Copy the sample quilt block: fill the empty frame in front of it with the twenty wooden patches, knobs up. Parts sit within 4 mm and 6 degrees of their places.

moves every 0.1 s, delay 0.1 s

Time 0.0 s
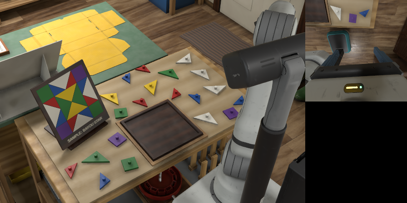C543 R608740548500600500575501566110e578645469

hold
B504500496
B514500485
B526499470
R499501502 B533499459
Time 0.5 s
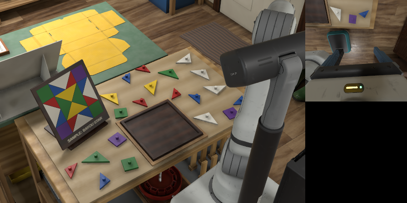C543 R607740550499600500576500565110e577645470

B532500456
B524500461
hold
R501500500
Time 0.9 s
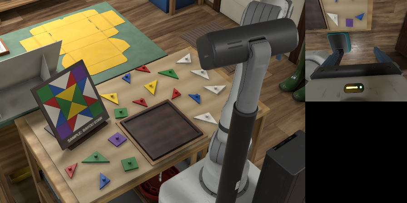C543 R608740556500600500581501559110e572645479

hold
R500499499
hold
hold
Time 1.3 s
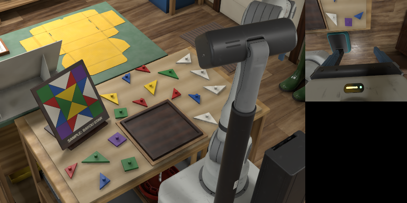C543 R609740556499600500582501558110e572645480

hold
hold
hold
B500500500
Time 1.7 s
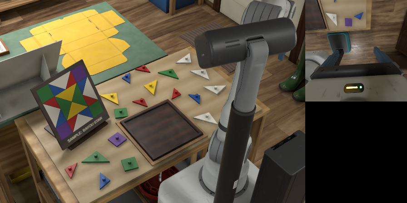C543 R609740556499600500582501558110e572645480

R500502500
R500508500e500508500
R500516500e500516500
R500523500e500522500
R500527500e501523502
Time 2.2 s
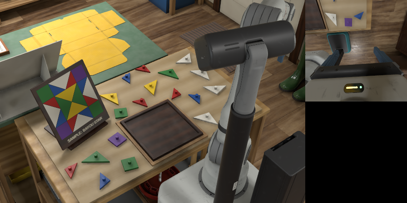C543 R609744556499600500582501558110e572648480

R500526500e501523501
R500524500e500523500
R500521500e500523499
R500522500e500523500
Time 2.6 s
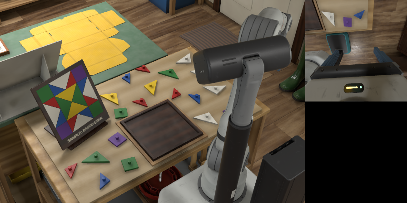C543 R609755556499600500582501558110e572659480

R500522500e500523500
R500523500e500523500
R500522500e500523500
R500522500e500523500
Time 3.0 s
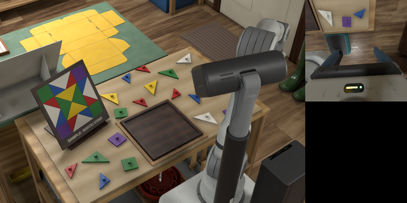C543 R609763556499600500582501558110e572666480

R500520500e500523499
R500516500e499522498
R500509500e499515498
hold
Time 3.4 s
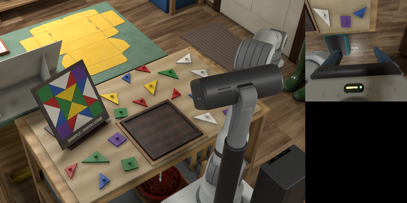C543 R609772556499600500582500558110e572677480

hold
hold
hold
hold
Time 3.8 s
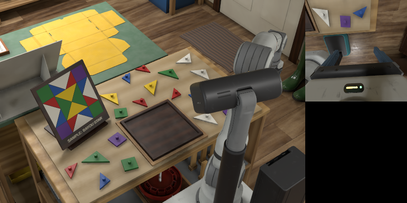C543 R609772556499600500582501558110e572677479

R493510504500500500460
R484521508500499500460
R475532512500499500460
R471537513500499500460
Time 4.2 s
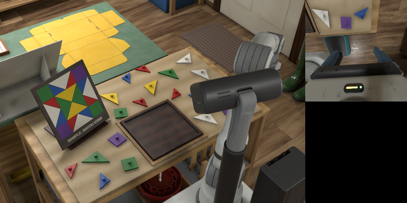C543 R607776557499600500581501558106e572677481

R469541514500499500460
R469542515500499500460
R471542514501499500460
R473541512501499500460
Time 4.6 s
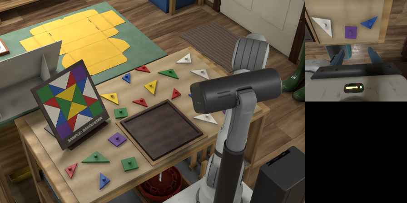C543 R593793563500600499581500559066e571681493

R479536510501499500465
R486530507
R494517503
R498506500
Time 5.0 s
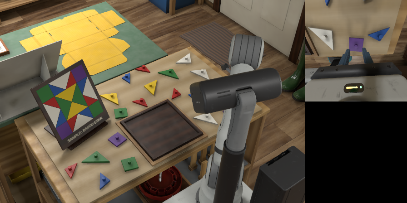C543 R586807567500600500580500560030e571684502

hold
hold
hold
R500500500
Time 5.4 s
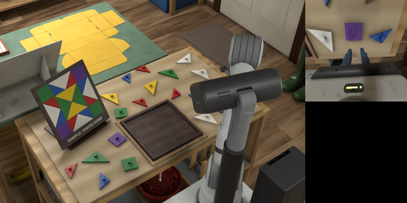C543 R586808567500600500580500560026e571684502

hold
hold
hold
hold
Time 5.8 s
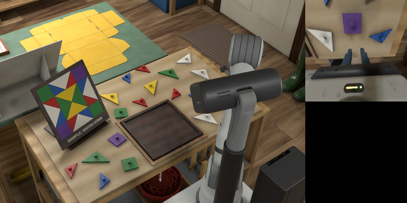C543 R586808567500600500580500560026e571684502

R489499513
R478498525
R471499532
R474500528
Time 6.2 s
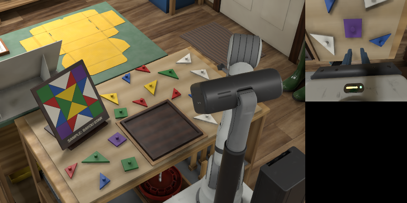C543 R582807571500600500580500560026e569685504

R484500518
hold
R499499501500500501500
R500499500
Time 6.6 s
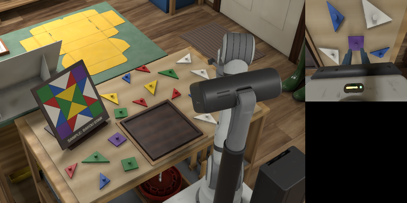C543 R575807579500600500580500560026e567688509

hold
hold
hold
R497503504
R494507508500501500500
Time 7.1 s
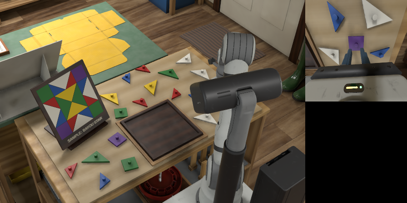C543 R574807579500600500580500560026e567688510

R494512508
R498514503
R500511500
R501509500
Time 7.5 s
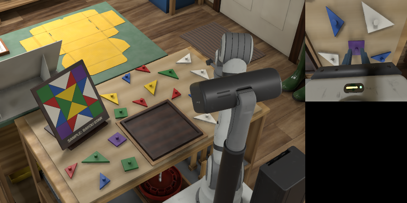C543 R573812581500600500580500559026e566691514

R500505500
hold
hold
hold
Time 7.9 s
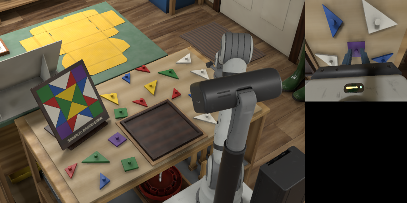C543 R573814581500600500580500559026e566691514

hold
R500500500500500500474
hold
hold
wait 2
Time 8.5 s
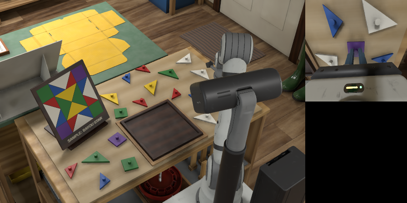C543 R573814581500600500580500559013e566691514

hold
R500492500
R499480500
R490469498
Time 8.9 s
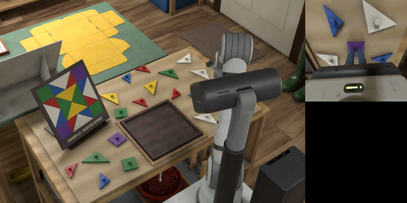C543 R573812582500600500580500559012e566691514

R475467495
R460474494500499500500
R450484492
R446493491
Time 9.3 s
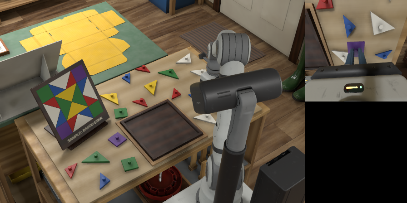C543 R559800579500600500580500560012e560685505

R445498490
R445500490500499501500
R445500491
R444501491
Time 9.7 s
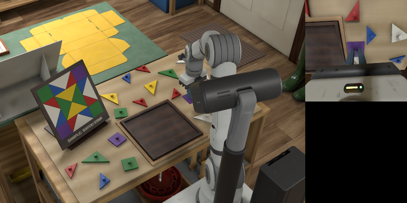C543 R537800575500600500579500561012e552685503

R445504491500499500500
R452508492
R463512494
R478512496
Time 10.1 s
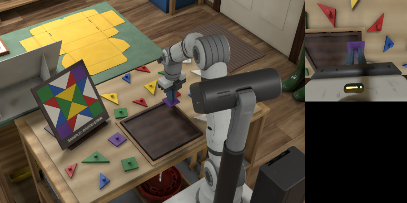C543 R518802572501600500579500561012e544686504

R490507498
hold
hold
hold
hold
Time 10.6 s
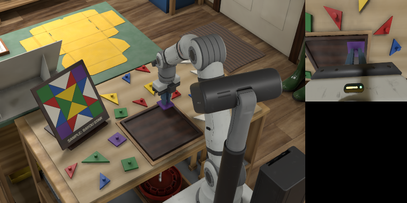C543 R516804571500600500579500561012e542687504

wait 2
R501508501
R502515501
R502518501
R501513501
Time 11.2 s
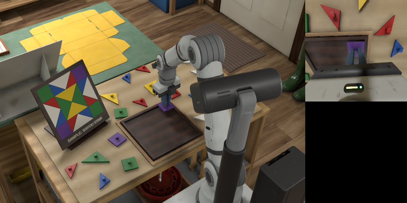C543 R516809572500600500579500561012e542689507

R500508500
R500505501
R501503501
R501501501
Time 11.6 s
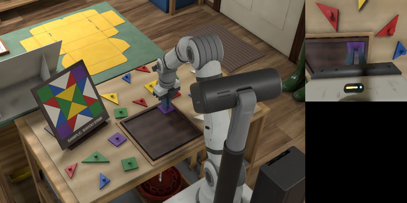C543 R516811572500600500579500562012e541690509

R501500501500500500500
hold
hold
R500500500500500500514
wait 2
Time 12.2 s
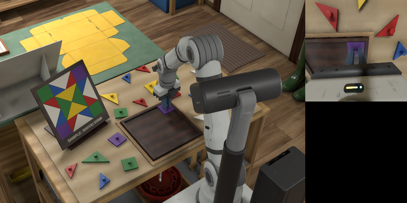C543 R516812572500600500579501562012e541690509

hold
hold
hold
R499493499
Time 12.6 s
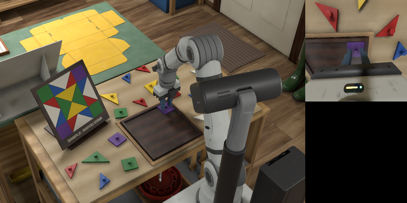C543 R516812572500600500579500562026e541690509

R496481497
R486474488500499500500
R472479475500498500500
R460488465500498500500
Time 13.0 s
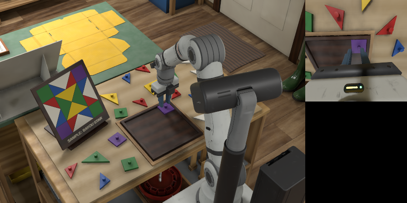C543 R513805569500600500578500562026e541687505

R455495461500498500500
R455498460500498500500
R455500460499497500500
R455500461
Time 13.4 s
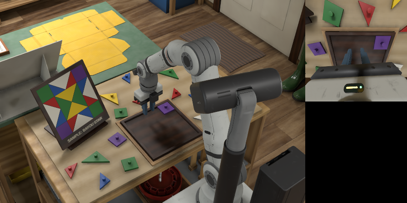C543 R495803554500600500577500564026e536684496

R455500461500498501500
R455501461500498501500
R455503460499497500500
R460508466499497500500
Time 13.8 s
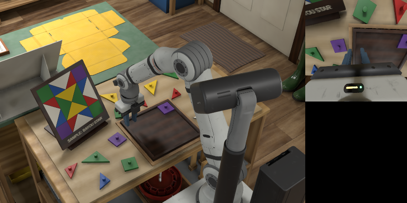C543 R475803536501600500574500567026e528684488

R470513474
R482512484
R492507493
hold
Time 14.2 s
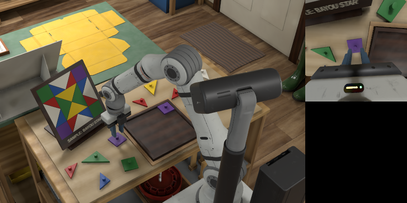C543 R467807529501600500573500568026e522686487

hold
hold
hold
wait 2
R500508499
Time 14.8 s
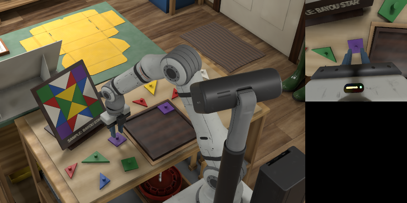C543 R467807529500600499573500568026e522686487

R501515499500499500500
R500518499
R500513500
R500507500
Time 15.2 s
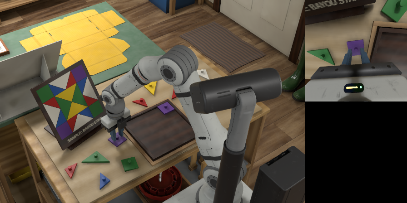C543 R467813528500600499572500569026e519688489

hold
hold
hold
R500500500500500500474
hold
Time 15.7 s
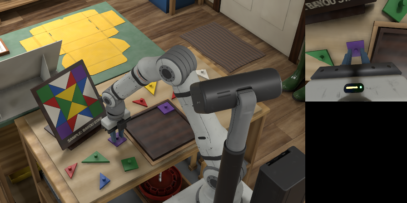C543 R467814528500600499572500569026e519688490

hold
hold
hold
hold
R500493500
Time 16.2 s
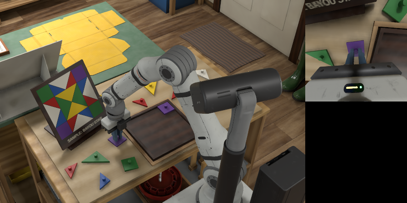C543 R467814528500600499572500569012e519689490

R500481500
R508471497500502500500
R520468493500504500500
R533474488500506500500
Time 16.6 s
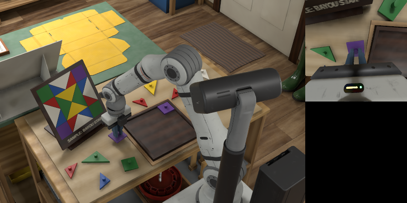C543 R469806528500600500573500568012e522686487

R542483485500506500500
R547492483500506500500
R548497483500506499500
R547500483500506499500
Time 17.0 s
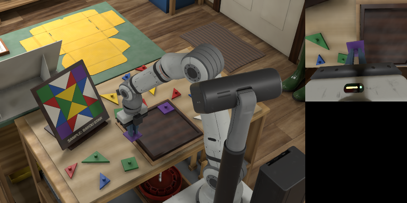C543 R485800522499600500579501562012e536679479

R547504483499506499500
R542508485499506500500
R531511489500505500500
R518511493500503499500
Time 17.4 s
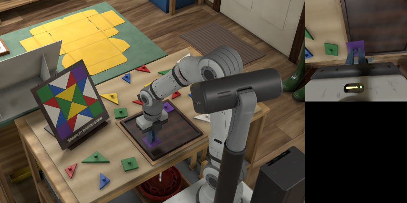C543 R503802515499600499584501555012e547676471

R508506497
hold
hold
hold
hold
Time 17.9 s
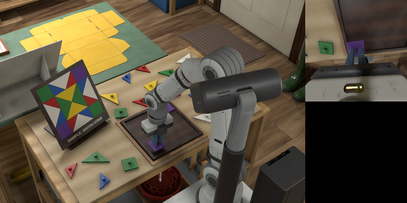C543 R506804514501600499585500553012e548675471

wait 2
R499508500
R499516501
R499518501500501500500
R500514500
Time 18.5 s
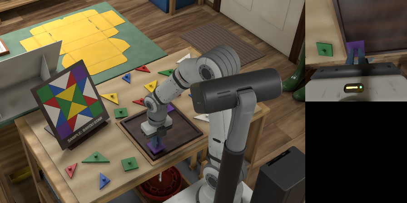C543 R506808515501600499585500553012e546676473

R500509499
R500506498
hold
R501501499
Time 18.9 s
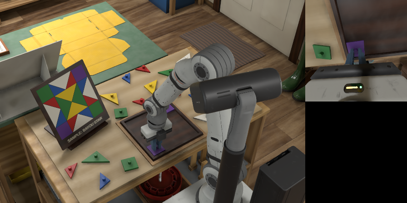C543 R506812514501600499585500552012e543677476

hold
hold
R500500500500500500514
hold
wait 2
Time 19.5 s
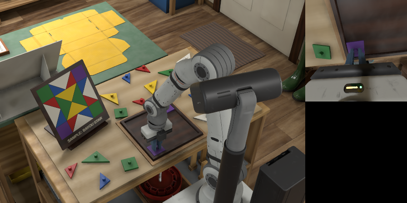C543 R506812514500600499585500553013e543677476

hold
hold
R500498500
R497487498
R492475495
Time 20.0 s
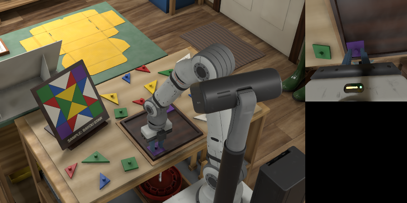C543 R506812514501600499585500553026e543677476

R477475485500499500500
R462484475500498500500
R451495468500497500500
R451501468
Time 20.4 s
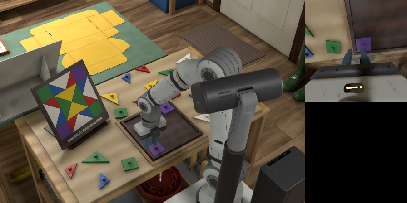C543 R495803507501600500584500554026e544676470

R461509474
R472514482499499501500
R486512491
hold
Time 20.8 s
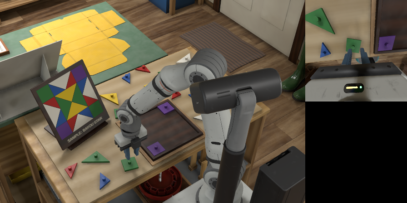C543 R481807498501600500583500556026e535678471

hold
hold
hold
hold
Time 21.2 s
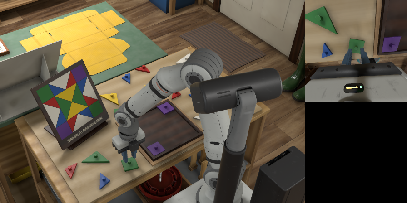C543 R481807497500600499583500556026e535678471

hold
R500508500
R500515499500499500500
R500518499
R500513500
R500507500
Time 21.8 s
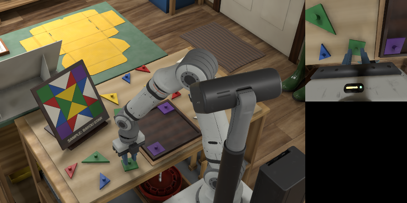C543 R481812497500600499583500556026e530680473

hold
hold
hold
R500500500500500500474
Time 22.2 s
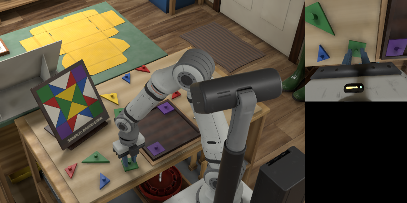C543 R481814497500600499583500556026e530680473

hold
hold
hold
hold
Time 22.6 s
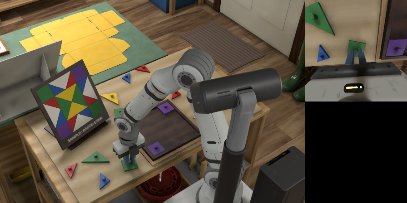C543 R481814497500600499583500556013e530680473

hold
R500492501
R500478501
R501468512500498500500
R502467529500495500500
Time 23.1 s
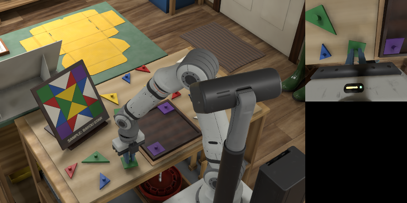C543 R481808498500600499582501557012e533679472

R502476547500493499500
R502486556501492499500
R503495559501491499500
R503499560501491500500
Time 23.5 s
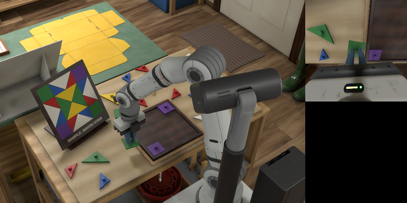C543 R481800519500600499575500566012e536679477

R503501560500492500500
R502504560500492500500
R502508553501492500500
R502513541501493500500
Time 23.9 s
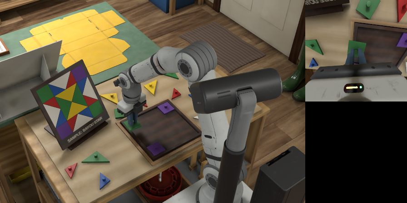C543 R482800540500600498568501573012e532682487

R501512524501495500500
R500507511
hold
hold
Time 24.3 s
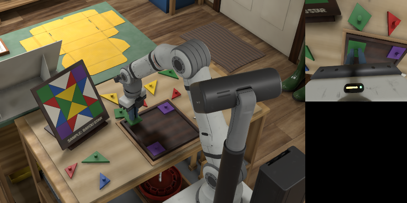C543 R482804549500600499564501577012e529686495

R500500499
hold
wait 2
R500509500
R500517500
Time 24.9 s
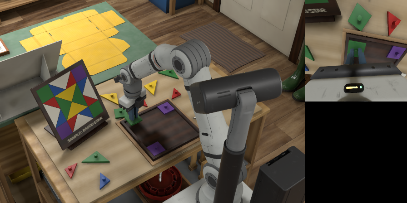C543 R482804548500600499564500577012e529686495

R500519500
R500513500
R499508500
R498506500
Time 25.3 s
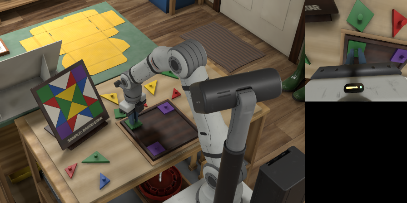C543 R482811548500600499564501577012e527688497

hold
hold
R499501500500500500514
hold
hold
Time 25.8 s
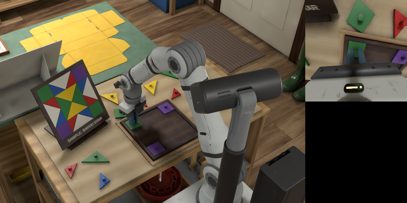C543 R482812549500600499564500577013e526689498

R500500500
R500497500
R500488500
R497478503
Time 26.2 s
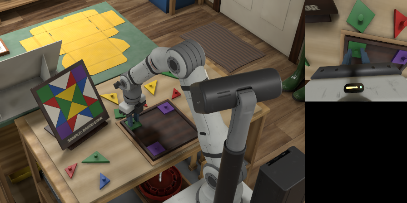C543 R482811549500600499564500577026e526688498

R489476515
R479481527
R472492536500499500500
R472501536
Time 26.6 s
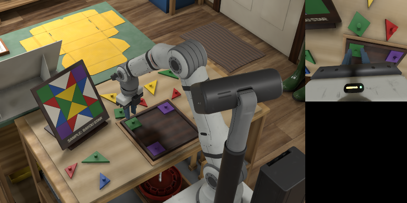C543 R476803556500600499564500577026e524691500

R478509528
R485514519
R493510509
R498504503
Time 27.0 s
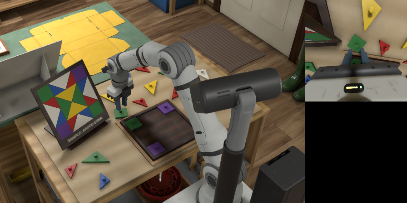C543 R468807566500600499564500577026e518698507

hold
hold
hold
hold
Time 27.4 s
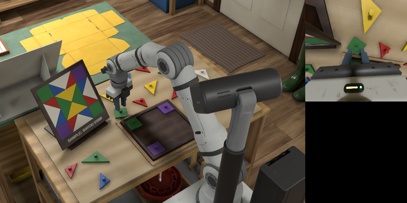C543 R468807566500600500564500577026e519698507

hold
R500508500500499500500
R500516500
R500518500
R500513500
R500506500
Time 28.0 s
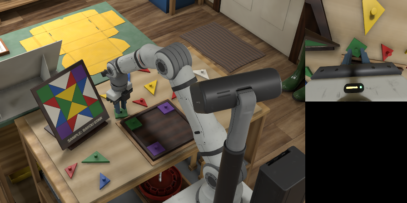C543 R468812566500600499563500578026e517700509

R500503500
hold
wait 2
R501499500500500500474
hold
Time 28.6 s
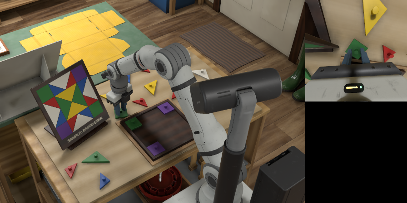C543 R468814566500600500563500578026e517700510

R500500500
hold
hold
hold
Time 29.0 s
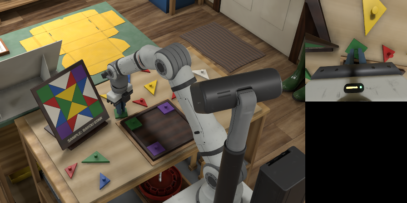C543 R468814566500600500563500578013e517700510

R500492500
R501479499
R512468495500498500500
R529466489500495500500
R545474483500492500500
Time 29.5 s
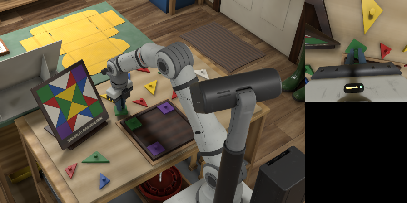C543 R469807566500600500562500578013e519697507

R553485479500491500500
R556495477499491500500
R556499477499492499500
R557500477500491499500
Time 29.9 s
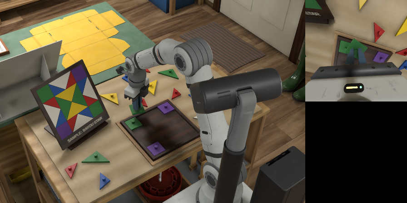C543 R492800557499600499552501586013e536684495

R557499477500491499500
R557499477500491500500
R557500478500491499500
R557502477500491499500
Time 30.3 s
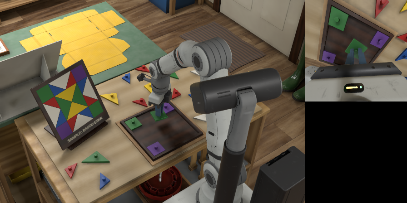C543 R511800549499600500542501591013e545680488

R557503477500491499500
R550507480500492499500
R538511485500493499500
R523512491499495499500
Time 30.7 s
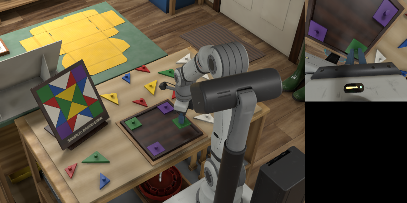C543 R535802539500600500529500596013e555676478

R510507496
R503502500
hold
hold
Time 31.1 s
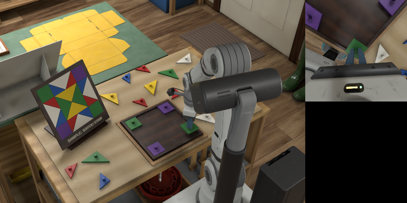C543 R539804538500600499526501596013e555676479

hold
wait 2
R500508500
R500516500
R500518500
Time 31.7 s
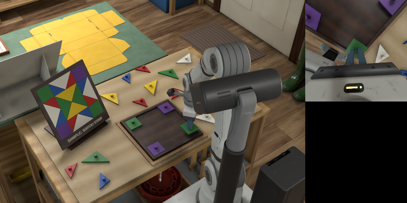C543 R539806538500600499526501596013e555676480

R500513500
R501508500
R501506500
R501503500
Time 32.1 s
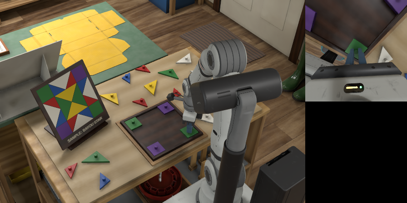C543 R540811538500600499526501596013e554678485

hold
hold
R501501500500500500514
hold
hold
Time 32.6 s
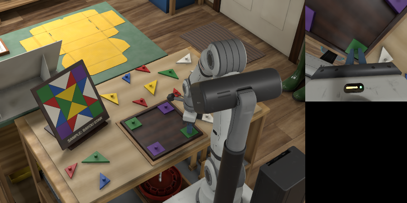C543 R540812538500600499526501596015e554678486

hold
R500497500
R501487502
R504476508
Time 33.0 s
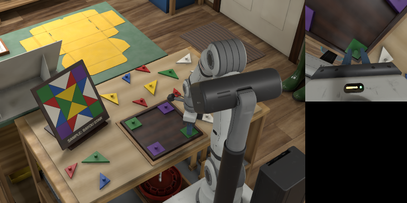C543 R540811538500600499526501596027e554677484

R512475524501503500500
R520483539500506500500
R525492550500507500500
R526497552500507500500
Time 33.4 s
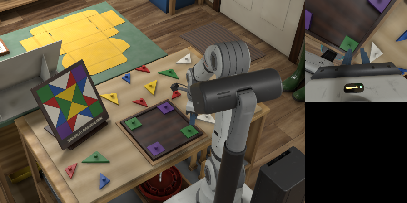C543 R544803546500600500530500595027e556677484

R526499551500507500500
R526500551500508500500
R526501552500508499500
R526500552501508499500
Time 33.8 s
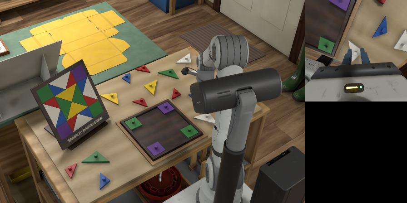C543 R555802569499600499541501591027e559684502

R526500552501507500500
R526501551501507500500
R526503551500507500500
R525506549500507499500
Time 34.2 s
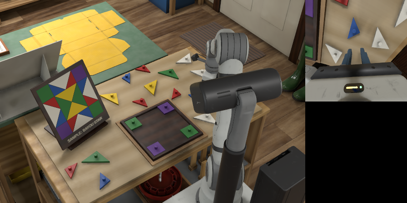C543 R564803588499600499549501587027e562690513

R521510540501506500500
R514512528501505500500
R507509514501503500500
hold
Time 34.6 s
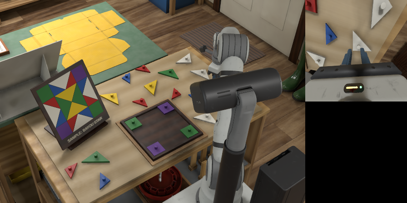C543 R573807605499600499557501582027e567701526

hold
hold
hold
hold
hold
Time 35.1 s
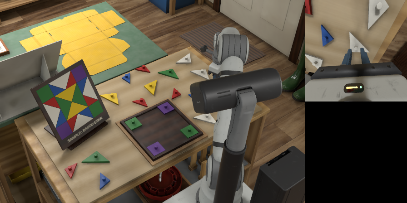C543 R573807605499600500557501582027e567701526

R500508500
R499515500
R499518500
R500513500
R500507500
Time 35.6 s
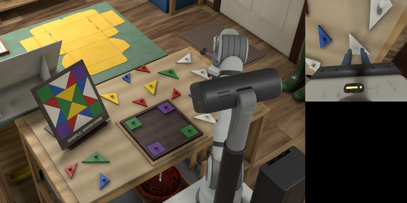C543 R573812605500600500557501582027e567702528

hold
hold
hold
R500500500500500500474
hold
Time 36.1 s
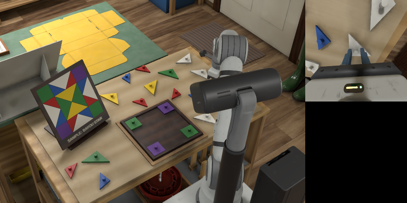C543 R573814605500600500557501582027e567703529

hold
hold
hold
hold
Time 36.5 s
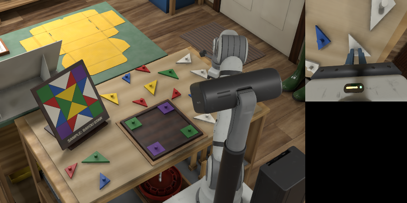C543 R573814605500600500557501582012e567703529

R501498500
R500488499
R499477498500502500500
R491469491500508500500
R483470482500515500500
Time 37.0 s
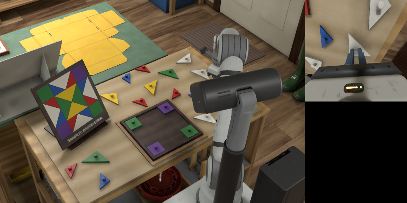C543 R572806604499600500560501580012e566699525

R475477473500519500500
R471486467500519500500
R469494465499519500500
R469497465499520500500
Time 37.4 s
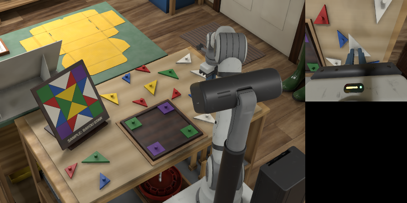C543 R563800594500600500577500564012e562693517

R469499465500520500500
R468500465500520501500
R468500465500519501500
R468500465499519500500
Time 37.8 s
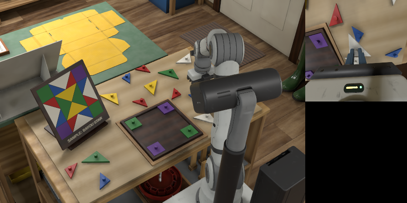C543 R550800580500600500591500540012e557686506

R468500465499520500500
R468501465500520500500
R469503465500520501500
R470505466500519501500
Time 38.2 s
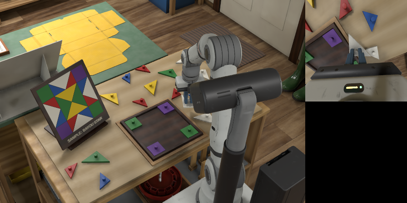C543 R536800564500600500599500511012e552681495

R476509473499517501500
R483511482499513500500
R492509491499508500500
R497504497500503500500
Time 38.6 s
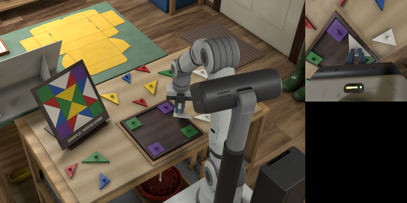C543 R529804556500600499600499492012e549681493

hold
hold
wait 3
R500508500
R499516500
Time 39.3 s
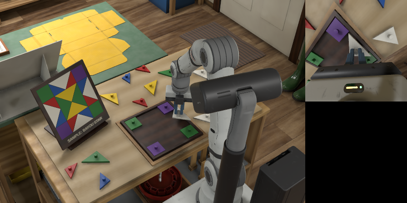C543 R529804556500600499600500492012e549681493

R499518500
R500514500
R501509500
R502506500
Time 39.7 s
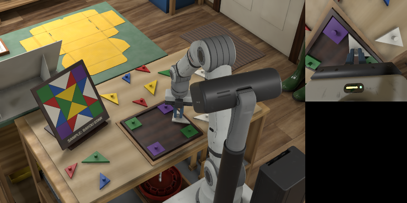C543 R528810556500600499600500492012e548683498

R501503500
hold
hold
R500500500500500500514
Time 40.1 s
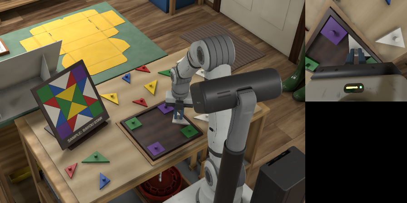C543 R529812556500600499600500492012e548683498

hold
hold
hold
R501498500
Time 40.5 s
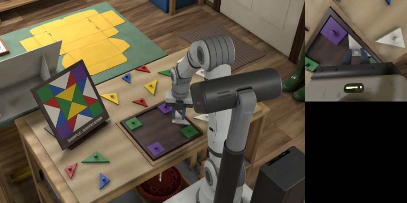C543 R529812556500600499600500492026e548683498

R501487504
R502476510
R504475529502501500500
R506483547504502500500
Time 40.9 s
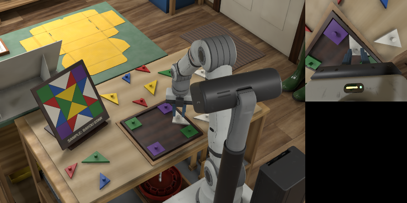C543 R529806558500600500600500492026e549682496

R508493560505503499500
R509497561505503499500
R509499561506503499500
R508500561506503499500
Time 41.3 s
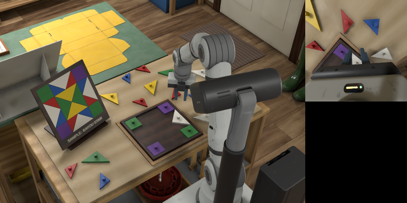C543 R532802581501600506599500488026e549688508

R508500561506503499500
R509500562506503499500
R509500561506503499500
R508500561506503499500
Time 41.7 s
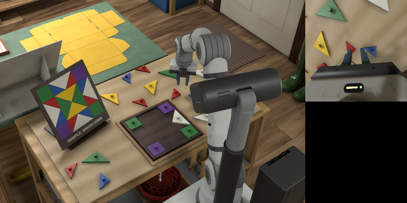C543 R536802606502599513599500484026e549697522

R508500561506503499500
R509500562506503499500
R509500562506503499500
R509500562506503499500
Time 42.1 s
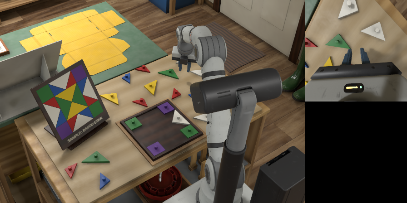C543 R539802630504598520598500480026e549711535

R508502561506503499500
R508505559506502499500
R506510548505502499500
R505513534505502499500
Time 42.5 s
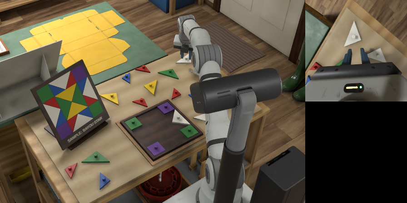C543 R542803654506596526597500476026e550733549

R502510518
hold
hold
hold
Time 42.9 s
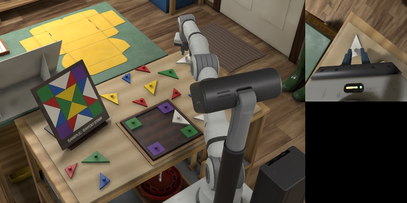C543 R543807660507595529597500475026e550740552

hold
hold
hold
R500507500
R500515500
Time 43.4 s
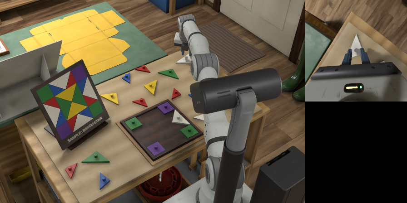C543 R543807660507595530597500475026e550739552

R500518500
R500512500
R500506500
hold
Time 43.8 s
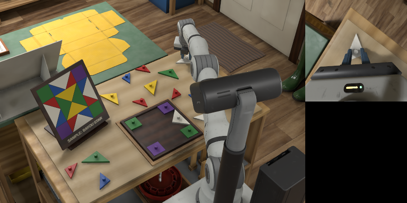C543 R543813660507595529597500475026e550741552

hold
hold
R500500499500500500474
hold
hold
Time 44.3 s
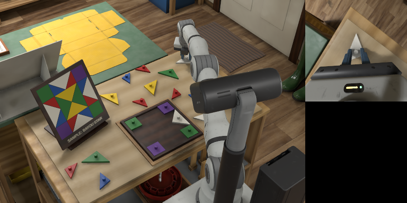C543 R543813660507595529597500475026e550741552

R500499500
hold
hold
R500497500
R500486499
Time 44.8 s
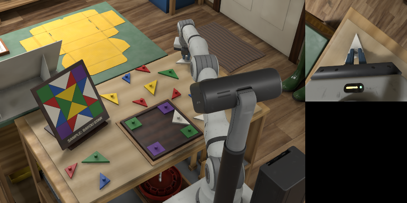C543 R543813660507595529597500475013e549741552

R498473496
R492466482500501500500
R485469466500503500500
R479478454500504500500
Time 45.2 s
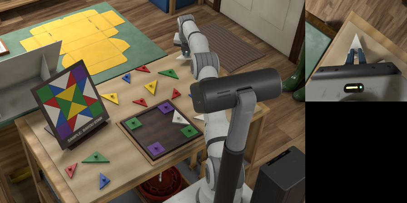C543 R541803656508595529596500474013e548728546

R477488449499504500500
R476497447499503500500
R476499446499503500500
R476499446499503500500
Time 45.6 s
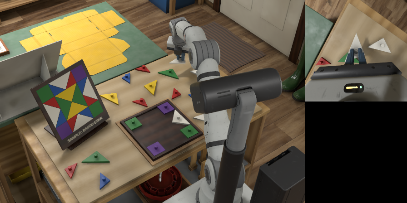C543 R532799636509595529595500469013e544708532

R476499447499504500500
R475500447500504500500
R475500446500503500500
R476500446499503500500
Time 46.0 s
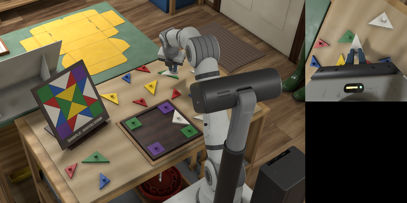C543 R523799617511595529593500465013e541699522

R476500446499503500500
R476500447499504500500
R476500447499504500500
R476500447499504500500
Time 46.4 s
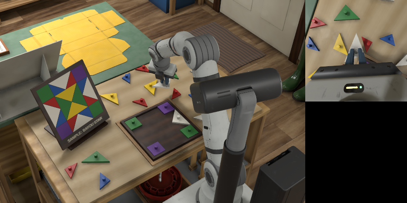C543 R513799593513595528592500460013e537689506

R476500447500503500500
R476502446500503500500
R477505449499503501500
R481510458499503501500
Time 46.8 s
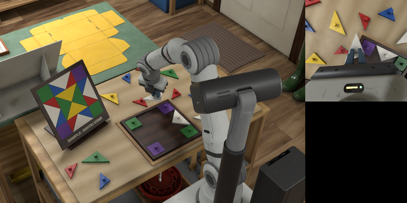C543 R503799572514595528590500456013e535684495

R486513471
R493510485499501500500
hold
hold
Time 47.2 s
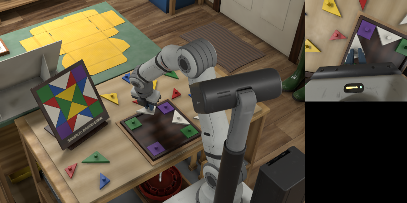C543 R499803561514595527589500454013e533684493

hold
R500500500
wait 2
R500509500
R499517500500501500500
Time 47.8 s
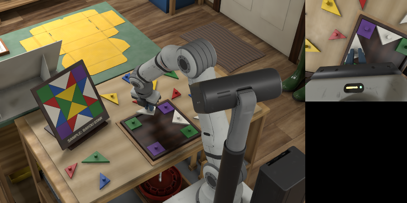C543 R499804561514595526588500453013e533684493

R499519500
R499513500
R500508500
R499505501
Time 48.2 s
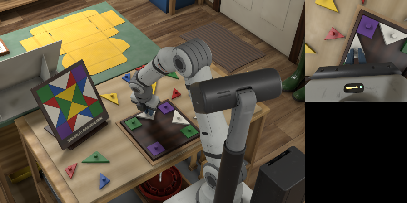C543 R499810561514595526588500453013e530686496

hold
hold
R500500500
hold
hold
R500500500500500500514
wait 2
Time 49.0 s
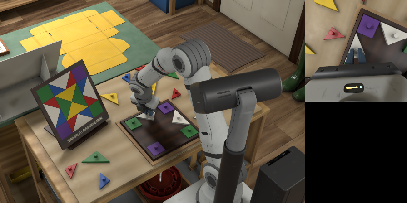C543 R498811562514595526588500453013e530687497

hold
hold
R500500500
R501493501
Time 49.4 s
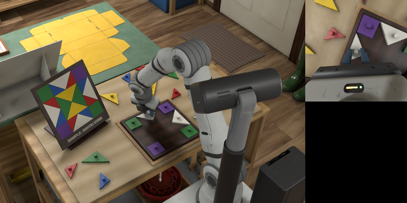C543 R498811562514595526588500453027e530687497

R503481503
R511475513
R523478526498502502500
R533488538496503502500
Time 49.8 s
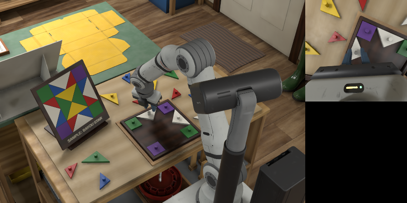C543 R502803566514596525588500452027e534685496

R537494543495504503500
R537498543495503502500
R537500543496503502500
R537500542496503502500
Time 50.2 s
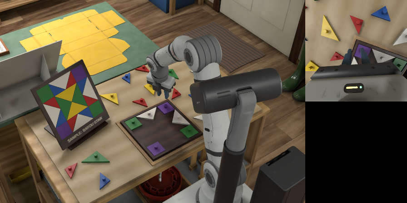C543 R517802584511598518585500448027e540688505

R537500542496504503500
R537500542496504503500
R537501542496504503500
R537500542496503502500
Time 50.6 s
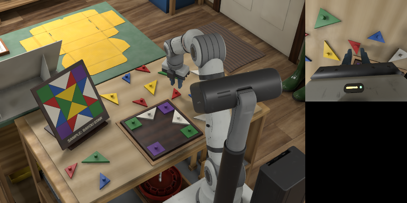C543 R530802598508599512583500444027e544693514

R537500543496503503500
R537500543496503503500
R536501543496504503500
R536502542496504502500
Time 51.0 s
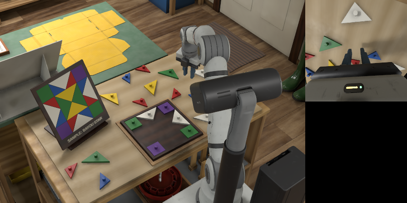C543 R546802618504600505580500440027e553705531

R536504542497503503500
R533508537497503503500
R525512528498503503500
R514512517498502501500
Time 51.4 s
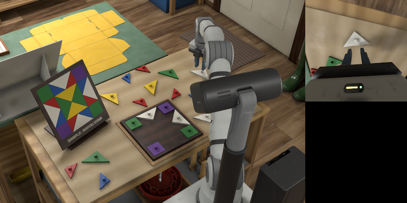C543 R558804631500600500578500437027e558717541

R506506507
hold
hold
hold
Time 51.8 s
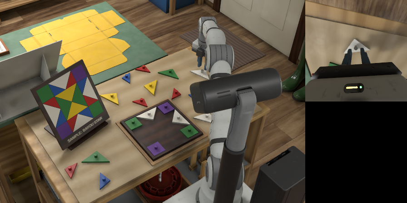C543 R560807634500600499577500436027e561724545

hold
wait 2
R500508501
R500516501
R500519501
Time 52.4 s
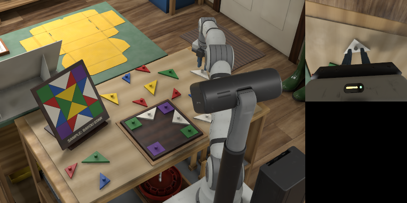C543 R560808635500600499577500436027e561724545

R500513500
R500507500
R500503500
hold
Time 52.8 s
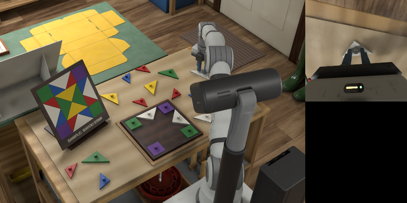C543 R560814635500600499577500436027e561727547

hold
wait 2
R500499500500500500474
hold
hold
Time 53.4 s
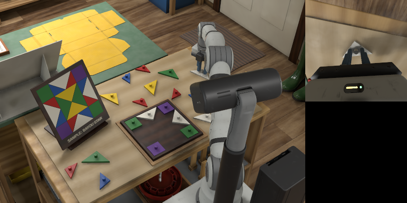C543 R560813635500600499577500436017e561727547

hold
hold
hold
R500492499
R500478498
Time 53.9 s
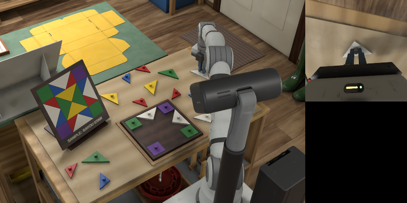C543 R560813635500600499577500436012e561727547

R496467488500496500500
R490466470500489500500
R484475454500484500500
R481485445500482500500
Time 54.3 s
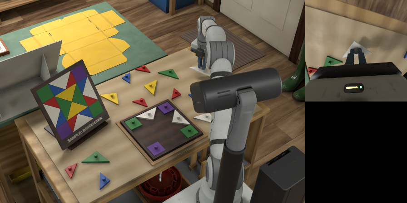C543 R558802627500600500583500444012e560718541

R480494442499481500500
R479498441499481500500
R479499441499481500500
R480500441499482500500
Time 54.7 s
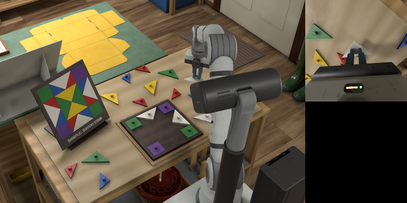C543 R549799601500600500595500470012e556696521

R480500441499482500500
R480500441499482501500
R479499442499481501500
R480499442499481500500
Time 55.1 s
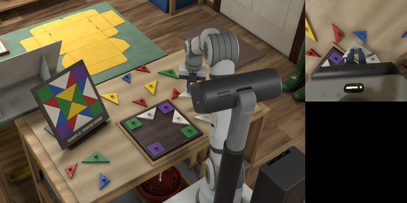C543 R541799578500600499600500495012e553685505

R480499442500481500500
R480500441500482500500
R480500441499482500500
R479500442499482500500
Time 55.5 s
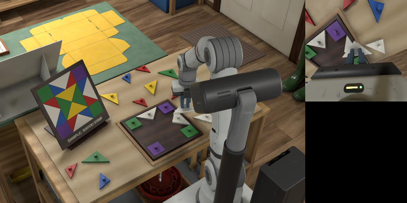C543 R533799554500600500598500520012e552679488

R479501442499482500500
R479503442499481501500
R482507448499483501500
R486511461500486501500
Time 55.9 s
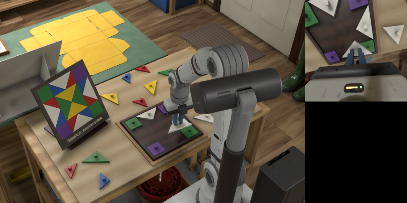C543 R525801532500600499590500544012e553675474

R491511477500491500500
R496507490499495500500
hold
hold
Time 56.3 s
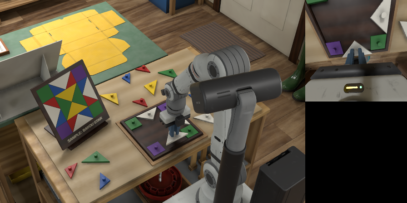C543 R523804526500600499585500552012e553675473

hold
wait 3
R500508500
R500515500
R500517500
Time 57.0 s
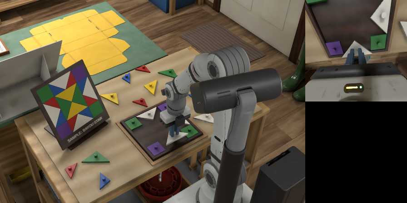C543 R523806525500600499586500552012e551676475

R500513500
R500509499
R500506499
hold
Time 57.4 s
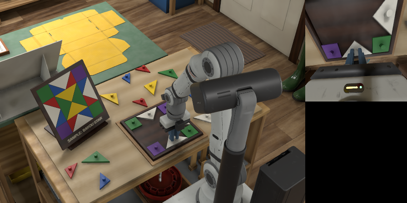C543 R523811526500600499586500552012e549676479

hold
hold
R500500500500500500514
hold
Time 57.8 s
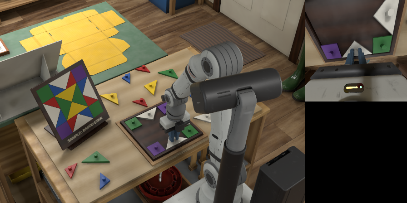C543 R523811525500600499586500552012e549677479

hold
hold
R501498500
R503488502
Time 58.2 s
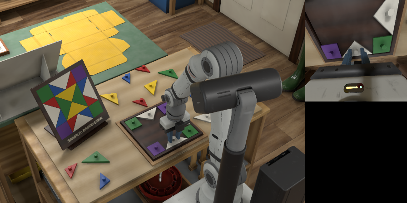C543 R523811525500600499585500552026e549677479

R507477506
R518476518
R530483529
R538492537
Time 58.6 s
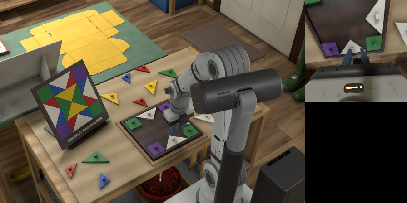C543 R528804530500600499585501552026e553675474

R541497539
R541500539
R541501539
R541503539
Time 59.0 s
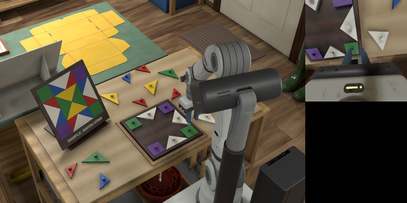C543 R543802545499600499586501552026e556676481

R540505537501501499500
R532510531
R522513521
R511511511
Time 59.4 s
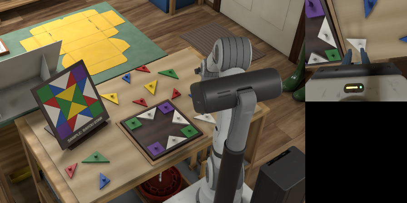C543 R557805558499600499586501551026e559680492

hold
R501500501
hold
R500500500
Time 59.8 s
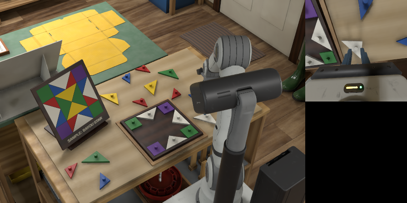C543 R559807560500600499586500551026e560681496

hold
hold
hold
R500508500
R500515499500499500500
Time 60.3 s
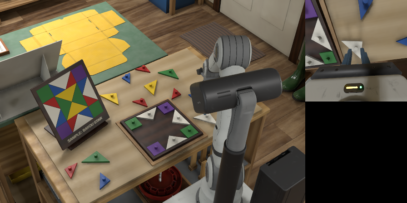C543 R559807560500600500586500551026e560681497

R500518499
R500513500
R500507500
hold
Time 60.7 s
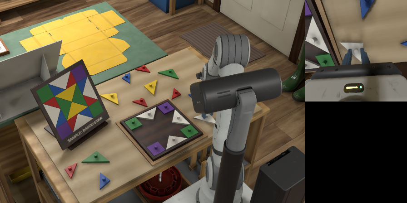C543 R559813560500600499586500552026e560683501

hold
hold
R500500500500500500474
hold
hold
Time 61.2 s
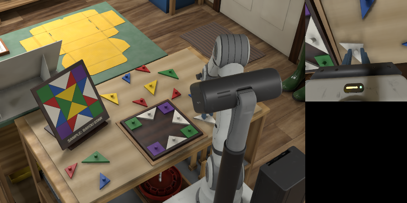C543 R559813560500600500586500552024e560683501

hold
hold
hold
R499492500
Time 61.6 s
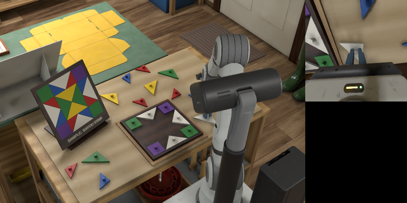C543 R559813560500600500586500552012e560683501

R499479499
R490469495500503500500
R475467489500508500500
R459475483500512500500
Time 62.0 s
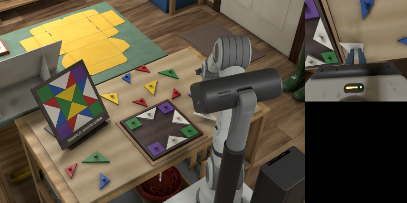C543 R555803558500600500588500548012e559680492

R451485479500513500500
R448494476499513501500
R447498476499513501500
R446500477499513501500
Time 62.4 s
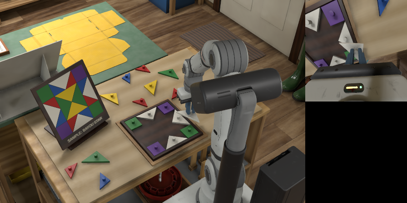C543 R535799549501600500595500531012e553677484

R446501477500513501500
R446501476500513501500
R446501476500513501500
R446502476499513501500
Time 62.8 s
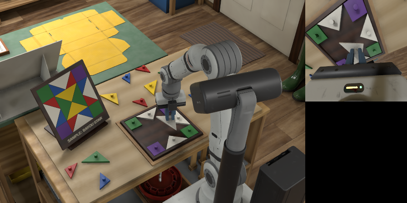C543 R514799540501600500599499514012e547677481

R446504477499513501500
R452508479499512501500
R463512484500510501500
R478513490500507501500
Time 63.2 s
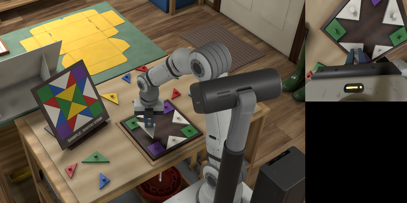C543 R497801532500600499600500499012e541678481

R490507496
hold
hold
hold
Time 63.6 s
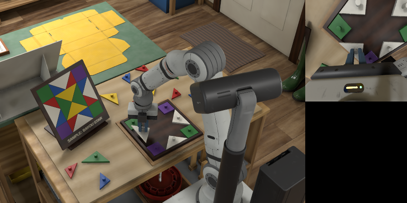C543 R493804531500600499600500495012e538680483

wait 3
R501509500
R501517501
R501519501
R500513500
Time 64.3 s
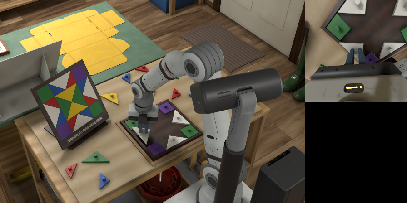C543 R493807531500600499600500495012e536680485

R499508500500500500500
R499506500
hold
hold
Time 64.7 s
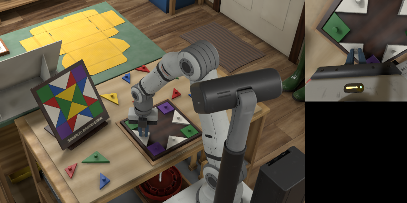C543 R493811531500600499600500495012e534682487

R499500500500500500514
hold
hold
hold
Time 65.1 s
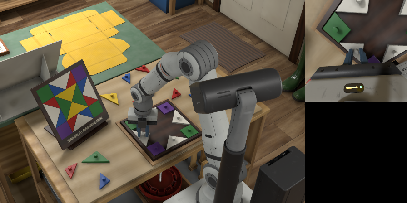C543 R492811531500600499600500495025e534682487

R501498500
R500487503
R500477509
R499476527500501500500
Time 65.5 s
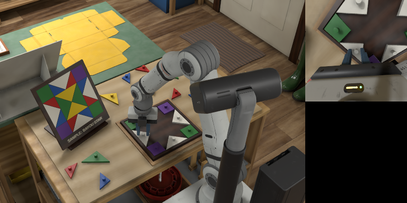C543 R492807533500600499600500495026e536681486

R498484545500503500500
R497492557500504500500
R497497558500504500500
R498499558500504500500
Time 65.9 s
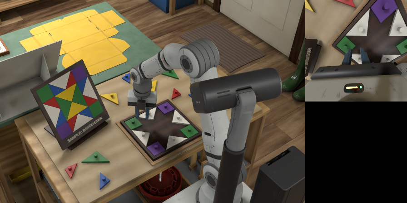C543 R491802549500600499600500491026e535683492

R497501558500504500500
R497503558501504500500
R497505555501504499500
R498510545501503499500
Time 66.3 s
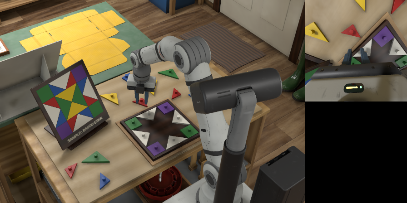C543 R490803573500600499599500485026e531691506

R499513532501503500500
R500510516
R500503506
hold
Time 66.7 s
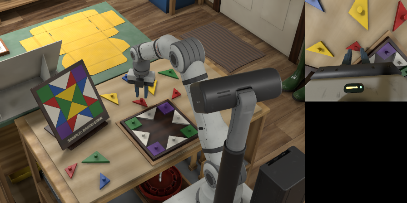C543 R490807584500600499598500482026e528699516

hold
hold
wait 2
R500508500
R499515499
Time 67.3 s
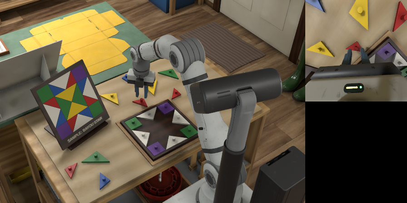C543 R490807584500600500598500482026e528699516

R500518499
R500513500
R500507500
hold
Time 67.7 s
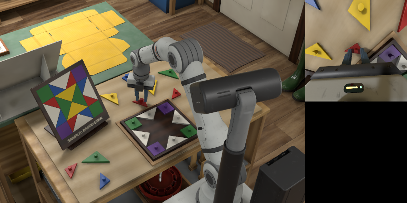C543 R490813584500600499598500482026e527701518

hold
hold
R500500500500500500474
hold
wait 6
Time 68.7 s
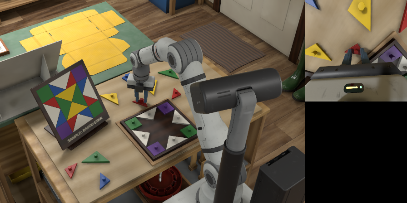C543 R489813584500600499598500482021e527701518

hold
hold
R501498500
R501487500
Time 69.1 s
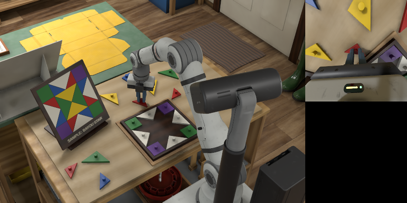C543 R490813584500600499598500482013e527701518

R500475497500499500500
R500468485500497500500
R501470471500494500500
R502478458500492500500
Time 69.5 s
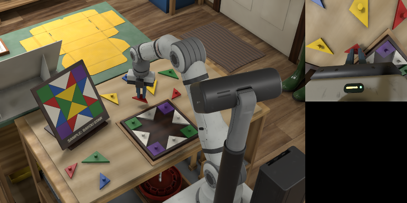C543 R490804580500600500599500485013e529697514

R502487452499491500500
R502496449499491500500
R502499449499492500500
R502502448500492500500
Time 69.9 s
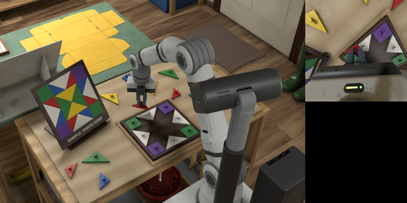C543 R491800559500600500600500498013e533686497

R502505451500492500500
R502510461499493500500
R501512473499494500500
R500509486
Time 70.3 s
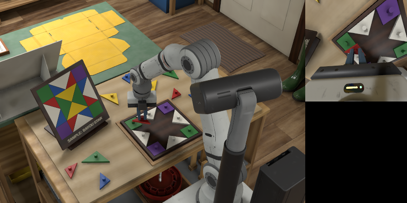C543 R491802544500600500600500507013e535682490

hold
hold
hold
hold
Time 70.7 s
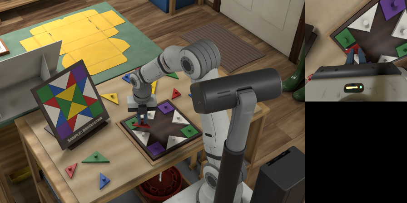C543 R491804541500600499600500509013e535682489

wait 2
R500509500
R500516499
R500518499
R499513500
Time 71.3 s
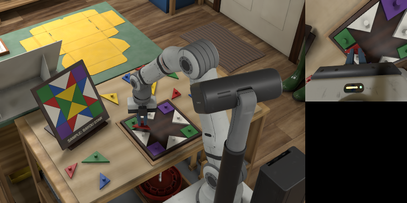C543 R491808541500600499600500509013e533684492

R499509499
R497507499
hold
hold
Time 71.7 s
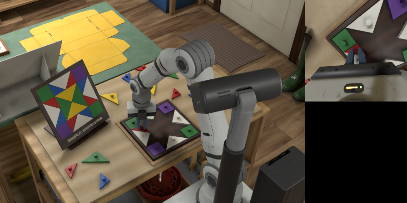C543 R491811541500600499600500509013e532685493

hold
R500500500500499500514
hold
hold
hold
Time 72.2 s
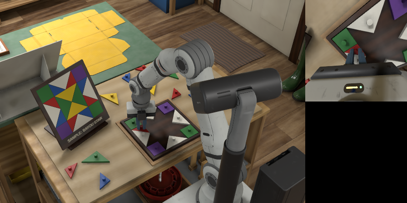C543 R490812541500600499600500510019e531685493

hold
hold
R500498500
R498487498
R493477495
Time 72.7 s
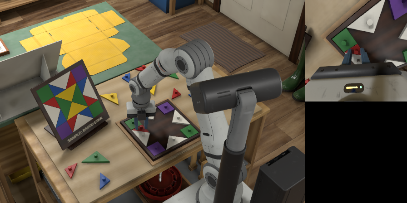C543 R490811541500600499600500510027e531685493

R480476485500501500500
R467483474500503500500
R458491467500503500500
R456496466500503500500
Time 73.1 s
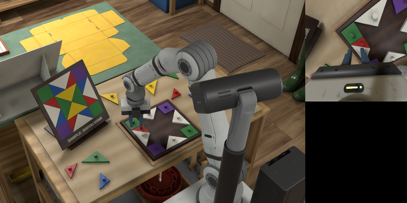C543 R483803536500600499600500508027e532682487

R456499466499503500500
R456500466499503500500
R456500466
R456500466500502501500
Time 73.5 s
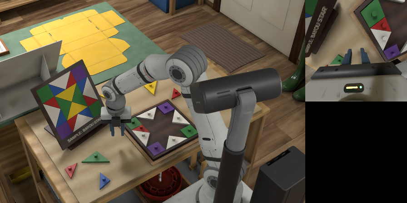C543 R466802522501600499600499504027e525684483

R456501466500503501500
R456500466500503501500
R456500466499503500500
R456501466499503500500
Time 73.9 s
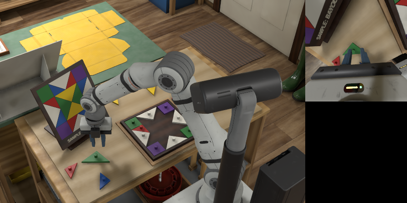C543 R446802507500600500600500500027e513688477

R456503466500503500500
R458505467500502501500
R466510473500502501500
R477513482
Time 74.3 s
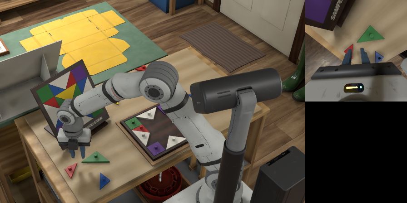C543 R429804493501600500600499496027e502694473

R488509491
R496503497
hold
R501500500500501500500
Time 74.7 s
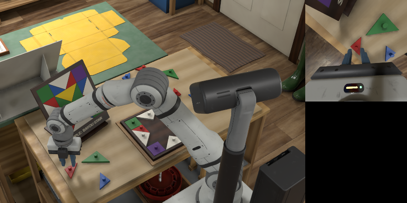C543 R425807490500600500600500496027e500696473

hold
hold
hold
R500508500
R500515500
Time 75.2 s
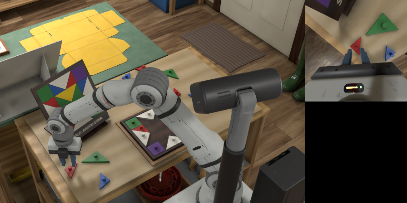C543 R425807490500600500600500495027e499696473

R500518500
R500513500
R501507500
hold
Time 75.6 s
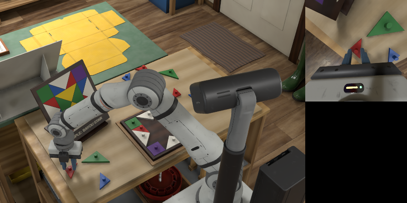C543 R425813490500600500600499495027e497698473

hold
hold
R500500500500500500474
hold
hold
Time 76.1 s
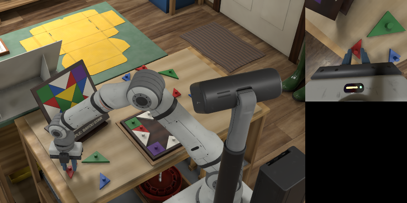C543 R425813490500600500600500495024e497698473

hold
hold
hold
R500493500
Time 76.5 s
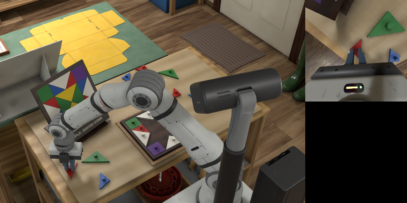C543 R425813490500600500600500495012e497698473

R500480500
R508470504500496500500
R521467511500489500500
R534474518500483500500
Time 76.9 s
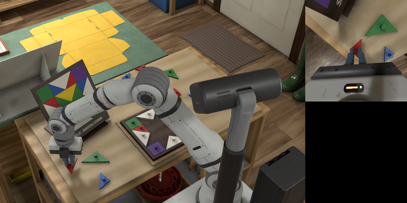C543 R428804492500600500600500501012e503693473

R542483522500481500500
R546493524500480499500
R548497525500480499500
R548499525500481499500
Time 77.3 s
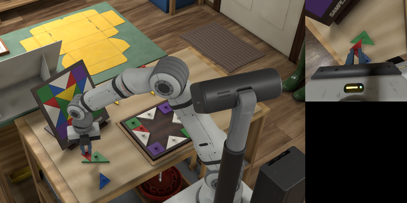C543 R446799501500600499596500528012e516686475

R548500525500481500500
R547500525501481500500
R547500525501480500500
R547500524501480499500
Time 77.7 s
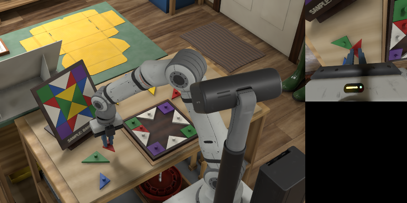C543 R465799511499600500585501552012e527681477

R547500525500481499500
R547499525500481499500
R547499525500481499500
R547500524501480499500
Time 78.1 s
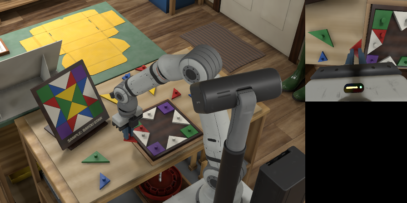C543 R483799521500600499568501573012e537678478

R547500525501480500500
R548500525500480500500
R548499525500481499500
R547500525501481499500
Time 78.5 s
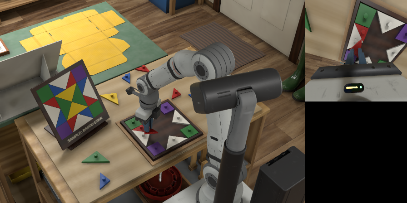C543 R500799529499600499549501587012e543677478

R547500525501481499500
R548502525500480499500
R547504525500480499500
R541507523500482499500
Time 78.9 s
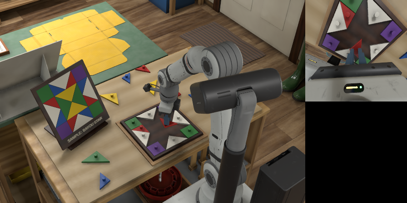C543 R519800539499600499524501597012e549677480

R532511517501485499500
R519511511501490499500
R508507505
R502501502500498500500
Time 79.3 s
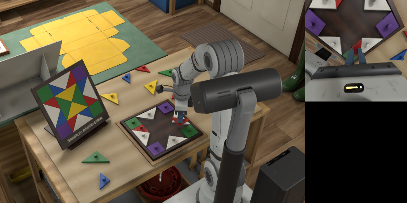C543 R530804545500600499506501600012e551678485

R500500500
R500500500500500500500
hold
hold
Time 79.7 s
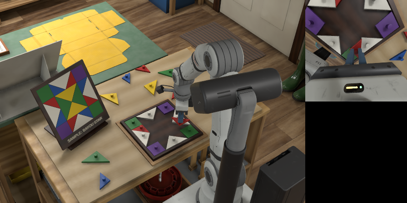C543 R530804545500600499505501600012e551678485

hold
R500508500
R500516500500501500500
R500518500
R500513500
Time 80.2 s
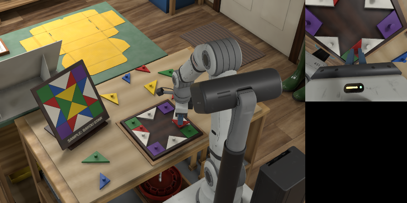C543 R530809546500600499506501600012e550679489

R502508500
R503506501
R503503501
hold
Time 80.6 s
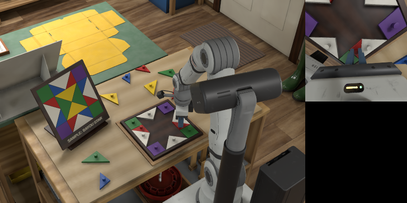C543 R531811546500600499506501600012e549680491

hold
hold
R500500500500500500514
hold
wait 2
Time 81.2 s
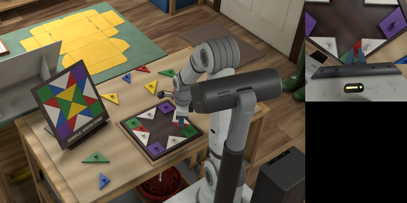C543 R531811546500600499506501600021e550680491

hold
hold
R500493501
R502481504
R507475515500504500500
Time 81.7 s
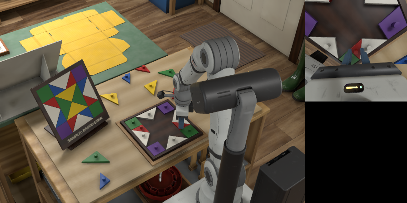C543 R531810546500600499506501600026e550679489

R514479531500510500500
R519488545500515500500
R522495550500518500500
R522498550500518500500
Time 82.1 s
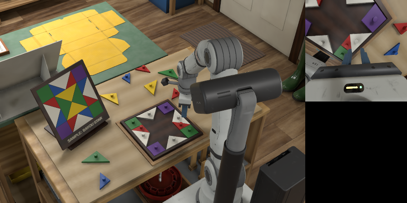C543 R536803559500600499520501598026e553681495

R522500551500518499500
R522502551500517499500
R522504551501517500500
R520507544501516500500
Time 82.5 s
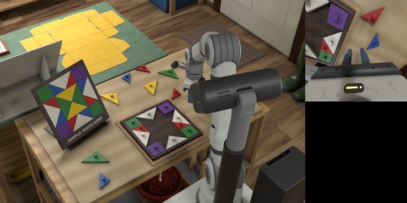C543 R545803579500600499544501590026e555688509

R515512533501514500500
R509511520500509499500
R504506509
hold
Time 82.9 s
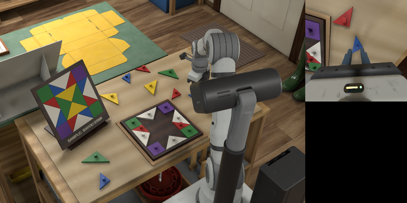C543 R550807591500600499558501582026e556693517

R500500499501500500500
hold
hold
hold
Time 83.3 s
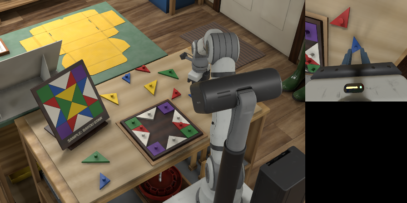C543 R551807591500600499558500581026e556693517

hold
R500508500
R499515500
R499518500
R500513500
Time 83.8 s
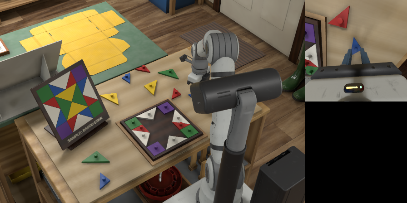C543 R550811592500600499558500581026e556694519

hold
R500502500
hold
hold
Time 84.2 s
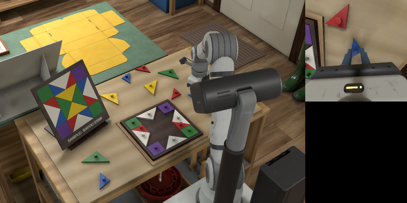C543 R550813591500600499558500581026e556695520

hold
R501500500500500500474
hold
hold
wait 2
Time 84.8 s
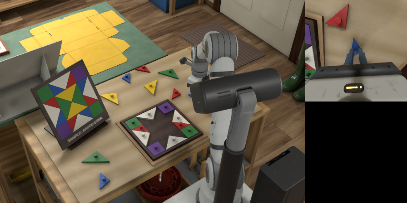C543 R551813592500600499558500581013e556696520

hold
R499492499
R499479499
R496468490500496500500
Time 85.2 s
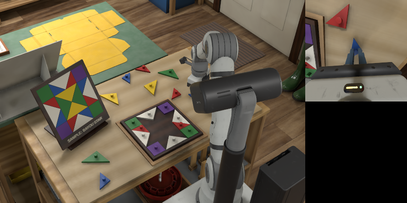C543 R550810591500600499558500581013e556694519

R490466474500489500500
R483474459500483500500
R480485450499481500500
R479494447499481500500
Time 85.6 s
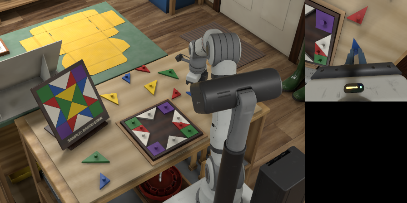C543 R545800577500600500541500591013e555685504

R479498446499481500500
R478499445499481500500
R478500446499481500500
R478502447500482500500
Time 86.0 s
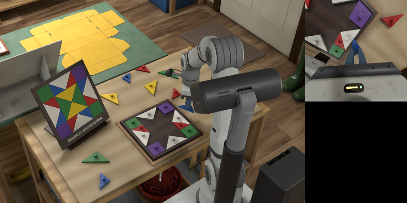C543 R536799556501600500516500599013e553679489

R478504446500482501500
R481507452499483501500
R485511464499485500500
R491512479499490500500
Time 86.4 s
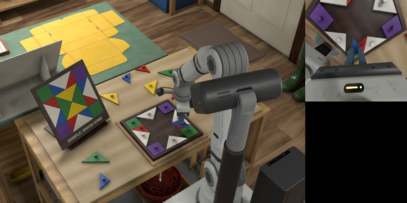C543 R529802537501600500493500600013e553676478

R496507491
hold
hold
hold
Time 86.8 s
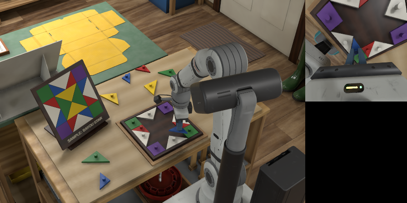C543 R528804535501600499489501599013e552676478

R500500500
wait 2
R500508500500499500500
R500516500
R500518500
R501514500
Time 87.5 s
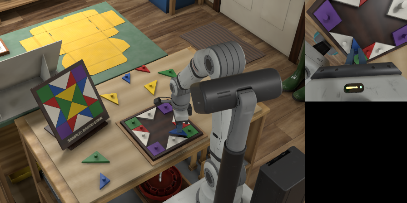C543 R528809535501600499488501599013e550677482

R502509498
R503506498
hold
hold
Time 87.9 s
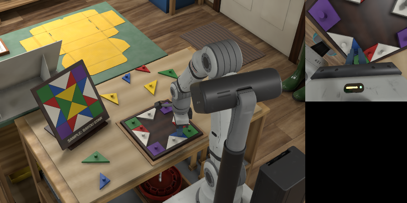C543 R529811534501600499488501599013e550678484

R500500500
hold
hold
R500500500500500500514
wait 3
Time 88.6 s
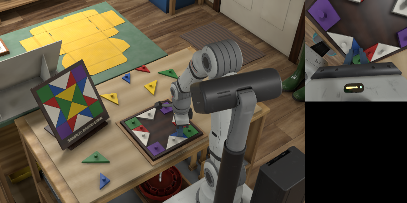C543 R529811534501600499488501599027e550678484

R502493501
R504481503
R514475510500502500500
R529479521500504500500
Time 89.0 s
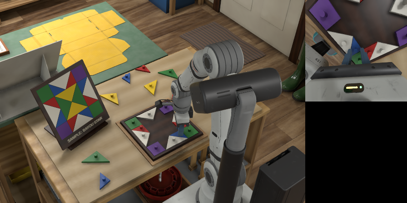C543 R530807535501600499488501599027e552676480

R542489530500507500500
R547495534500508500500
R547498534500508500500
R547500535500508499500
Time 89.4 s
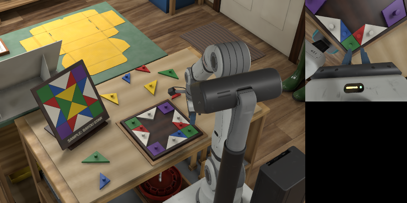C543 R546802546500600499497501600027e557677484

R548501534500508499500
R548501534500508499500
R547500534501508500500
R547500534501508500500
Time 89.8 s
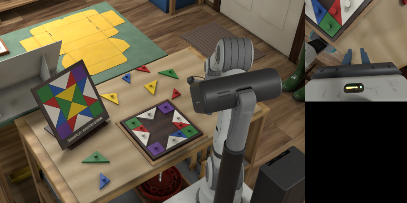C543 R564802560500600499508501600027e563681494

R547501534500508499500
R548501535500508499500
R547502535500508499500
R547504534500508500500
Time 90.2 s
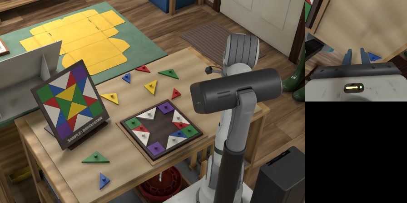C543 R583802574499600499519501598027e571686505

R541508529500507500500
R531513523501506499500
R518511514501504499500
R508506506
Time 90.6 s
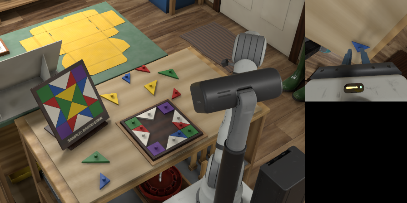C543 R598806585500600499528501596027e577693514

hold
hold
hold
hold
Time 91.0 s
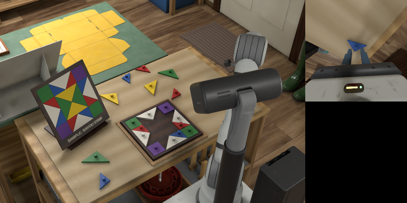C543 R599807586500600500529501596027e578693514

R500500500
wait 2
R500508500
R499515500
R499518500
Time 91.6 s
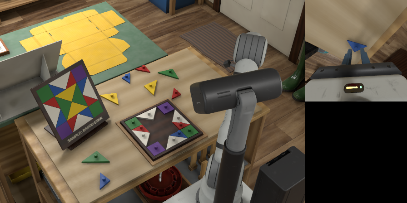C543 R599810586500600500529500596027e578694516

R500513500
R500507500
hold
hold
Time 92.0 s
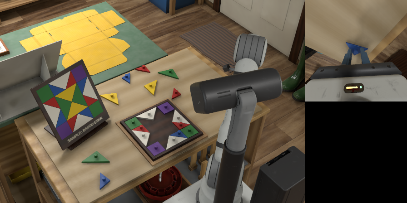C543 R599813586500600500529500596027e579695517

hold
R500500500500500500474
hold
hold
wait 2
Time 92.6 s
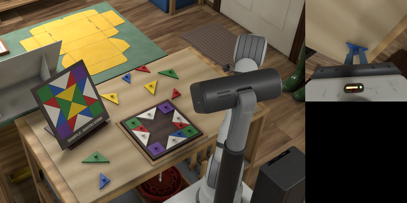C543 R599813586500600500529500596014e579695518

hold
R500497500
R500486499
R496473498500501500500
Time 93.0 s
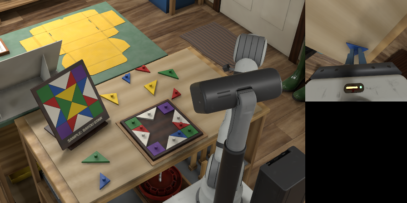C543 R599812586500600499529501596013e578695517

R481466494500506500500
R463469489500512500500
R450480485500515500500
R445490483500516500500
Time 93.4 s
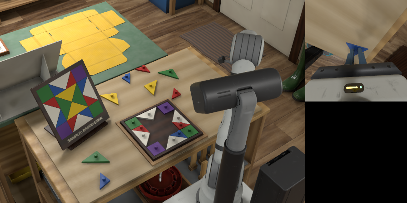C543 R586800582500600500541500591013e571688508

R443497482499516501500
R442499482500516501500
R443500482500516501500
R443500482500516500500
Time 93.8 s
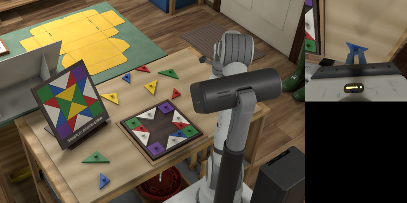C543 R564799575500600500560500580013e562684501

R443500482499516500500
R442500482500516501500
R443500482500516501500
R443500483500516501500
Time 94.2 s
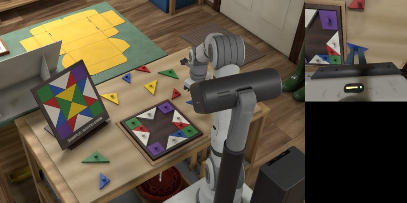C543 R544799568501600500575500566013e556682498

R442500482500516501500
R442500482500516501500
R442500482500516501500
R442501483499516501500
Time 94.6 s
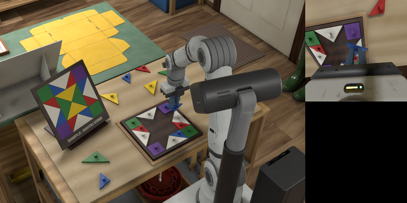C543 R518799560501600500589500546013e546682494

R443503483499516501500
R445505483499516501500
R455509486500514501500
R468513490500511501500
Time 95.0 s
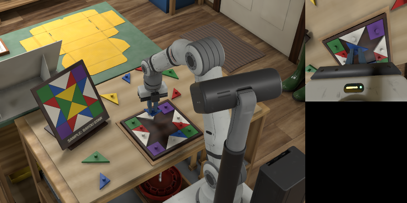C543 R499801554500600499596500528013e539683494

R483510495
R494504499500502500500
R499500501
hold
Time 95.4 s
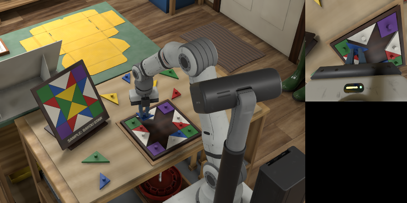C543 R493804552500600499598500520013e534685495

R500500500
hold
hold
R500508501
R500515501
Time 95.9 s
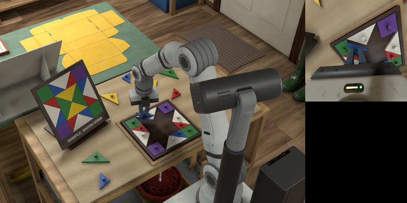C543 R493805552500600499598500520013e534685496

R500518501
R500514500
R499509500
R497506501
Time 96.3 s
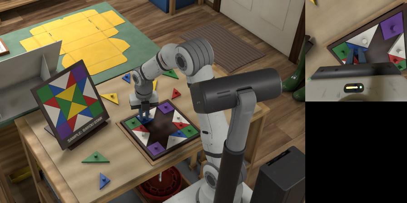C543 R493811552500600499598500520013e532687499

hold
hold
hold
R500500500500500500514
hold
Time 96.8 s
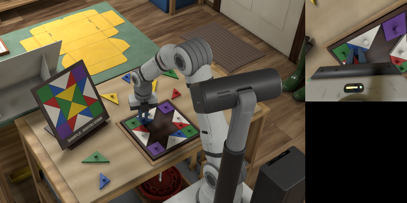C543 R492811553500600499598500520013e531688499

hold
hold
hold
hold
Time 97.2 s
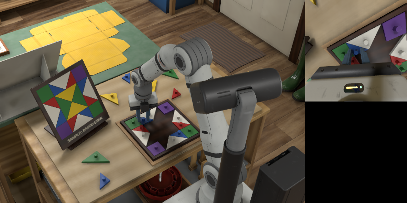C543 R492811553500600499598500520027e531688499

R500493502
R499481505
R495475517
R490479534501499501500
R486489549501498500500
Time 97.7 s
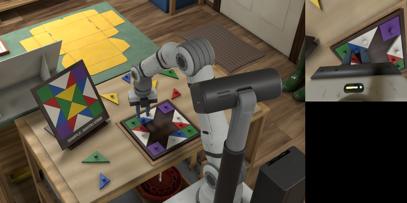C543 R491804557500600500598500521027e532687500

R485495555501497500500
R484498556502497500500
R484499556502497501500
R484500555502498501500
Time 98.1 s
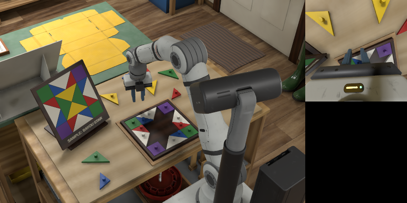C543 R485802579500600501597500524027e527697512

R484500555502498501500
R484500555502497500500
R484501556502497500500
R485502556502498501500
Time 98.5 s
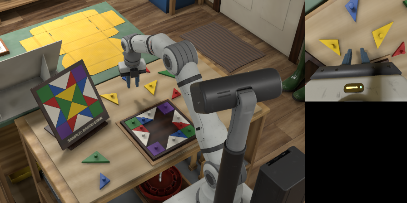C543 R479802598499600502596500527027e523707523

R484504556503498501500
R486507548502497501500
R489512537502498501500
R494512523
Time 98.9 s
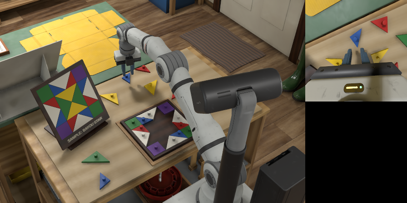C543 R473804619498600504595500531027e518729536

R497506510
hold
hold
hold
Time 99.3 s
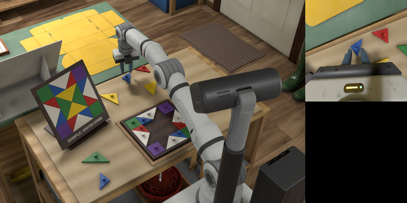C543 R471807625497600505595501531027e516738541

hold
hold
hold
R500508500500499500500
R500515499
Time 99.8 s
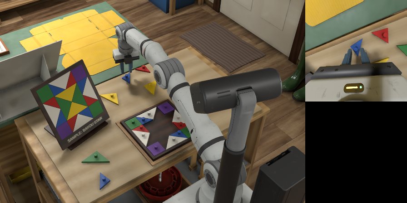C543 R471807625497600506595501532027e516738541

R500518499
R500513499
R500507500
hold
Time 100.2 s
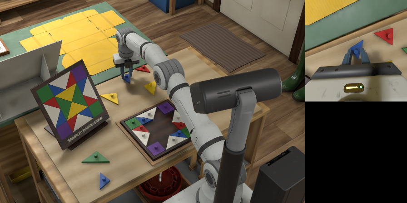C543 R471813625497600505595501532027e516740541

hold
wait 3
R500500499500500500474
hold
hold
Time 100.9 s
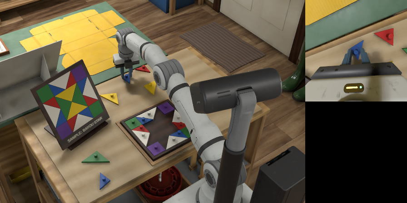C543 R471813625497600505595501532022e516739541

hold
hold
hold
R500493500
R501480500
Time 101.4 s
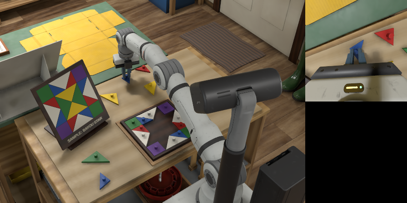C543 R471813625497600506595501532013e516739541

R506469493500501500500
R516466479500503500500
R525473467500504500500
R531482459500504500500
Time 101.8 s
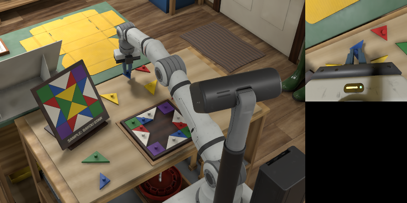C543 R473804622497600506595501531013e518730538

R533493456499504499500
R533497455499504499500
R534499455499504500500
R534500455500504500500
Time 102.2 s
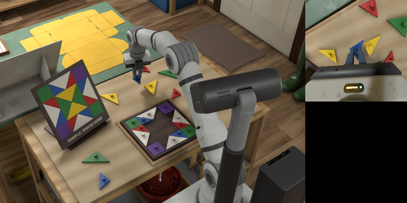C543 R486799605498600506597500525013e527707524

R534500455500504500500
R533500455499504499500
R534499455499504499500
R534500456499504500500
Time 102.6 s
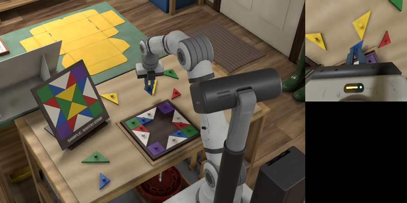C543 R501799585498600506598501519013e537691508

R534501455499504500500
R533504456499504500500
R529507461500504499500
R523511470500503499500
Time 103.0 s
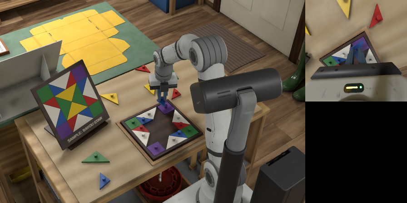C543 R513800570498600506599501514013e543684499

R514511482499502500500
R506507492499501500500
hold
hold
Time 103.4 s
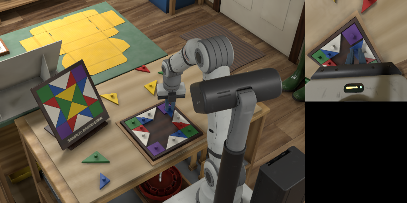C543 R520804561499600506599501511013e546682495

hold
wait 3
R499508500
R499516500
R500518500
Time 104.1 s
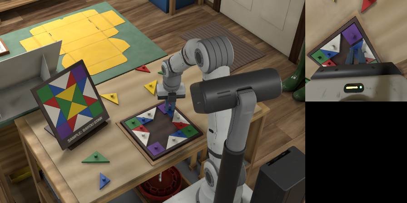C543 R519806561499600506599500511013e545683496

R500514500
R501508501
R501506502
hold
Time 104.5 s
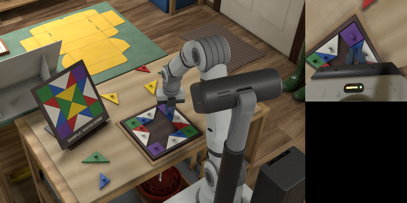C543 R520811561499600506599500511013e544684499

R501501500
hold
hold
hold
R500500500500500500514
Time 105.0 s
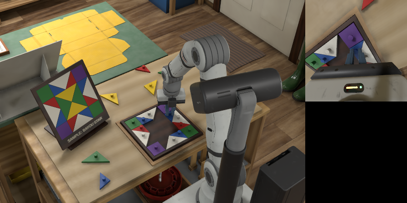C543 R520811561499600506599500511013e544684500

hold
hold
hold
R500493502
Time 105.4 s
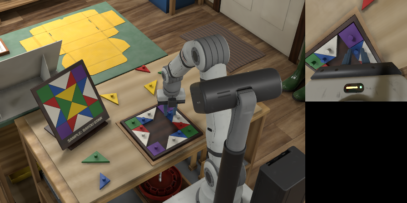C543 R520811561499600506599500511027e544684500

R501481504
R504475515
R508480531499501500500
R511489546497502500500
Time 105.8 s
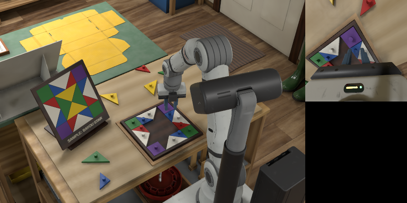C543 R521804567499600506599501510027e546684499

R512495551497502499500
R512499551497502499500
R512503551498502500500
R511508545498502500500
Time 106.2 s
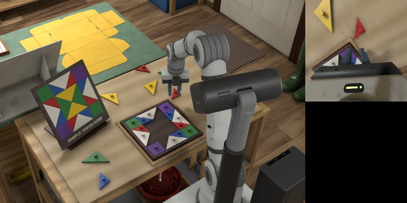C543 R525803585500600501600500508027e546689509

R508512534499502500500
R504511520499501499500
R502507509
R501502502500500500500
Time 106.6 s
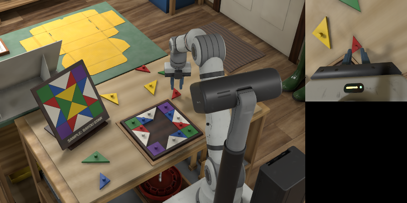C543 R528807598500600499600500506027e546698522

hold
hold
hold
hold
hold
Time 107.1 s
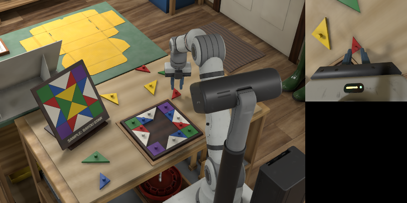C543 R528807598500600499600500506027e546698522

R499507499
R499515499
R500518500
R500513501
R500507500
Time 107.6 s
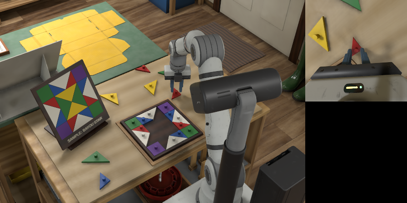C543 R528811598500600499600500506027e545700524

hold
hold
hold
R500499499500500500474
hold
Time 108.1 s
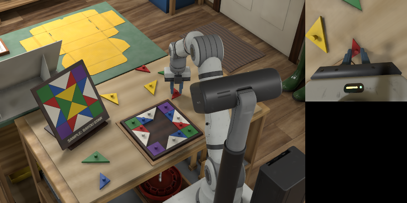C543 R528813598500600499600500506026e545700524

hold
hold
hold
hold
R500493500
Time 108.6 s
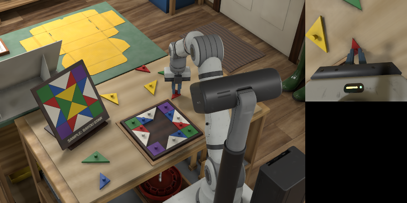C543 R528813597500600499600500506013e545700524

R500479499
R495468490
R485466474
R476475459500501500500
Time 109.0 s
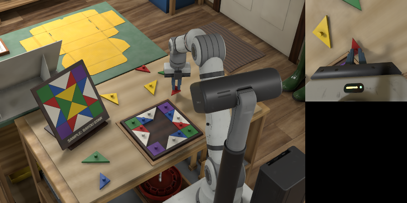C543 R527805595500600499600500506013e546697521

R472485451
R471495449
R470502448
R474507454499501500500
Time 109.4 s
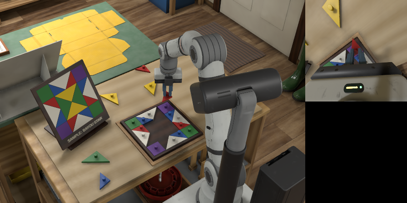C543 R514800573500600500600500505013e542687504

R480512465
R488512479
hold
hold
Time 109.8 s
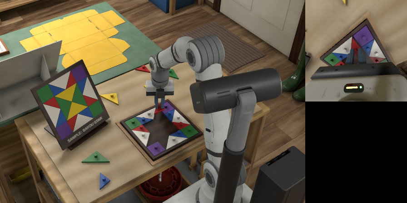C543 R508804563500600499600500504013e540685500

hold
R500500500
hold
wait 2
R500508500
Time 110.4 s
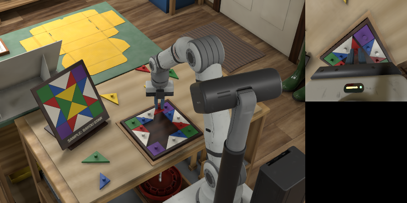C543 R509804563500600499600500504013e540685500

R500516499
R500519499
R500514500
R500508501
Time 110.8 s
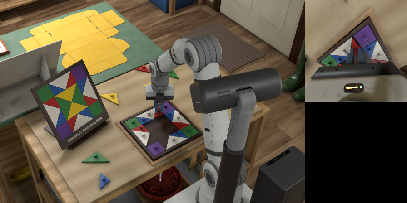C543 R509810563500600499600500504013e538687503

R499505502
R499502502
hold
R500501500
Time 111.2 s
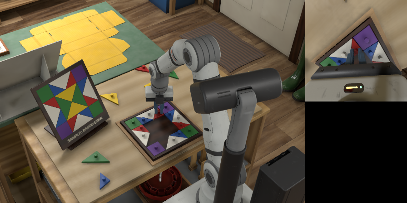C543 R508811563500600499600500504013e538688504

hold
hold
R500501500500500500514
hold
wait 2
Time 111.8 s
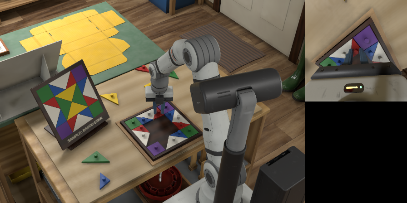C543 R508812564500600499600500504027e538688504

R500492502
R499480505
R496474518501500500500
R492479538503500500500
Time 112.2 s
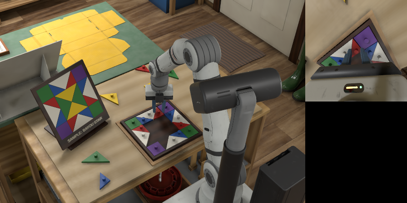C543 R508807565500600499600500504027e539687503

R488489554504501500500
R487495560504501500500
R487498560505500500500
R487500561505500500500
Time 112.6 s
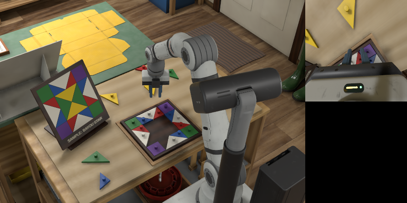C543 R503802585500600504600500503027e535695514

R487501561505500501500
R487500560505501501500
R487500560506501500500
R486500560506501500500
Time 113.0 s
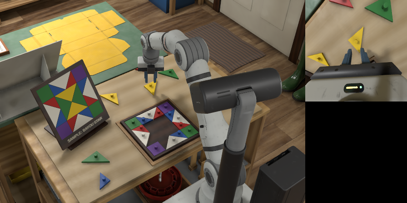C543 R498802610499600510600500503027e531708527

R487501561506500500500
R487503561505500501500
R488508553505500500500
R491513541504501500500
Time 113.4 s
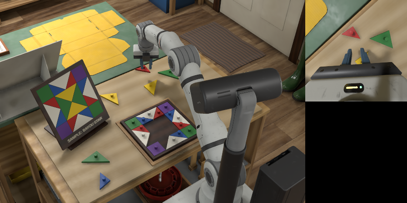C543 R493803634499599516600500502027e527729541

R494512525504501500500
hold
R499501503
hold
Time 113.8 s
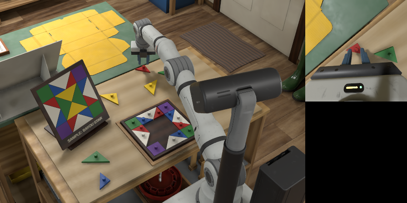C543 R491807643500598520600500502027e526739545

hold
hold
hold
hold
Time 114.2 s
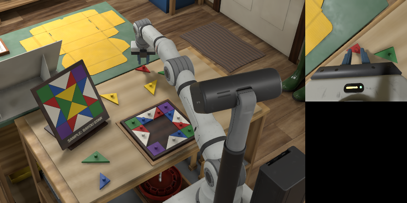C543 R490807643500598520600500502027e526738545

hold
R500507499
R501515499
R501518500
R500513500
R500507500
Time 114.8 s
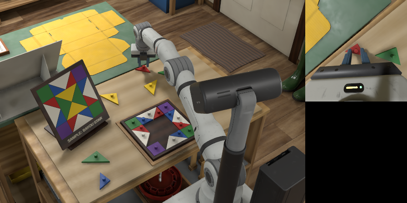C543 R491811642500598520600500502027e525739545

hold
hold
hold
hold
hold
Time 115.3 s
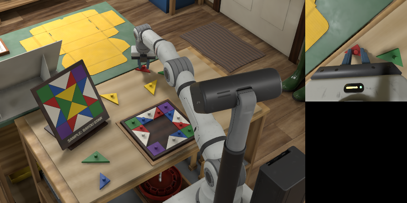C543 R491813642500598520600500502027e525740546

R500499500500500500474
hold
hold
hold
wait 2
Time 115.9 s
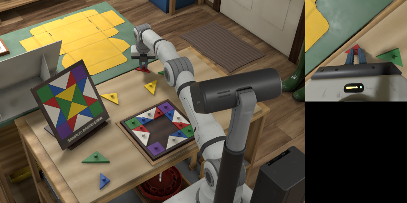C543 R491813642500598520600500502013e525740546

R500493499
R500481499
R501470491500495500500
R504467477500488500500
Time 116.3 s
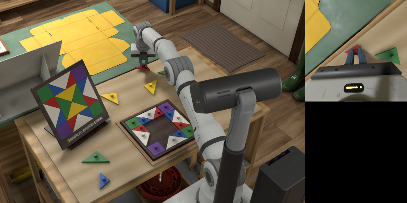C543 R491807642499598520600500504013e526736544

R507473462500482500500
R508482452500480500500
R509492448499479500500
R509497447499479500500
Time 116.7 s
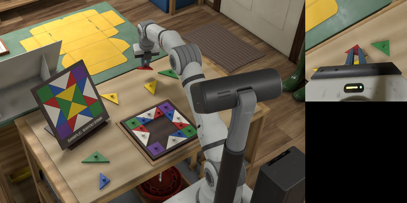C543 R493799627494598521597500526013e530717535

R509499447499479500500
R509500447499479500500
R509500447499479499500
R509500447499480500500
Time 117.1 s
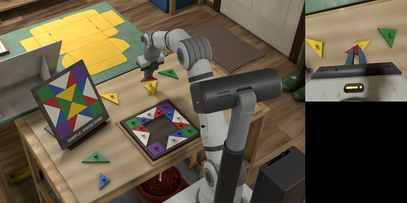C543 R497799603488598517583500556013e536697518

R509500447499480500500
R510500447499479500500
R510500446500479500500
R509500446500479500500
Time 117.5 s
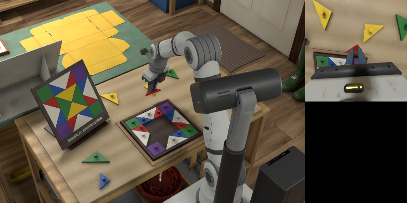C543 R501799582484598513564500577013e541688505

R509500447499480500500
R510499448499480499500
R510499447499479499500
R509499446500479500500
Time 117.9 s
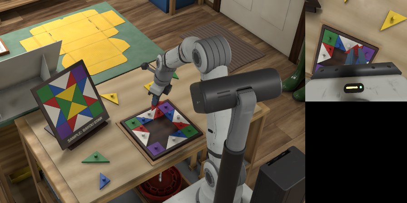C543 R505799564481598509543500590013e544682495

R509500446499479500500
R510501447499480500500
R510502447499480500500
R510504447500479500500
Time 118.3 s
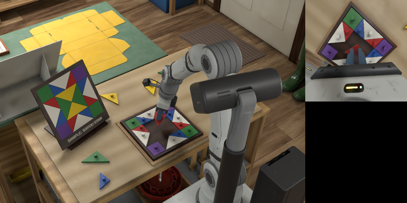C543 R509799542479598503516500599013e549677482

R509507453499481500500
R507511465499484500500
R504511479499489500500
hold
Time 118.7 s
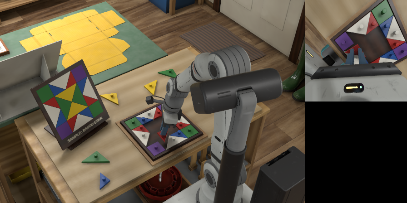C543 R512803525479598498491501600013e553675473

hold
R500500500
hold
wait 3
R500508500
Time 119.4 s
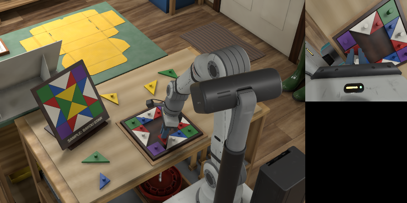C543 R512804524479598497489501599013e553675473

R500516500
R500518500
R500513500
R501509498
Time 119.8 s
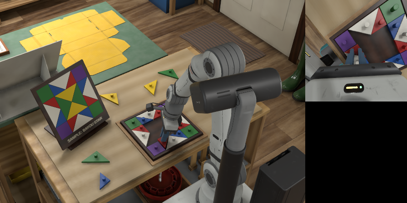C543 R512809524479598497489501599013e550676478

R501506497
R501503497
hold
hold
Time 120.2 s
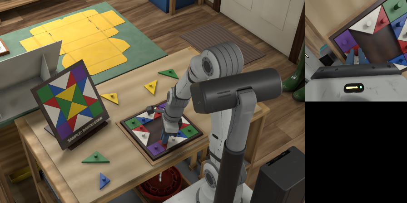C543 R512811523479598497489501599013e549677479

hold
R500501500500500500514
hold
hold
hold
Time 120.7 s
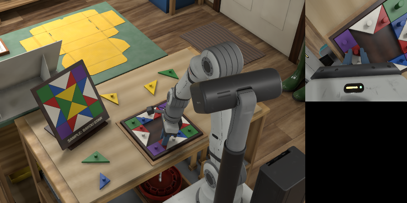C543 R512811523479598497489501599027e549677479

R499493499
R496481498
R487476490500503499500
R474480479500510497500
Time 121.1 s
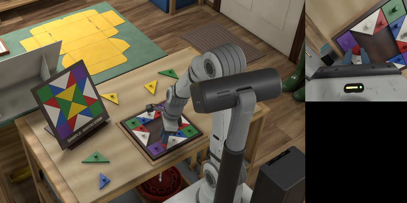C543 R510806522479598497490501600027e552675473

R463489470500515496500
R458494467500518496500
R458498466500518496500
R457500465499518496500
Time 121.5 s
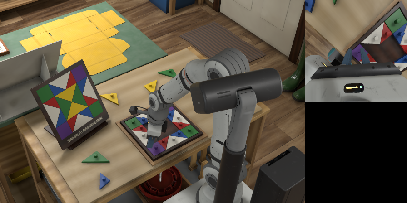C543 R495802509486599502513500599027e550675467

R457500465498518496500
R458500465498518496500
R458501465498518496500
R457501465498518496500
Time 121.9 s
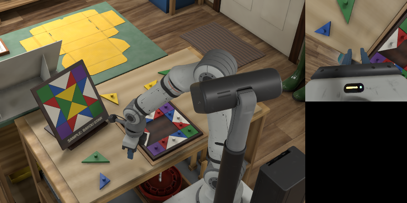C543 R481802497492600503534500594027e544676467

R457502465497519496500
R458504465497519497500
R463508468497517497500
R472513475497514498500
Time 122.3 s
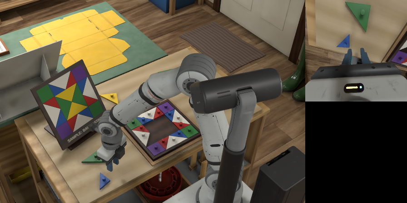C543 R464803483498600502556499583027e531679466

R482513485497509498500
hold
R498502499499501500500
hold
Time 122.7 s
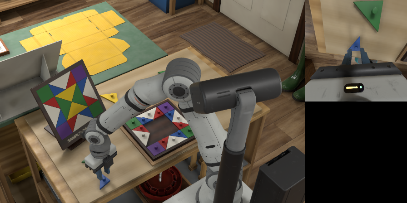C543 R458807478501600500565500576027e521682466

hold
hold
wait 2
R499507500
R499515500
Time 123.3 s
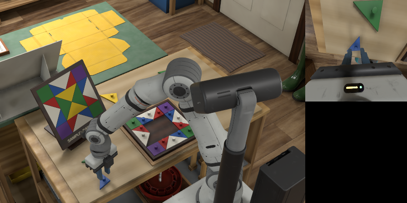C543 R458807478501600499565500576027e521682466

R499518500
R500513500
R500506500
hold
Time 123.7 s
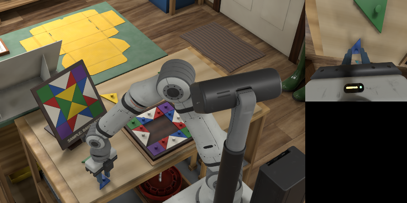C543 R458813478501600499565500576027e517684467

hold
R501500500
hold
R500500500500500500474
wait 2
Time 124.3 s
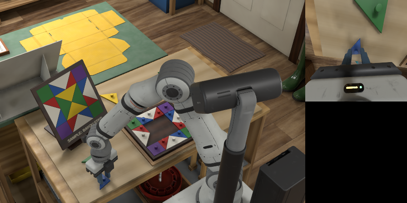C543 R458814478501600499565500576021e517684467

hold
hold
hold
R501492500
R501478501
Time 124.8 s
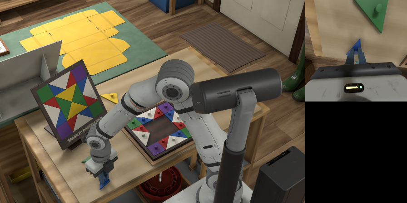C543 R458814478501600499565500576012e517684467

R508468509500502500500
R521466523500504500500
R533475535500506500500
R539485542500506500500
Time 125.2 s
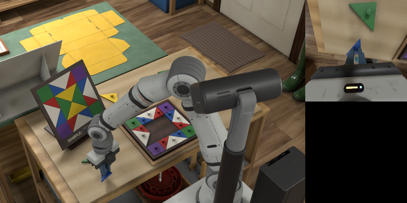C543 R461803482500600499567500574012e526680466

R541495544500507499500
R542499545501507499500
R543500545501507499500
R543500545501506499500
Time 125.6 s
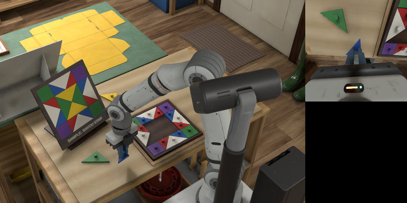C543 R479799501500600499574501567012e540677470

R543502546500506499500
R543504546500507499500
R538508540501506499500
R529513531501505499500
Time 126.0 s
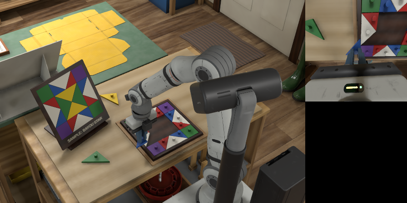C543 R494800517500600498579501561012e543676474

R517513519501503500500
R508508509
hold
hold
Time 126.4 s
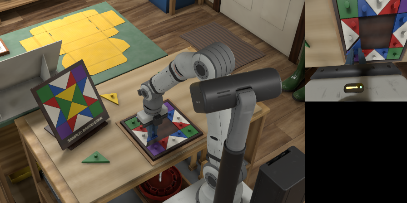C543 R502804526500600499582501557012e543677478

hold
hold
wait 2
R500508500
R500515500500501500500
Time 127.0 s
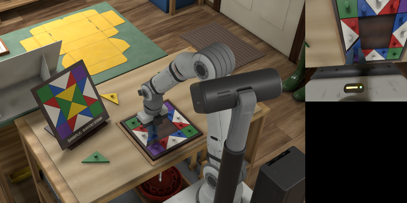C543 R502804526500600499582501557012e543677479

R500518500
R500513500
R499509499
R499506498
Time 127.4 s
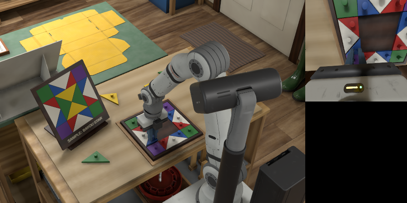C543 R502810526500600499583501556012e540679482

hold
hold
hold
R499500500500500500514
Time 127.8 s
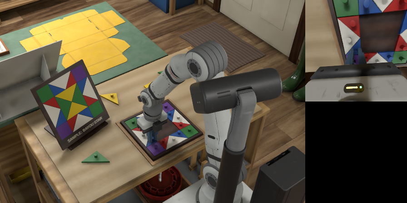C543 R502811525500600499583501556012e539679483

hold
R500500500
hold
R500498500
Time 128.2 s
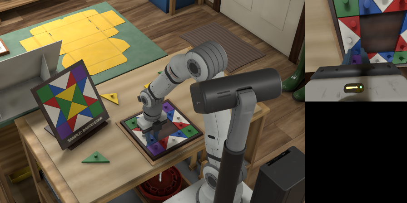C543 R502811525500600499583501556026e539679483

R498488499
R493478497500501500500
R478477492500506500500
R463483486500512500500
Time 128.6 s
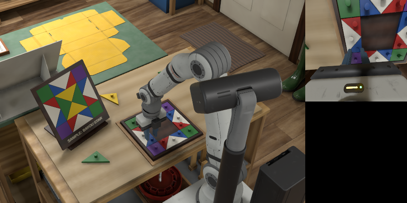C543 R498805524500600499584501554026e541678479

R452491483500516500500
R451496482500517500500
R451499482500517500500
R450500482500516500500
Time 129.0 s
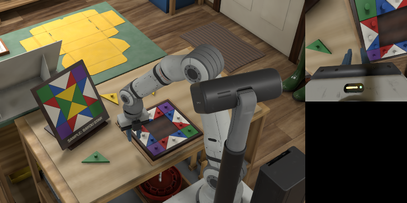C543 R482802518501600500593500537026e536679478

R450501481499516501500
R451502481499517501500
R451503482500517501500
R453505483500516500500
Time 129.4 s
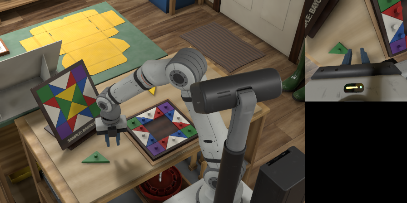C543 R460803510501600499599499511026e522684478

R461510486500514501500
R473513490500511501500
R487509495500506501500
R495503498
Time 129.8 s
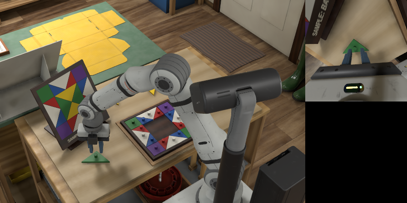C543 R448807505501600500600499496026e513688478

hold
hold
hold
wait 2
R500508501
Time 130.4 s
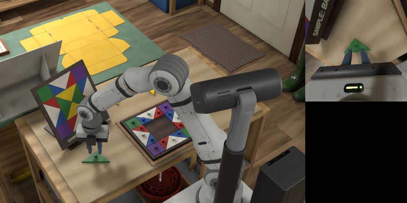C543 R448807505500600500600500496026e513688478

R501516501
R501518501
R500513500
R500506500
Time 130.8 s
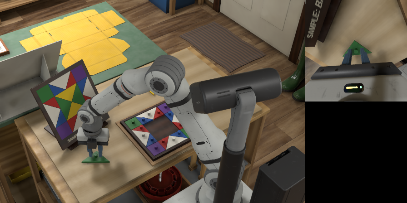C543 R448812505500600500600500496026e511690479

hold
R500500500
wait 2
R500500500500500500474
hold
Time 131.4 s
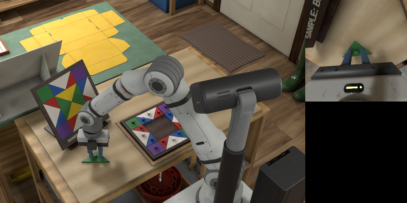C543 R448814505500600500600500496026e510690480

hold
hold
hold
hold
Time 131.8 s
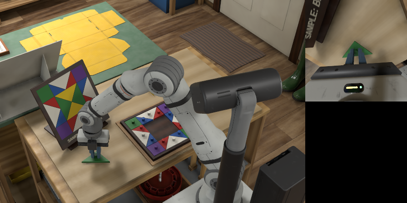C543 R448814505500600500600500496012e510690480

R500493500
R500482500
R503474502500496500500
R508473505500488500500
R515478509500481499500
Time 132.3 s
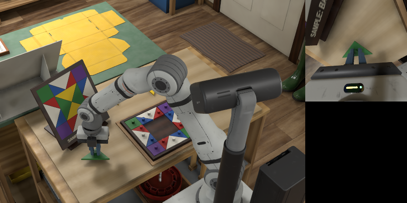C543 R448807506500600500600500500012e515687478

R520483512500479499500
R523489513500479500500
R524493515500479500500
R525496515500479500500
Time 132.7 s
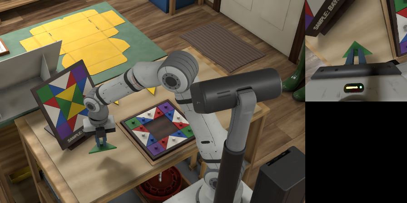C543 R456801510500600499596500528012e522684478

R525498516500479499500
R525498515501479500500
R525499515501479500500
R525499515500479500500
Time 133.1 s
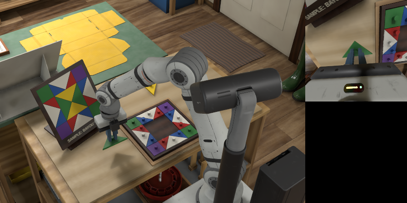C543 R466800517500600500584500555012e528682479

R525500516500479499500
R525500516500479499500
R526500515500479500500
R525499515500479500500
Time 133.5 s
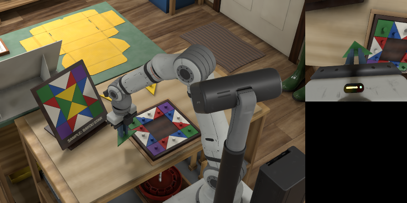C543 R475800522500600499567500574012e531681480

R525500515501479500500
R525500516501479499500
R526500516500479500500
R526500515500479500500
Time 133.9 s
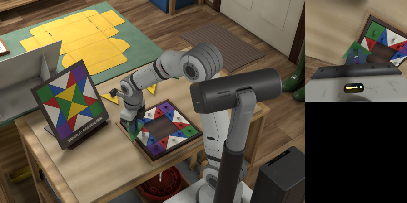C543 R486800529500600500539500592012e537679481

R525500515500478500500
R525499515501478499500
R525500516500479499500
R525500515500479500500
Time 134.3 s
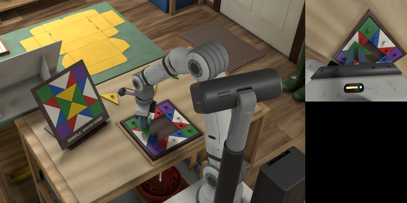C543 R495800535500600499514501599012e540679482

R525501515500479500500
R526501515501479500500
R525501516501479499500
R525503516500479499500
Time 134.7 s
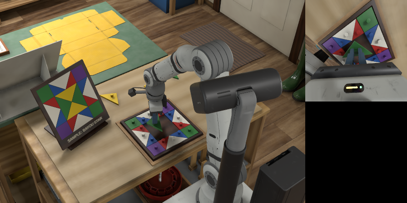C543 R505800541499600499485501599012e543679484

R524505515500479499500
R521508513500481500500
R516509509500484500500
R509508505500489500500
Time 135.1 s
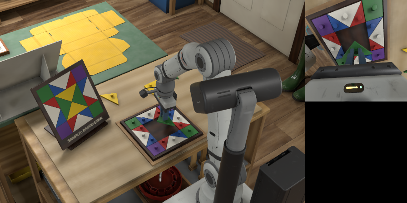C543 R514802547500600499458501591012e546679487

R504504502500494500500
hold
R500500500
hold
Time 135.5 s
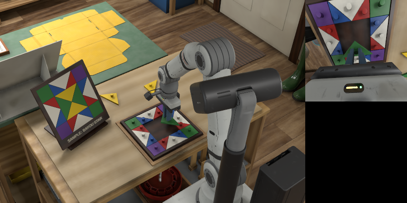C543 R517804548500600499448501586012e546680489

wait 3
R500508500
R501516500
R501518500
R501513500
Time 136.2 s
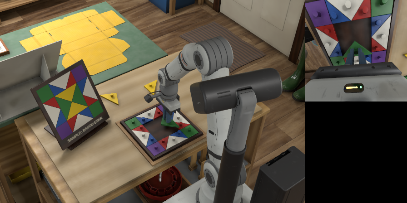C543 R517809548500600499448501586012e544681492

R501509500
R501506500
R501503501
hold
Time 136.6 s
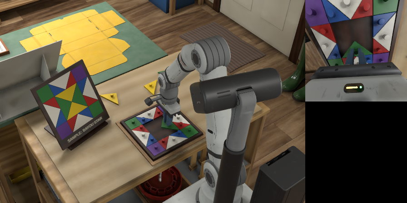C543 R517812548500600499448501586012e543682494

hold
R500500500
hold
R500500500500500500514
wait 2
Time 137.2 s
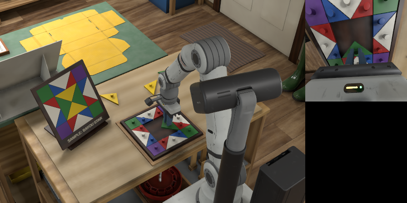C543 R517812548500600499449501586018e543682494

hold
hold
hold
R499493501
R496481502
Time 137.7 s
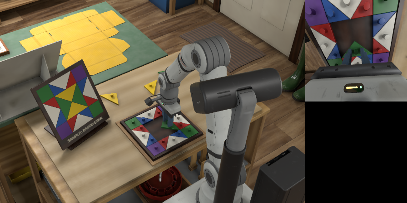C543 R517812548500600499449501586026e543682495

R486475509
R471479520500501500500
R458489530
R454496534500501500500
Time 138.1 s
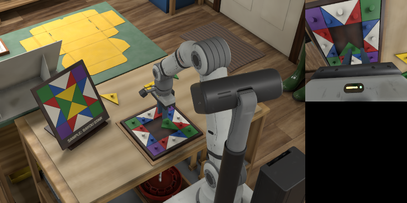C543 R507803555500600499449501586026e541683495

R454498533500501500500
R454499533
R453500533500501500500
R453500533
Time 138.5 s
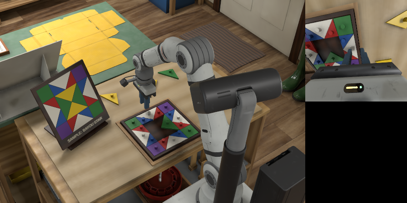C543 R491803567500600499450501587026e533689503

R454500533501501501500
R454500533501501501500
R454502533
R454504533500501500500
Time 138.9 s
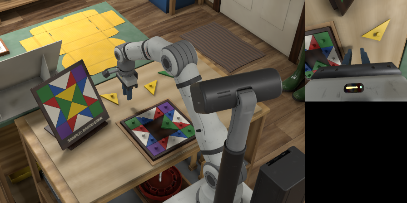C543 R470803582500600499451501587026e519703515

R460508529
R469512522
R481511513501501501500
R492507506
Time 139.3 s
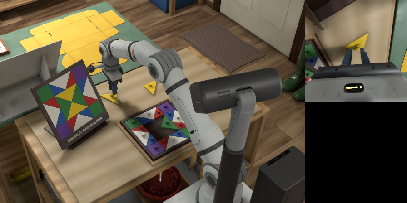C543 R457806591501600499452501588026e511714522

hold
hold
R501499500500500500500
hold
hold
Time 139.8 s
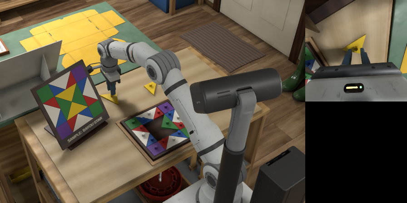C543 R456807592500600499453501588026e510717523

R500500500
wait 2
R500507500
R500515500
R500518500
R500513500
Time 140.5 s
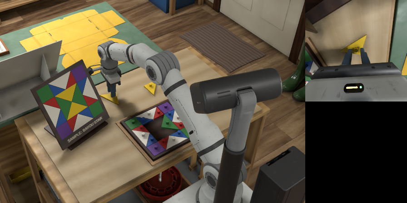C543 R456812592500600499453501588026e509718524

R500506499
hold
R500500500
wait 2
R500500500500500500474
hold
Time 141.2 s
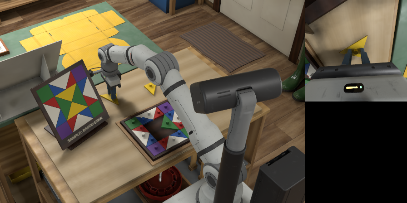C543 R456814592500600499453501588026e509719524

hold
hold
hold
hold
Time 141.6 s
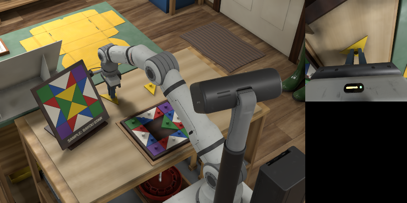C543 R456814592500600499453501588013e509719524

R500493499
R501482499
R503474498500504500500
R506474495500512500500
R510479492500518500500
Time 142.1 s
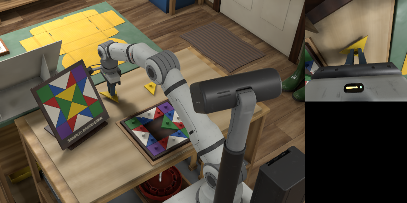C543 R457808591500600499454501589013e510717523

R514484488500520500500
R518488486500520500500
R519492484500521500500
R519494483500521500500
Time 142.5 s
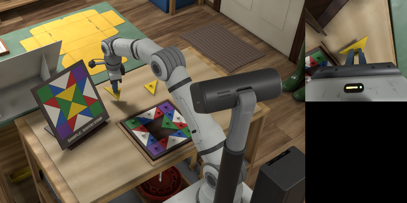C543 R463801586500600500482500598013e516706517

R519496483500520500500
R520498484499520500500
R520499484499520500500
R519499483500521500500
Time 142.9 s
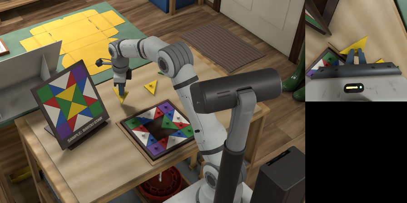C543 R471800580500600499511501599013e521699512

R519499483500520499500
R520499483500520500500
R520500484500520500500
R520500483500521500500
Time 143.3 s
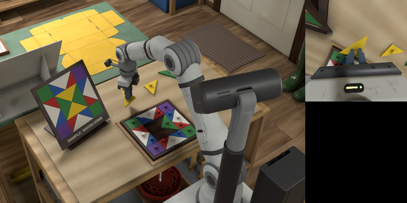C543 R477800574500600500535500594013e525695508

R520499483500521499500
R520499484500520500500
R520499484500520500500
R519500484499520500500
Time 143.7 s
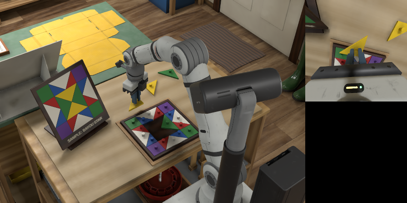C543 R486799567500600500563500578013e531689502

R519500483499520500500
R520501483500520500500
R520500483500521500500
R520501483500521500500
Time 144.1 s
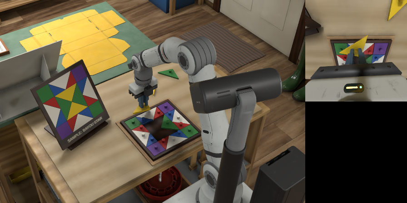C543 R494800560500600500582500557013e536685497

R519502484500520500500
R520503484500520499500
R519505484499520499500
R517508486499519500500
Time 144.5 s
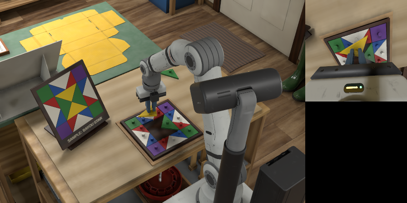C543 R502801553500600500595500532013e540682492

R512509490500516500500
R507507494500511500500
R502504498
hold
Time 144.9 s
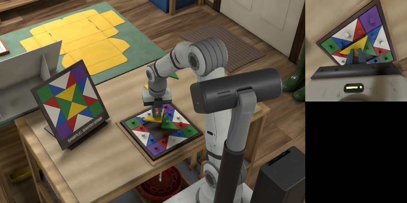C543 R506804550500600500599500513013e541682492

hold
hold
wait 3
R500508500
R499516500
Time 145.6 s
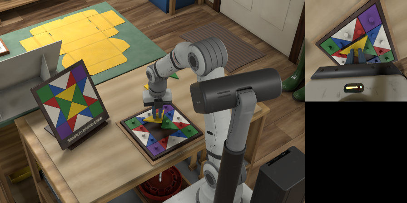C543 R506804550500600499599500513013e540682492

R499518500
R499513500
R500508500
R500506501
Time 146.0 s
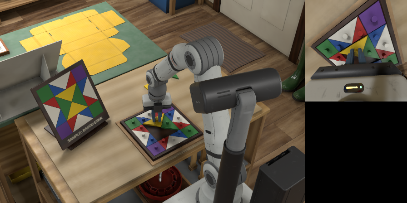C543 R506810550500600499599500513013e538684496

hold
hold
hold
R500500500500501500514
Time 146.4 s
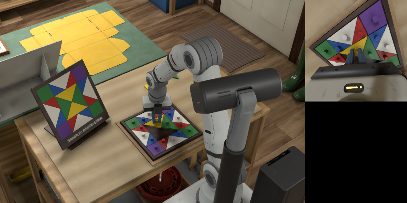C543 R506812550500600499599500513013e538684497

hold
hold
hold
hold
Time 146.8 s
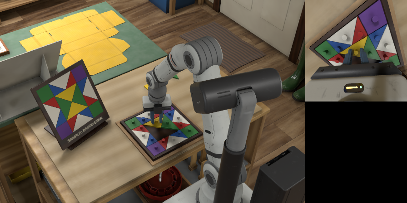C543 R506812550500600499599500512027e538684497

hold
R500493501
R501481504
R504475517500498500500
R508479535500495500500
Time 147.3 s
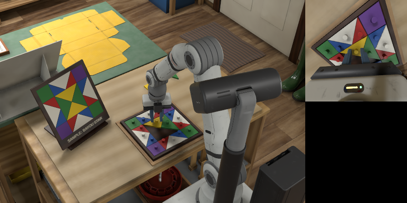C543 R506809551500600499599500512027e539683495

R510489550500492500500
R511496556500492500500
R511499556500492500500
R511499557501492500500
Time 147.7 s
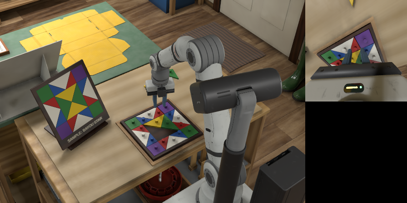C543 R510803571500600499598500522027e540688506

R511500557501491500500
R511500556501491500500
R511500556500492500500
R511500556500492500500
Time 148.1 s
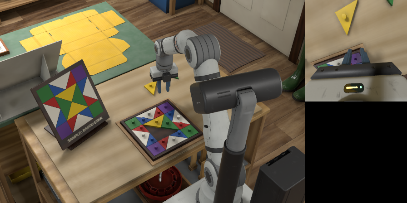C543 R514803590500600499595501532027e540695516

R511500556501492500500
R512501556501491500500
R512501555501491500500
R511504555500492500500
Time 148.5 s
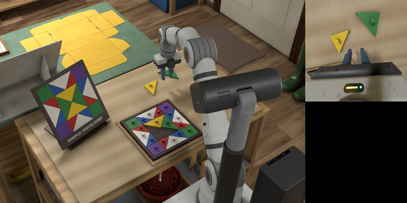C543 R518803613500600499590501543027e541708531

R509508549501493500500
R507513538501494500500
R505511522501495500500
R502506510
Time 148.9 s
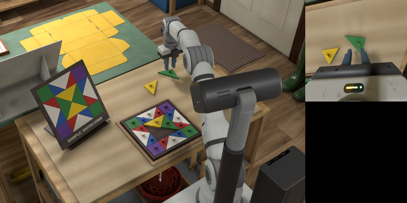C543 R522806633499600499585501553027e542729546

hold
hold
hold
hold
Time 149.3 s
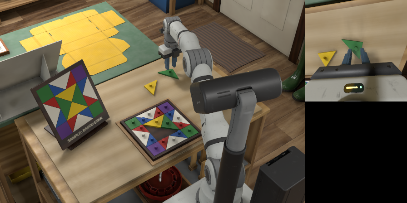C543 R522807635499600499584501554027e542730546

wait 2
R500508500
R500515499
R500518499
R500512500500501500500
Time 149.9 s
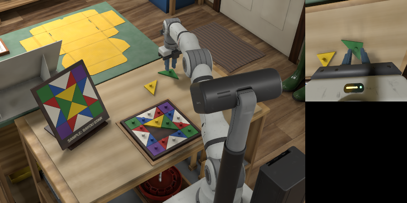C543 R522811635500600499584501554027e542731547

R500506500
hold
hold
hold
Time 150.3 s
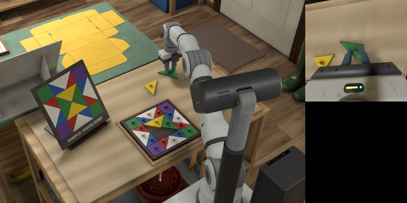C543 R522814635500600499585501553027e542732547

hold
R500500500500500500474
hold
hold
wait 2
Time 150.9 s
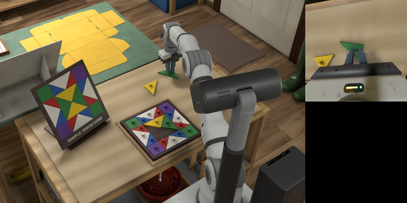C543 R522814635500600499585501553013e542732547

hold
R500497500
R500485499
R500472495
R497466480500503500500
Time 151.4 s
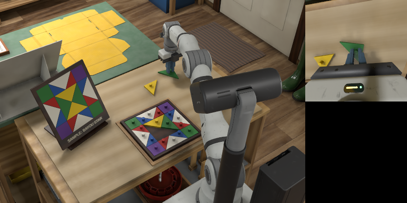C543 R522810635500600499585501553012e542729546

R493470463500506500500
R490479450500509500500
R489488444500509500500
R489496442499509500500
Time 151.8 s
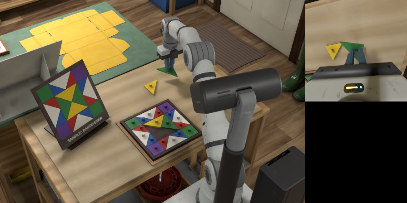C543 R519800620499600500589500546012e541709532

R489499442499509500500
R489500442499509500500
R489500442499509500500
R489499441499509500500
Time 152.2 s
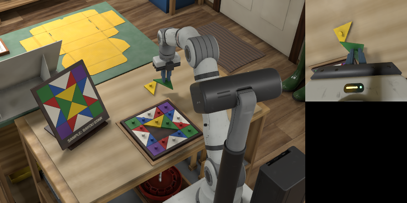C543 R515800596500600500594500534012e541695517

R489499442499509500500
R489499442500508500500
R488499442500508500500
R488500442499509500500
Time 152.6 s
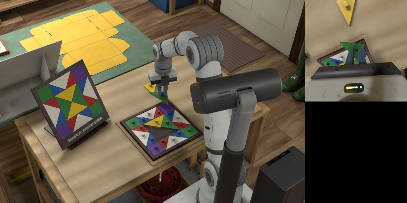C543 R511800573500600500597500523012e541686502

R489500442499509500500
R489502442499509500500
R489504444500509501500
R491510455499507501500
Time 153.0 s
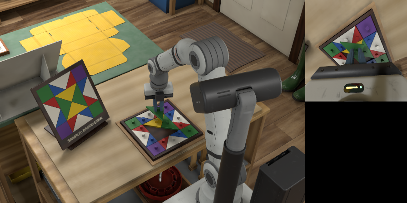C543 R506800550500600500599500510012e542680488

R494513469499506500500
R497510484
hold
hold
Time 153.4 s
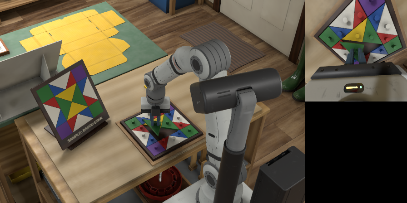C543 R504804539500600499600500503012e542679485

hold
hold
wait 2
R500508500
R499516501
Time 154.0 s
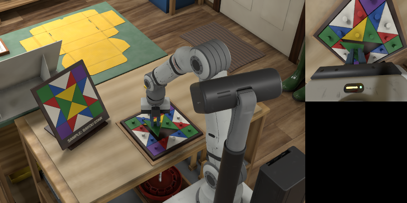C543 R504804539500600499600500503012e542679485

R499518501
R499513500
R499508500
R499506500
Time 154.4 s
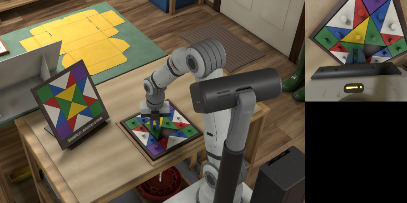C543 R504810539500600499600500503012e539681490

hold
R499501500
hold
hold
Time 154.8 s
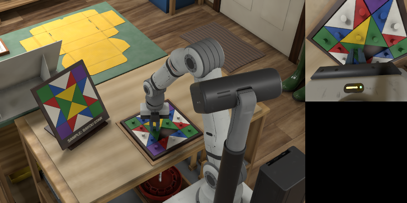C543 R504812539500600499600500503012e538682490

hold
R500500500500500500514
hold
hold
hold
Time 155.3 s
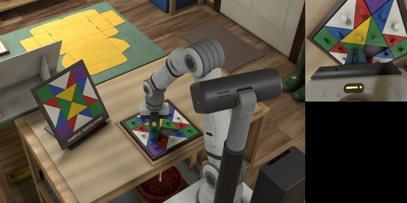C543 R504812539500600499600500503019e538682490

hold
hold
R500495501
R500484503
R500476512
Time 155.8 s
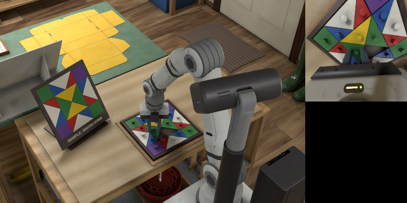C543 R504811539500600499600500503026e538682490

R499478529
R498486545
R497494554
R497498555
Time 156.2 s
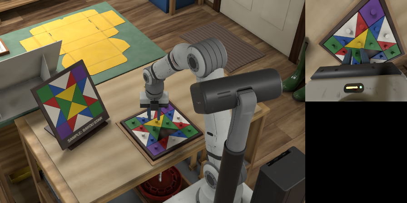C543 R503803552500600499600500503026e539683495

R497499554
R497500554
R498500554
R497501554
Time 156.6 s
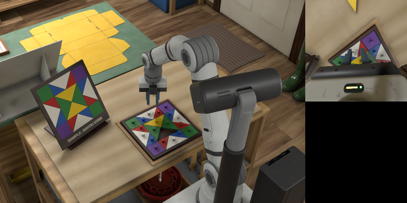C543 R502803571500600499600500503026e536689505

R497500554
R497501553
R498503554
R498507549501499500500
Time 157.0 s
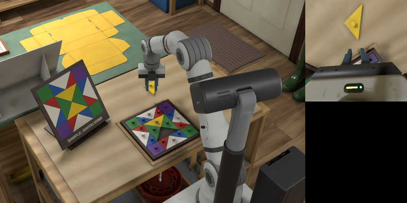C543 R500803595500600499600500503026e533702523

R498511538
R498512524
R499507511
hold
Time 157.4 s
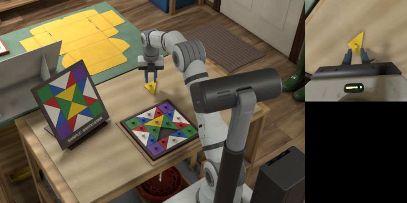C543 R499807609500600499600500504026e531711531

R500500500
R500500500
hold
hold
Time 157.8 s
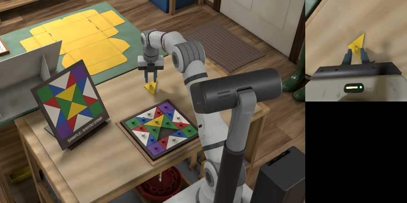C543 R499807610500600500600500504026e531711531

hold
hold
R500507499
R500515499
R500518499
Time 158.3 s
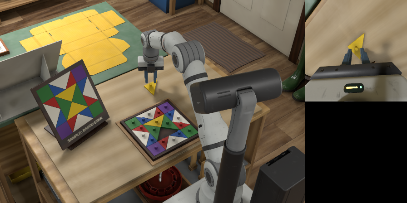C543 R499809609500600500600500504026e531712531

R500513500
R500506500
hold
hold
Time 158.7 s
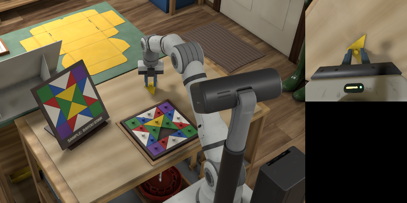C543 R499814609500600500600500504026e531714532

hold
R501500499500500500474
hold
hold
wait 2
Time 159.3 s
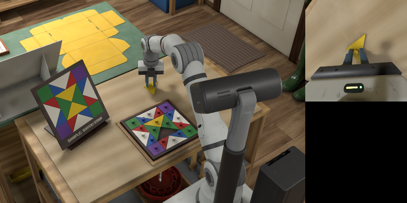C543 R499814609500600500600500504014e531714532

hold
R500497500
R500485499
R501472496500501500500
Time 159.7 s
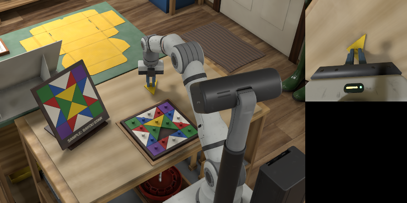C543 R499813609500600499600500504013e531713532

R504466481500507500500
R508470463500514500500
R510479449500517500500
R512489443499518500500
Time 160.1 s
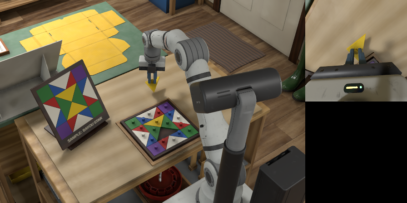C543 R502800597500600500599500489013e534700520

R512497442499518500500
R513499442499518500500
R512499442500518500500
R512499442500518500500
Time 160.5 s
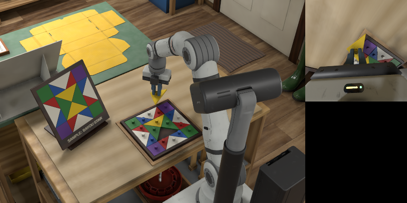C543 R507800577500600500595500468013e538690509

R512500442499518500500
R513500441499518500500
R512502442499518500500
R512505444500517500500
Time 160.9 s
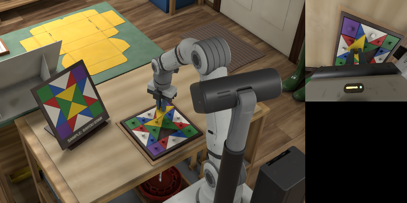C543 R511800553500600500584500445013e543681493

R510510455499515500500
R507512468499512500500
R503509484
R501504494500502500500
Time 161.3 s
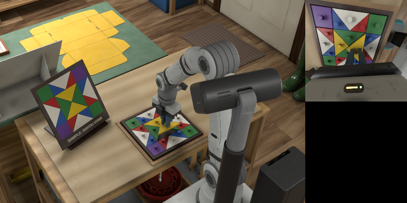C543 R515804537500600500571500430013e547677482

hold
hold
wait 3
R499508501
R499516501
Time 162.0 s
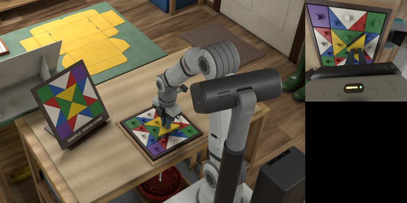C543 R515804536500600500571500430013e547677482

R499518501
R500513500
R500508500
R500506500
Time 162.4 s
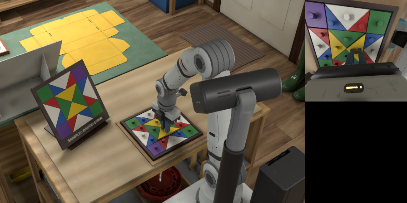C543 R515810537500600500571500430013e544679486

R500503500
hold
hold
R500500500500500500514
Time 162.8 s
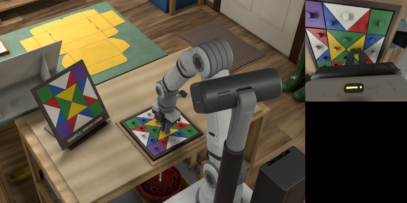C543 R515812537500600500571500430013e544680487

hold
hold
hold
R500492500
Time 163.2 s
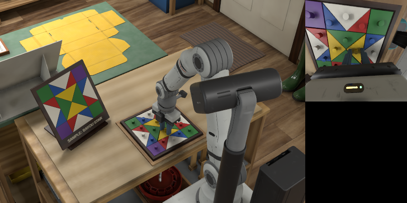C543 R515812537500600500571500430027e544680487

R500479500
R500462500
R500450500
R500443501
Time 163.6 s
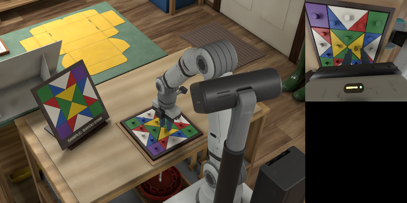C543 R515801537500600500571500430027e549676478

R500441502
R500447502
R499457502
R499472501
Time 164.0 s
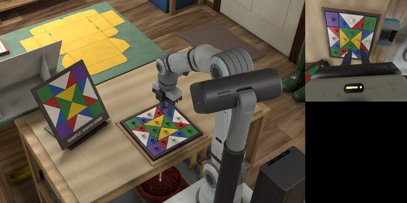C543 R515782537500600500571500430027e555674469

R499486501
R500496500
hold
hold
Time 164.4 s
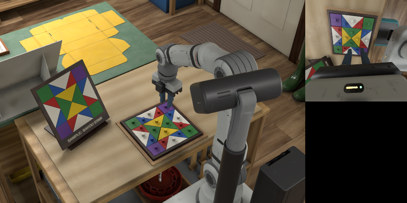C543 R515774537500600500571500430027e556674466

hold
hold
hold
hold
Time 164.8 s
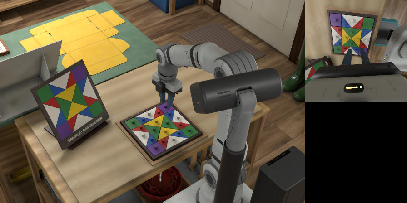C543 R515774537500600500571500430027e556674466

hold
hold
hold
hold
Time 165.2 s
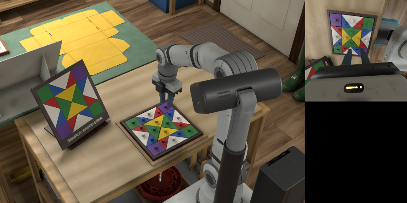C543 R515774537500600500571500430027e556674466

done
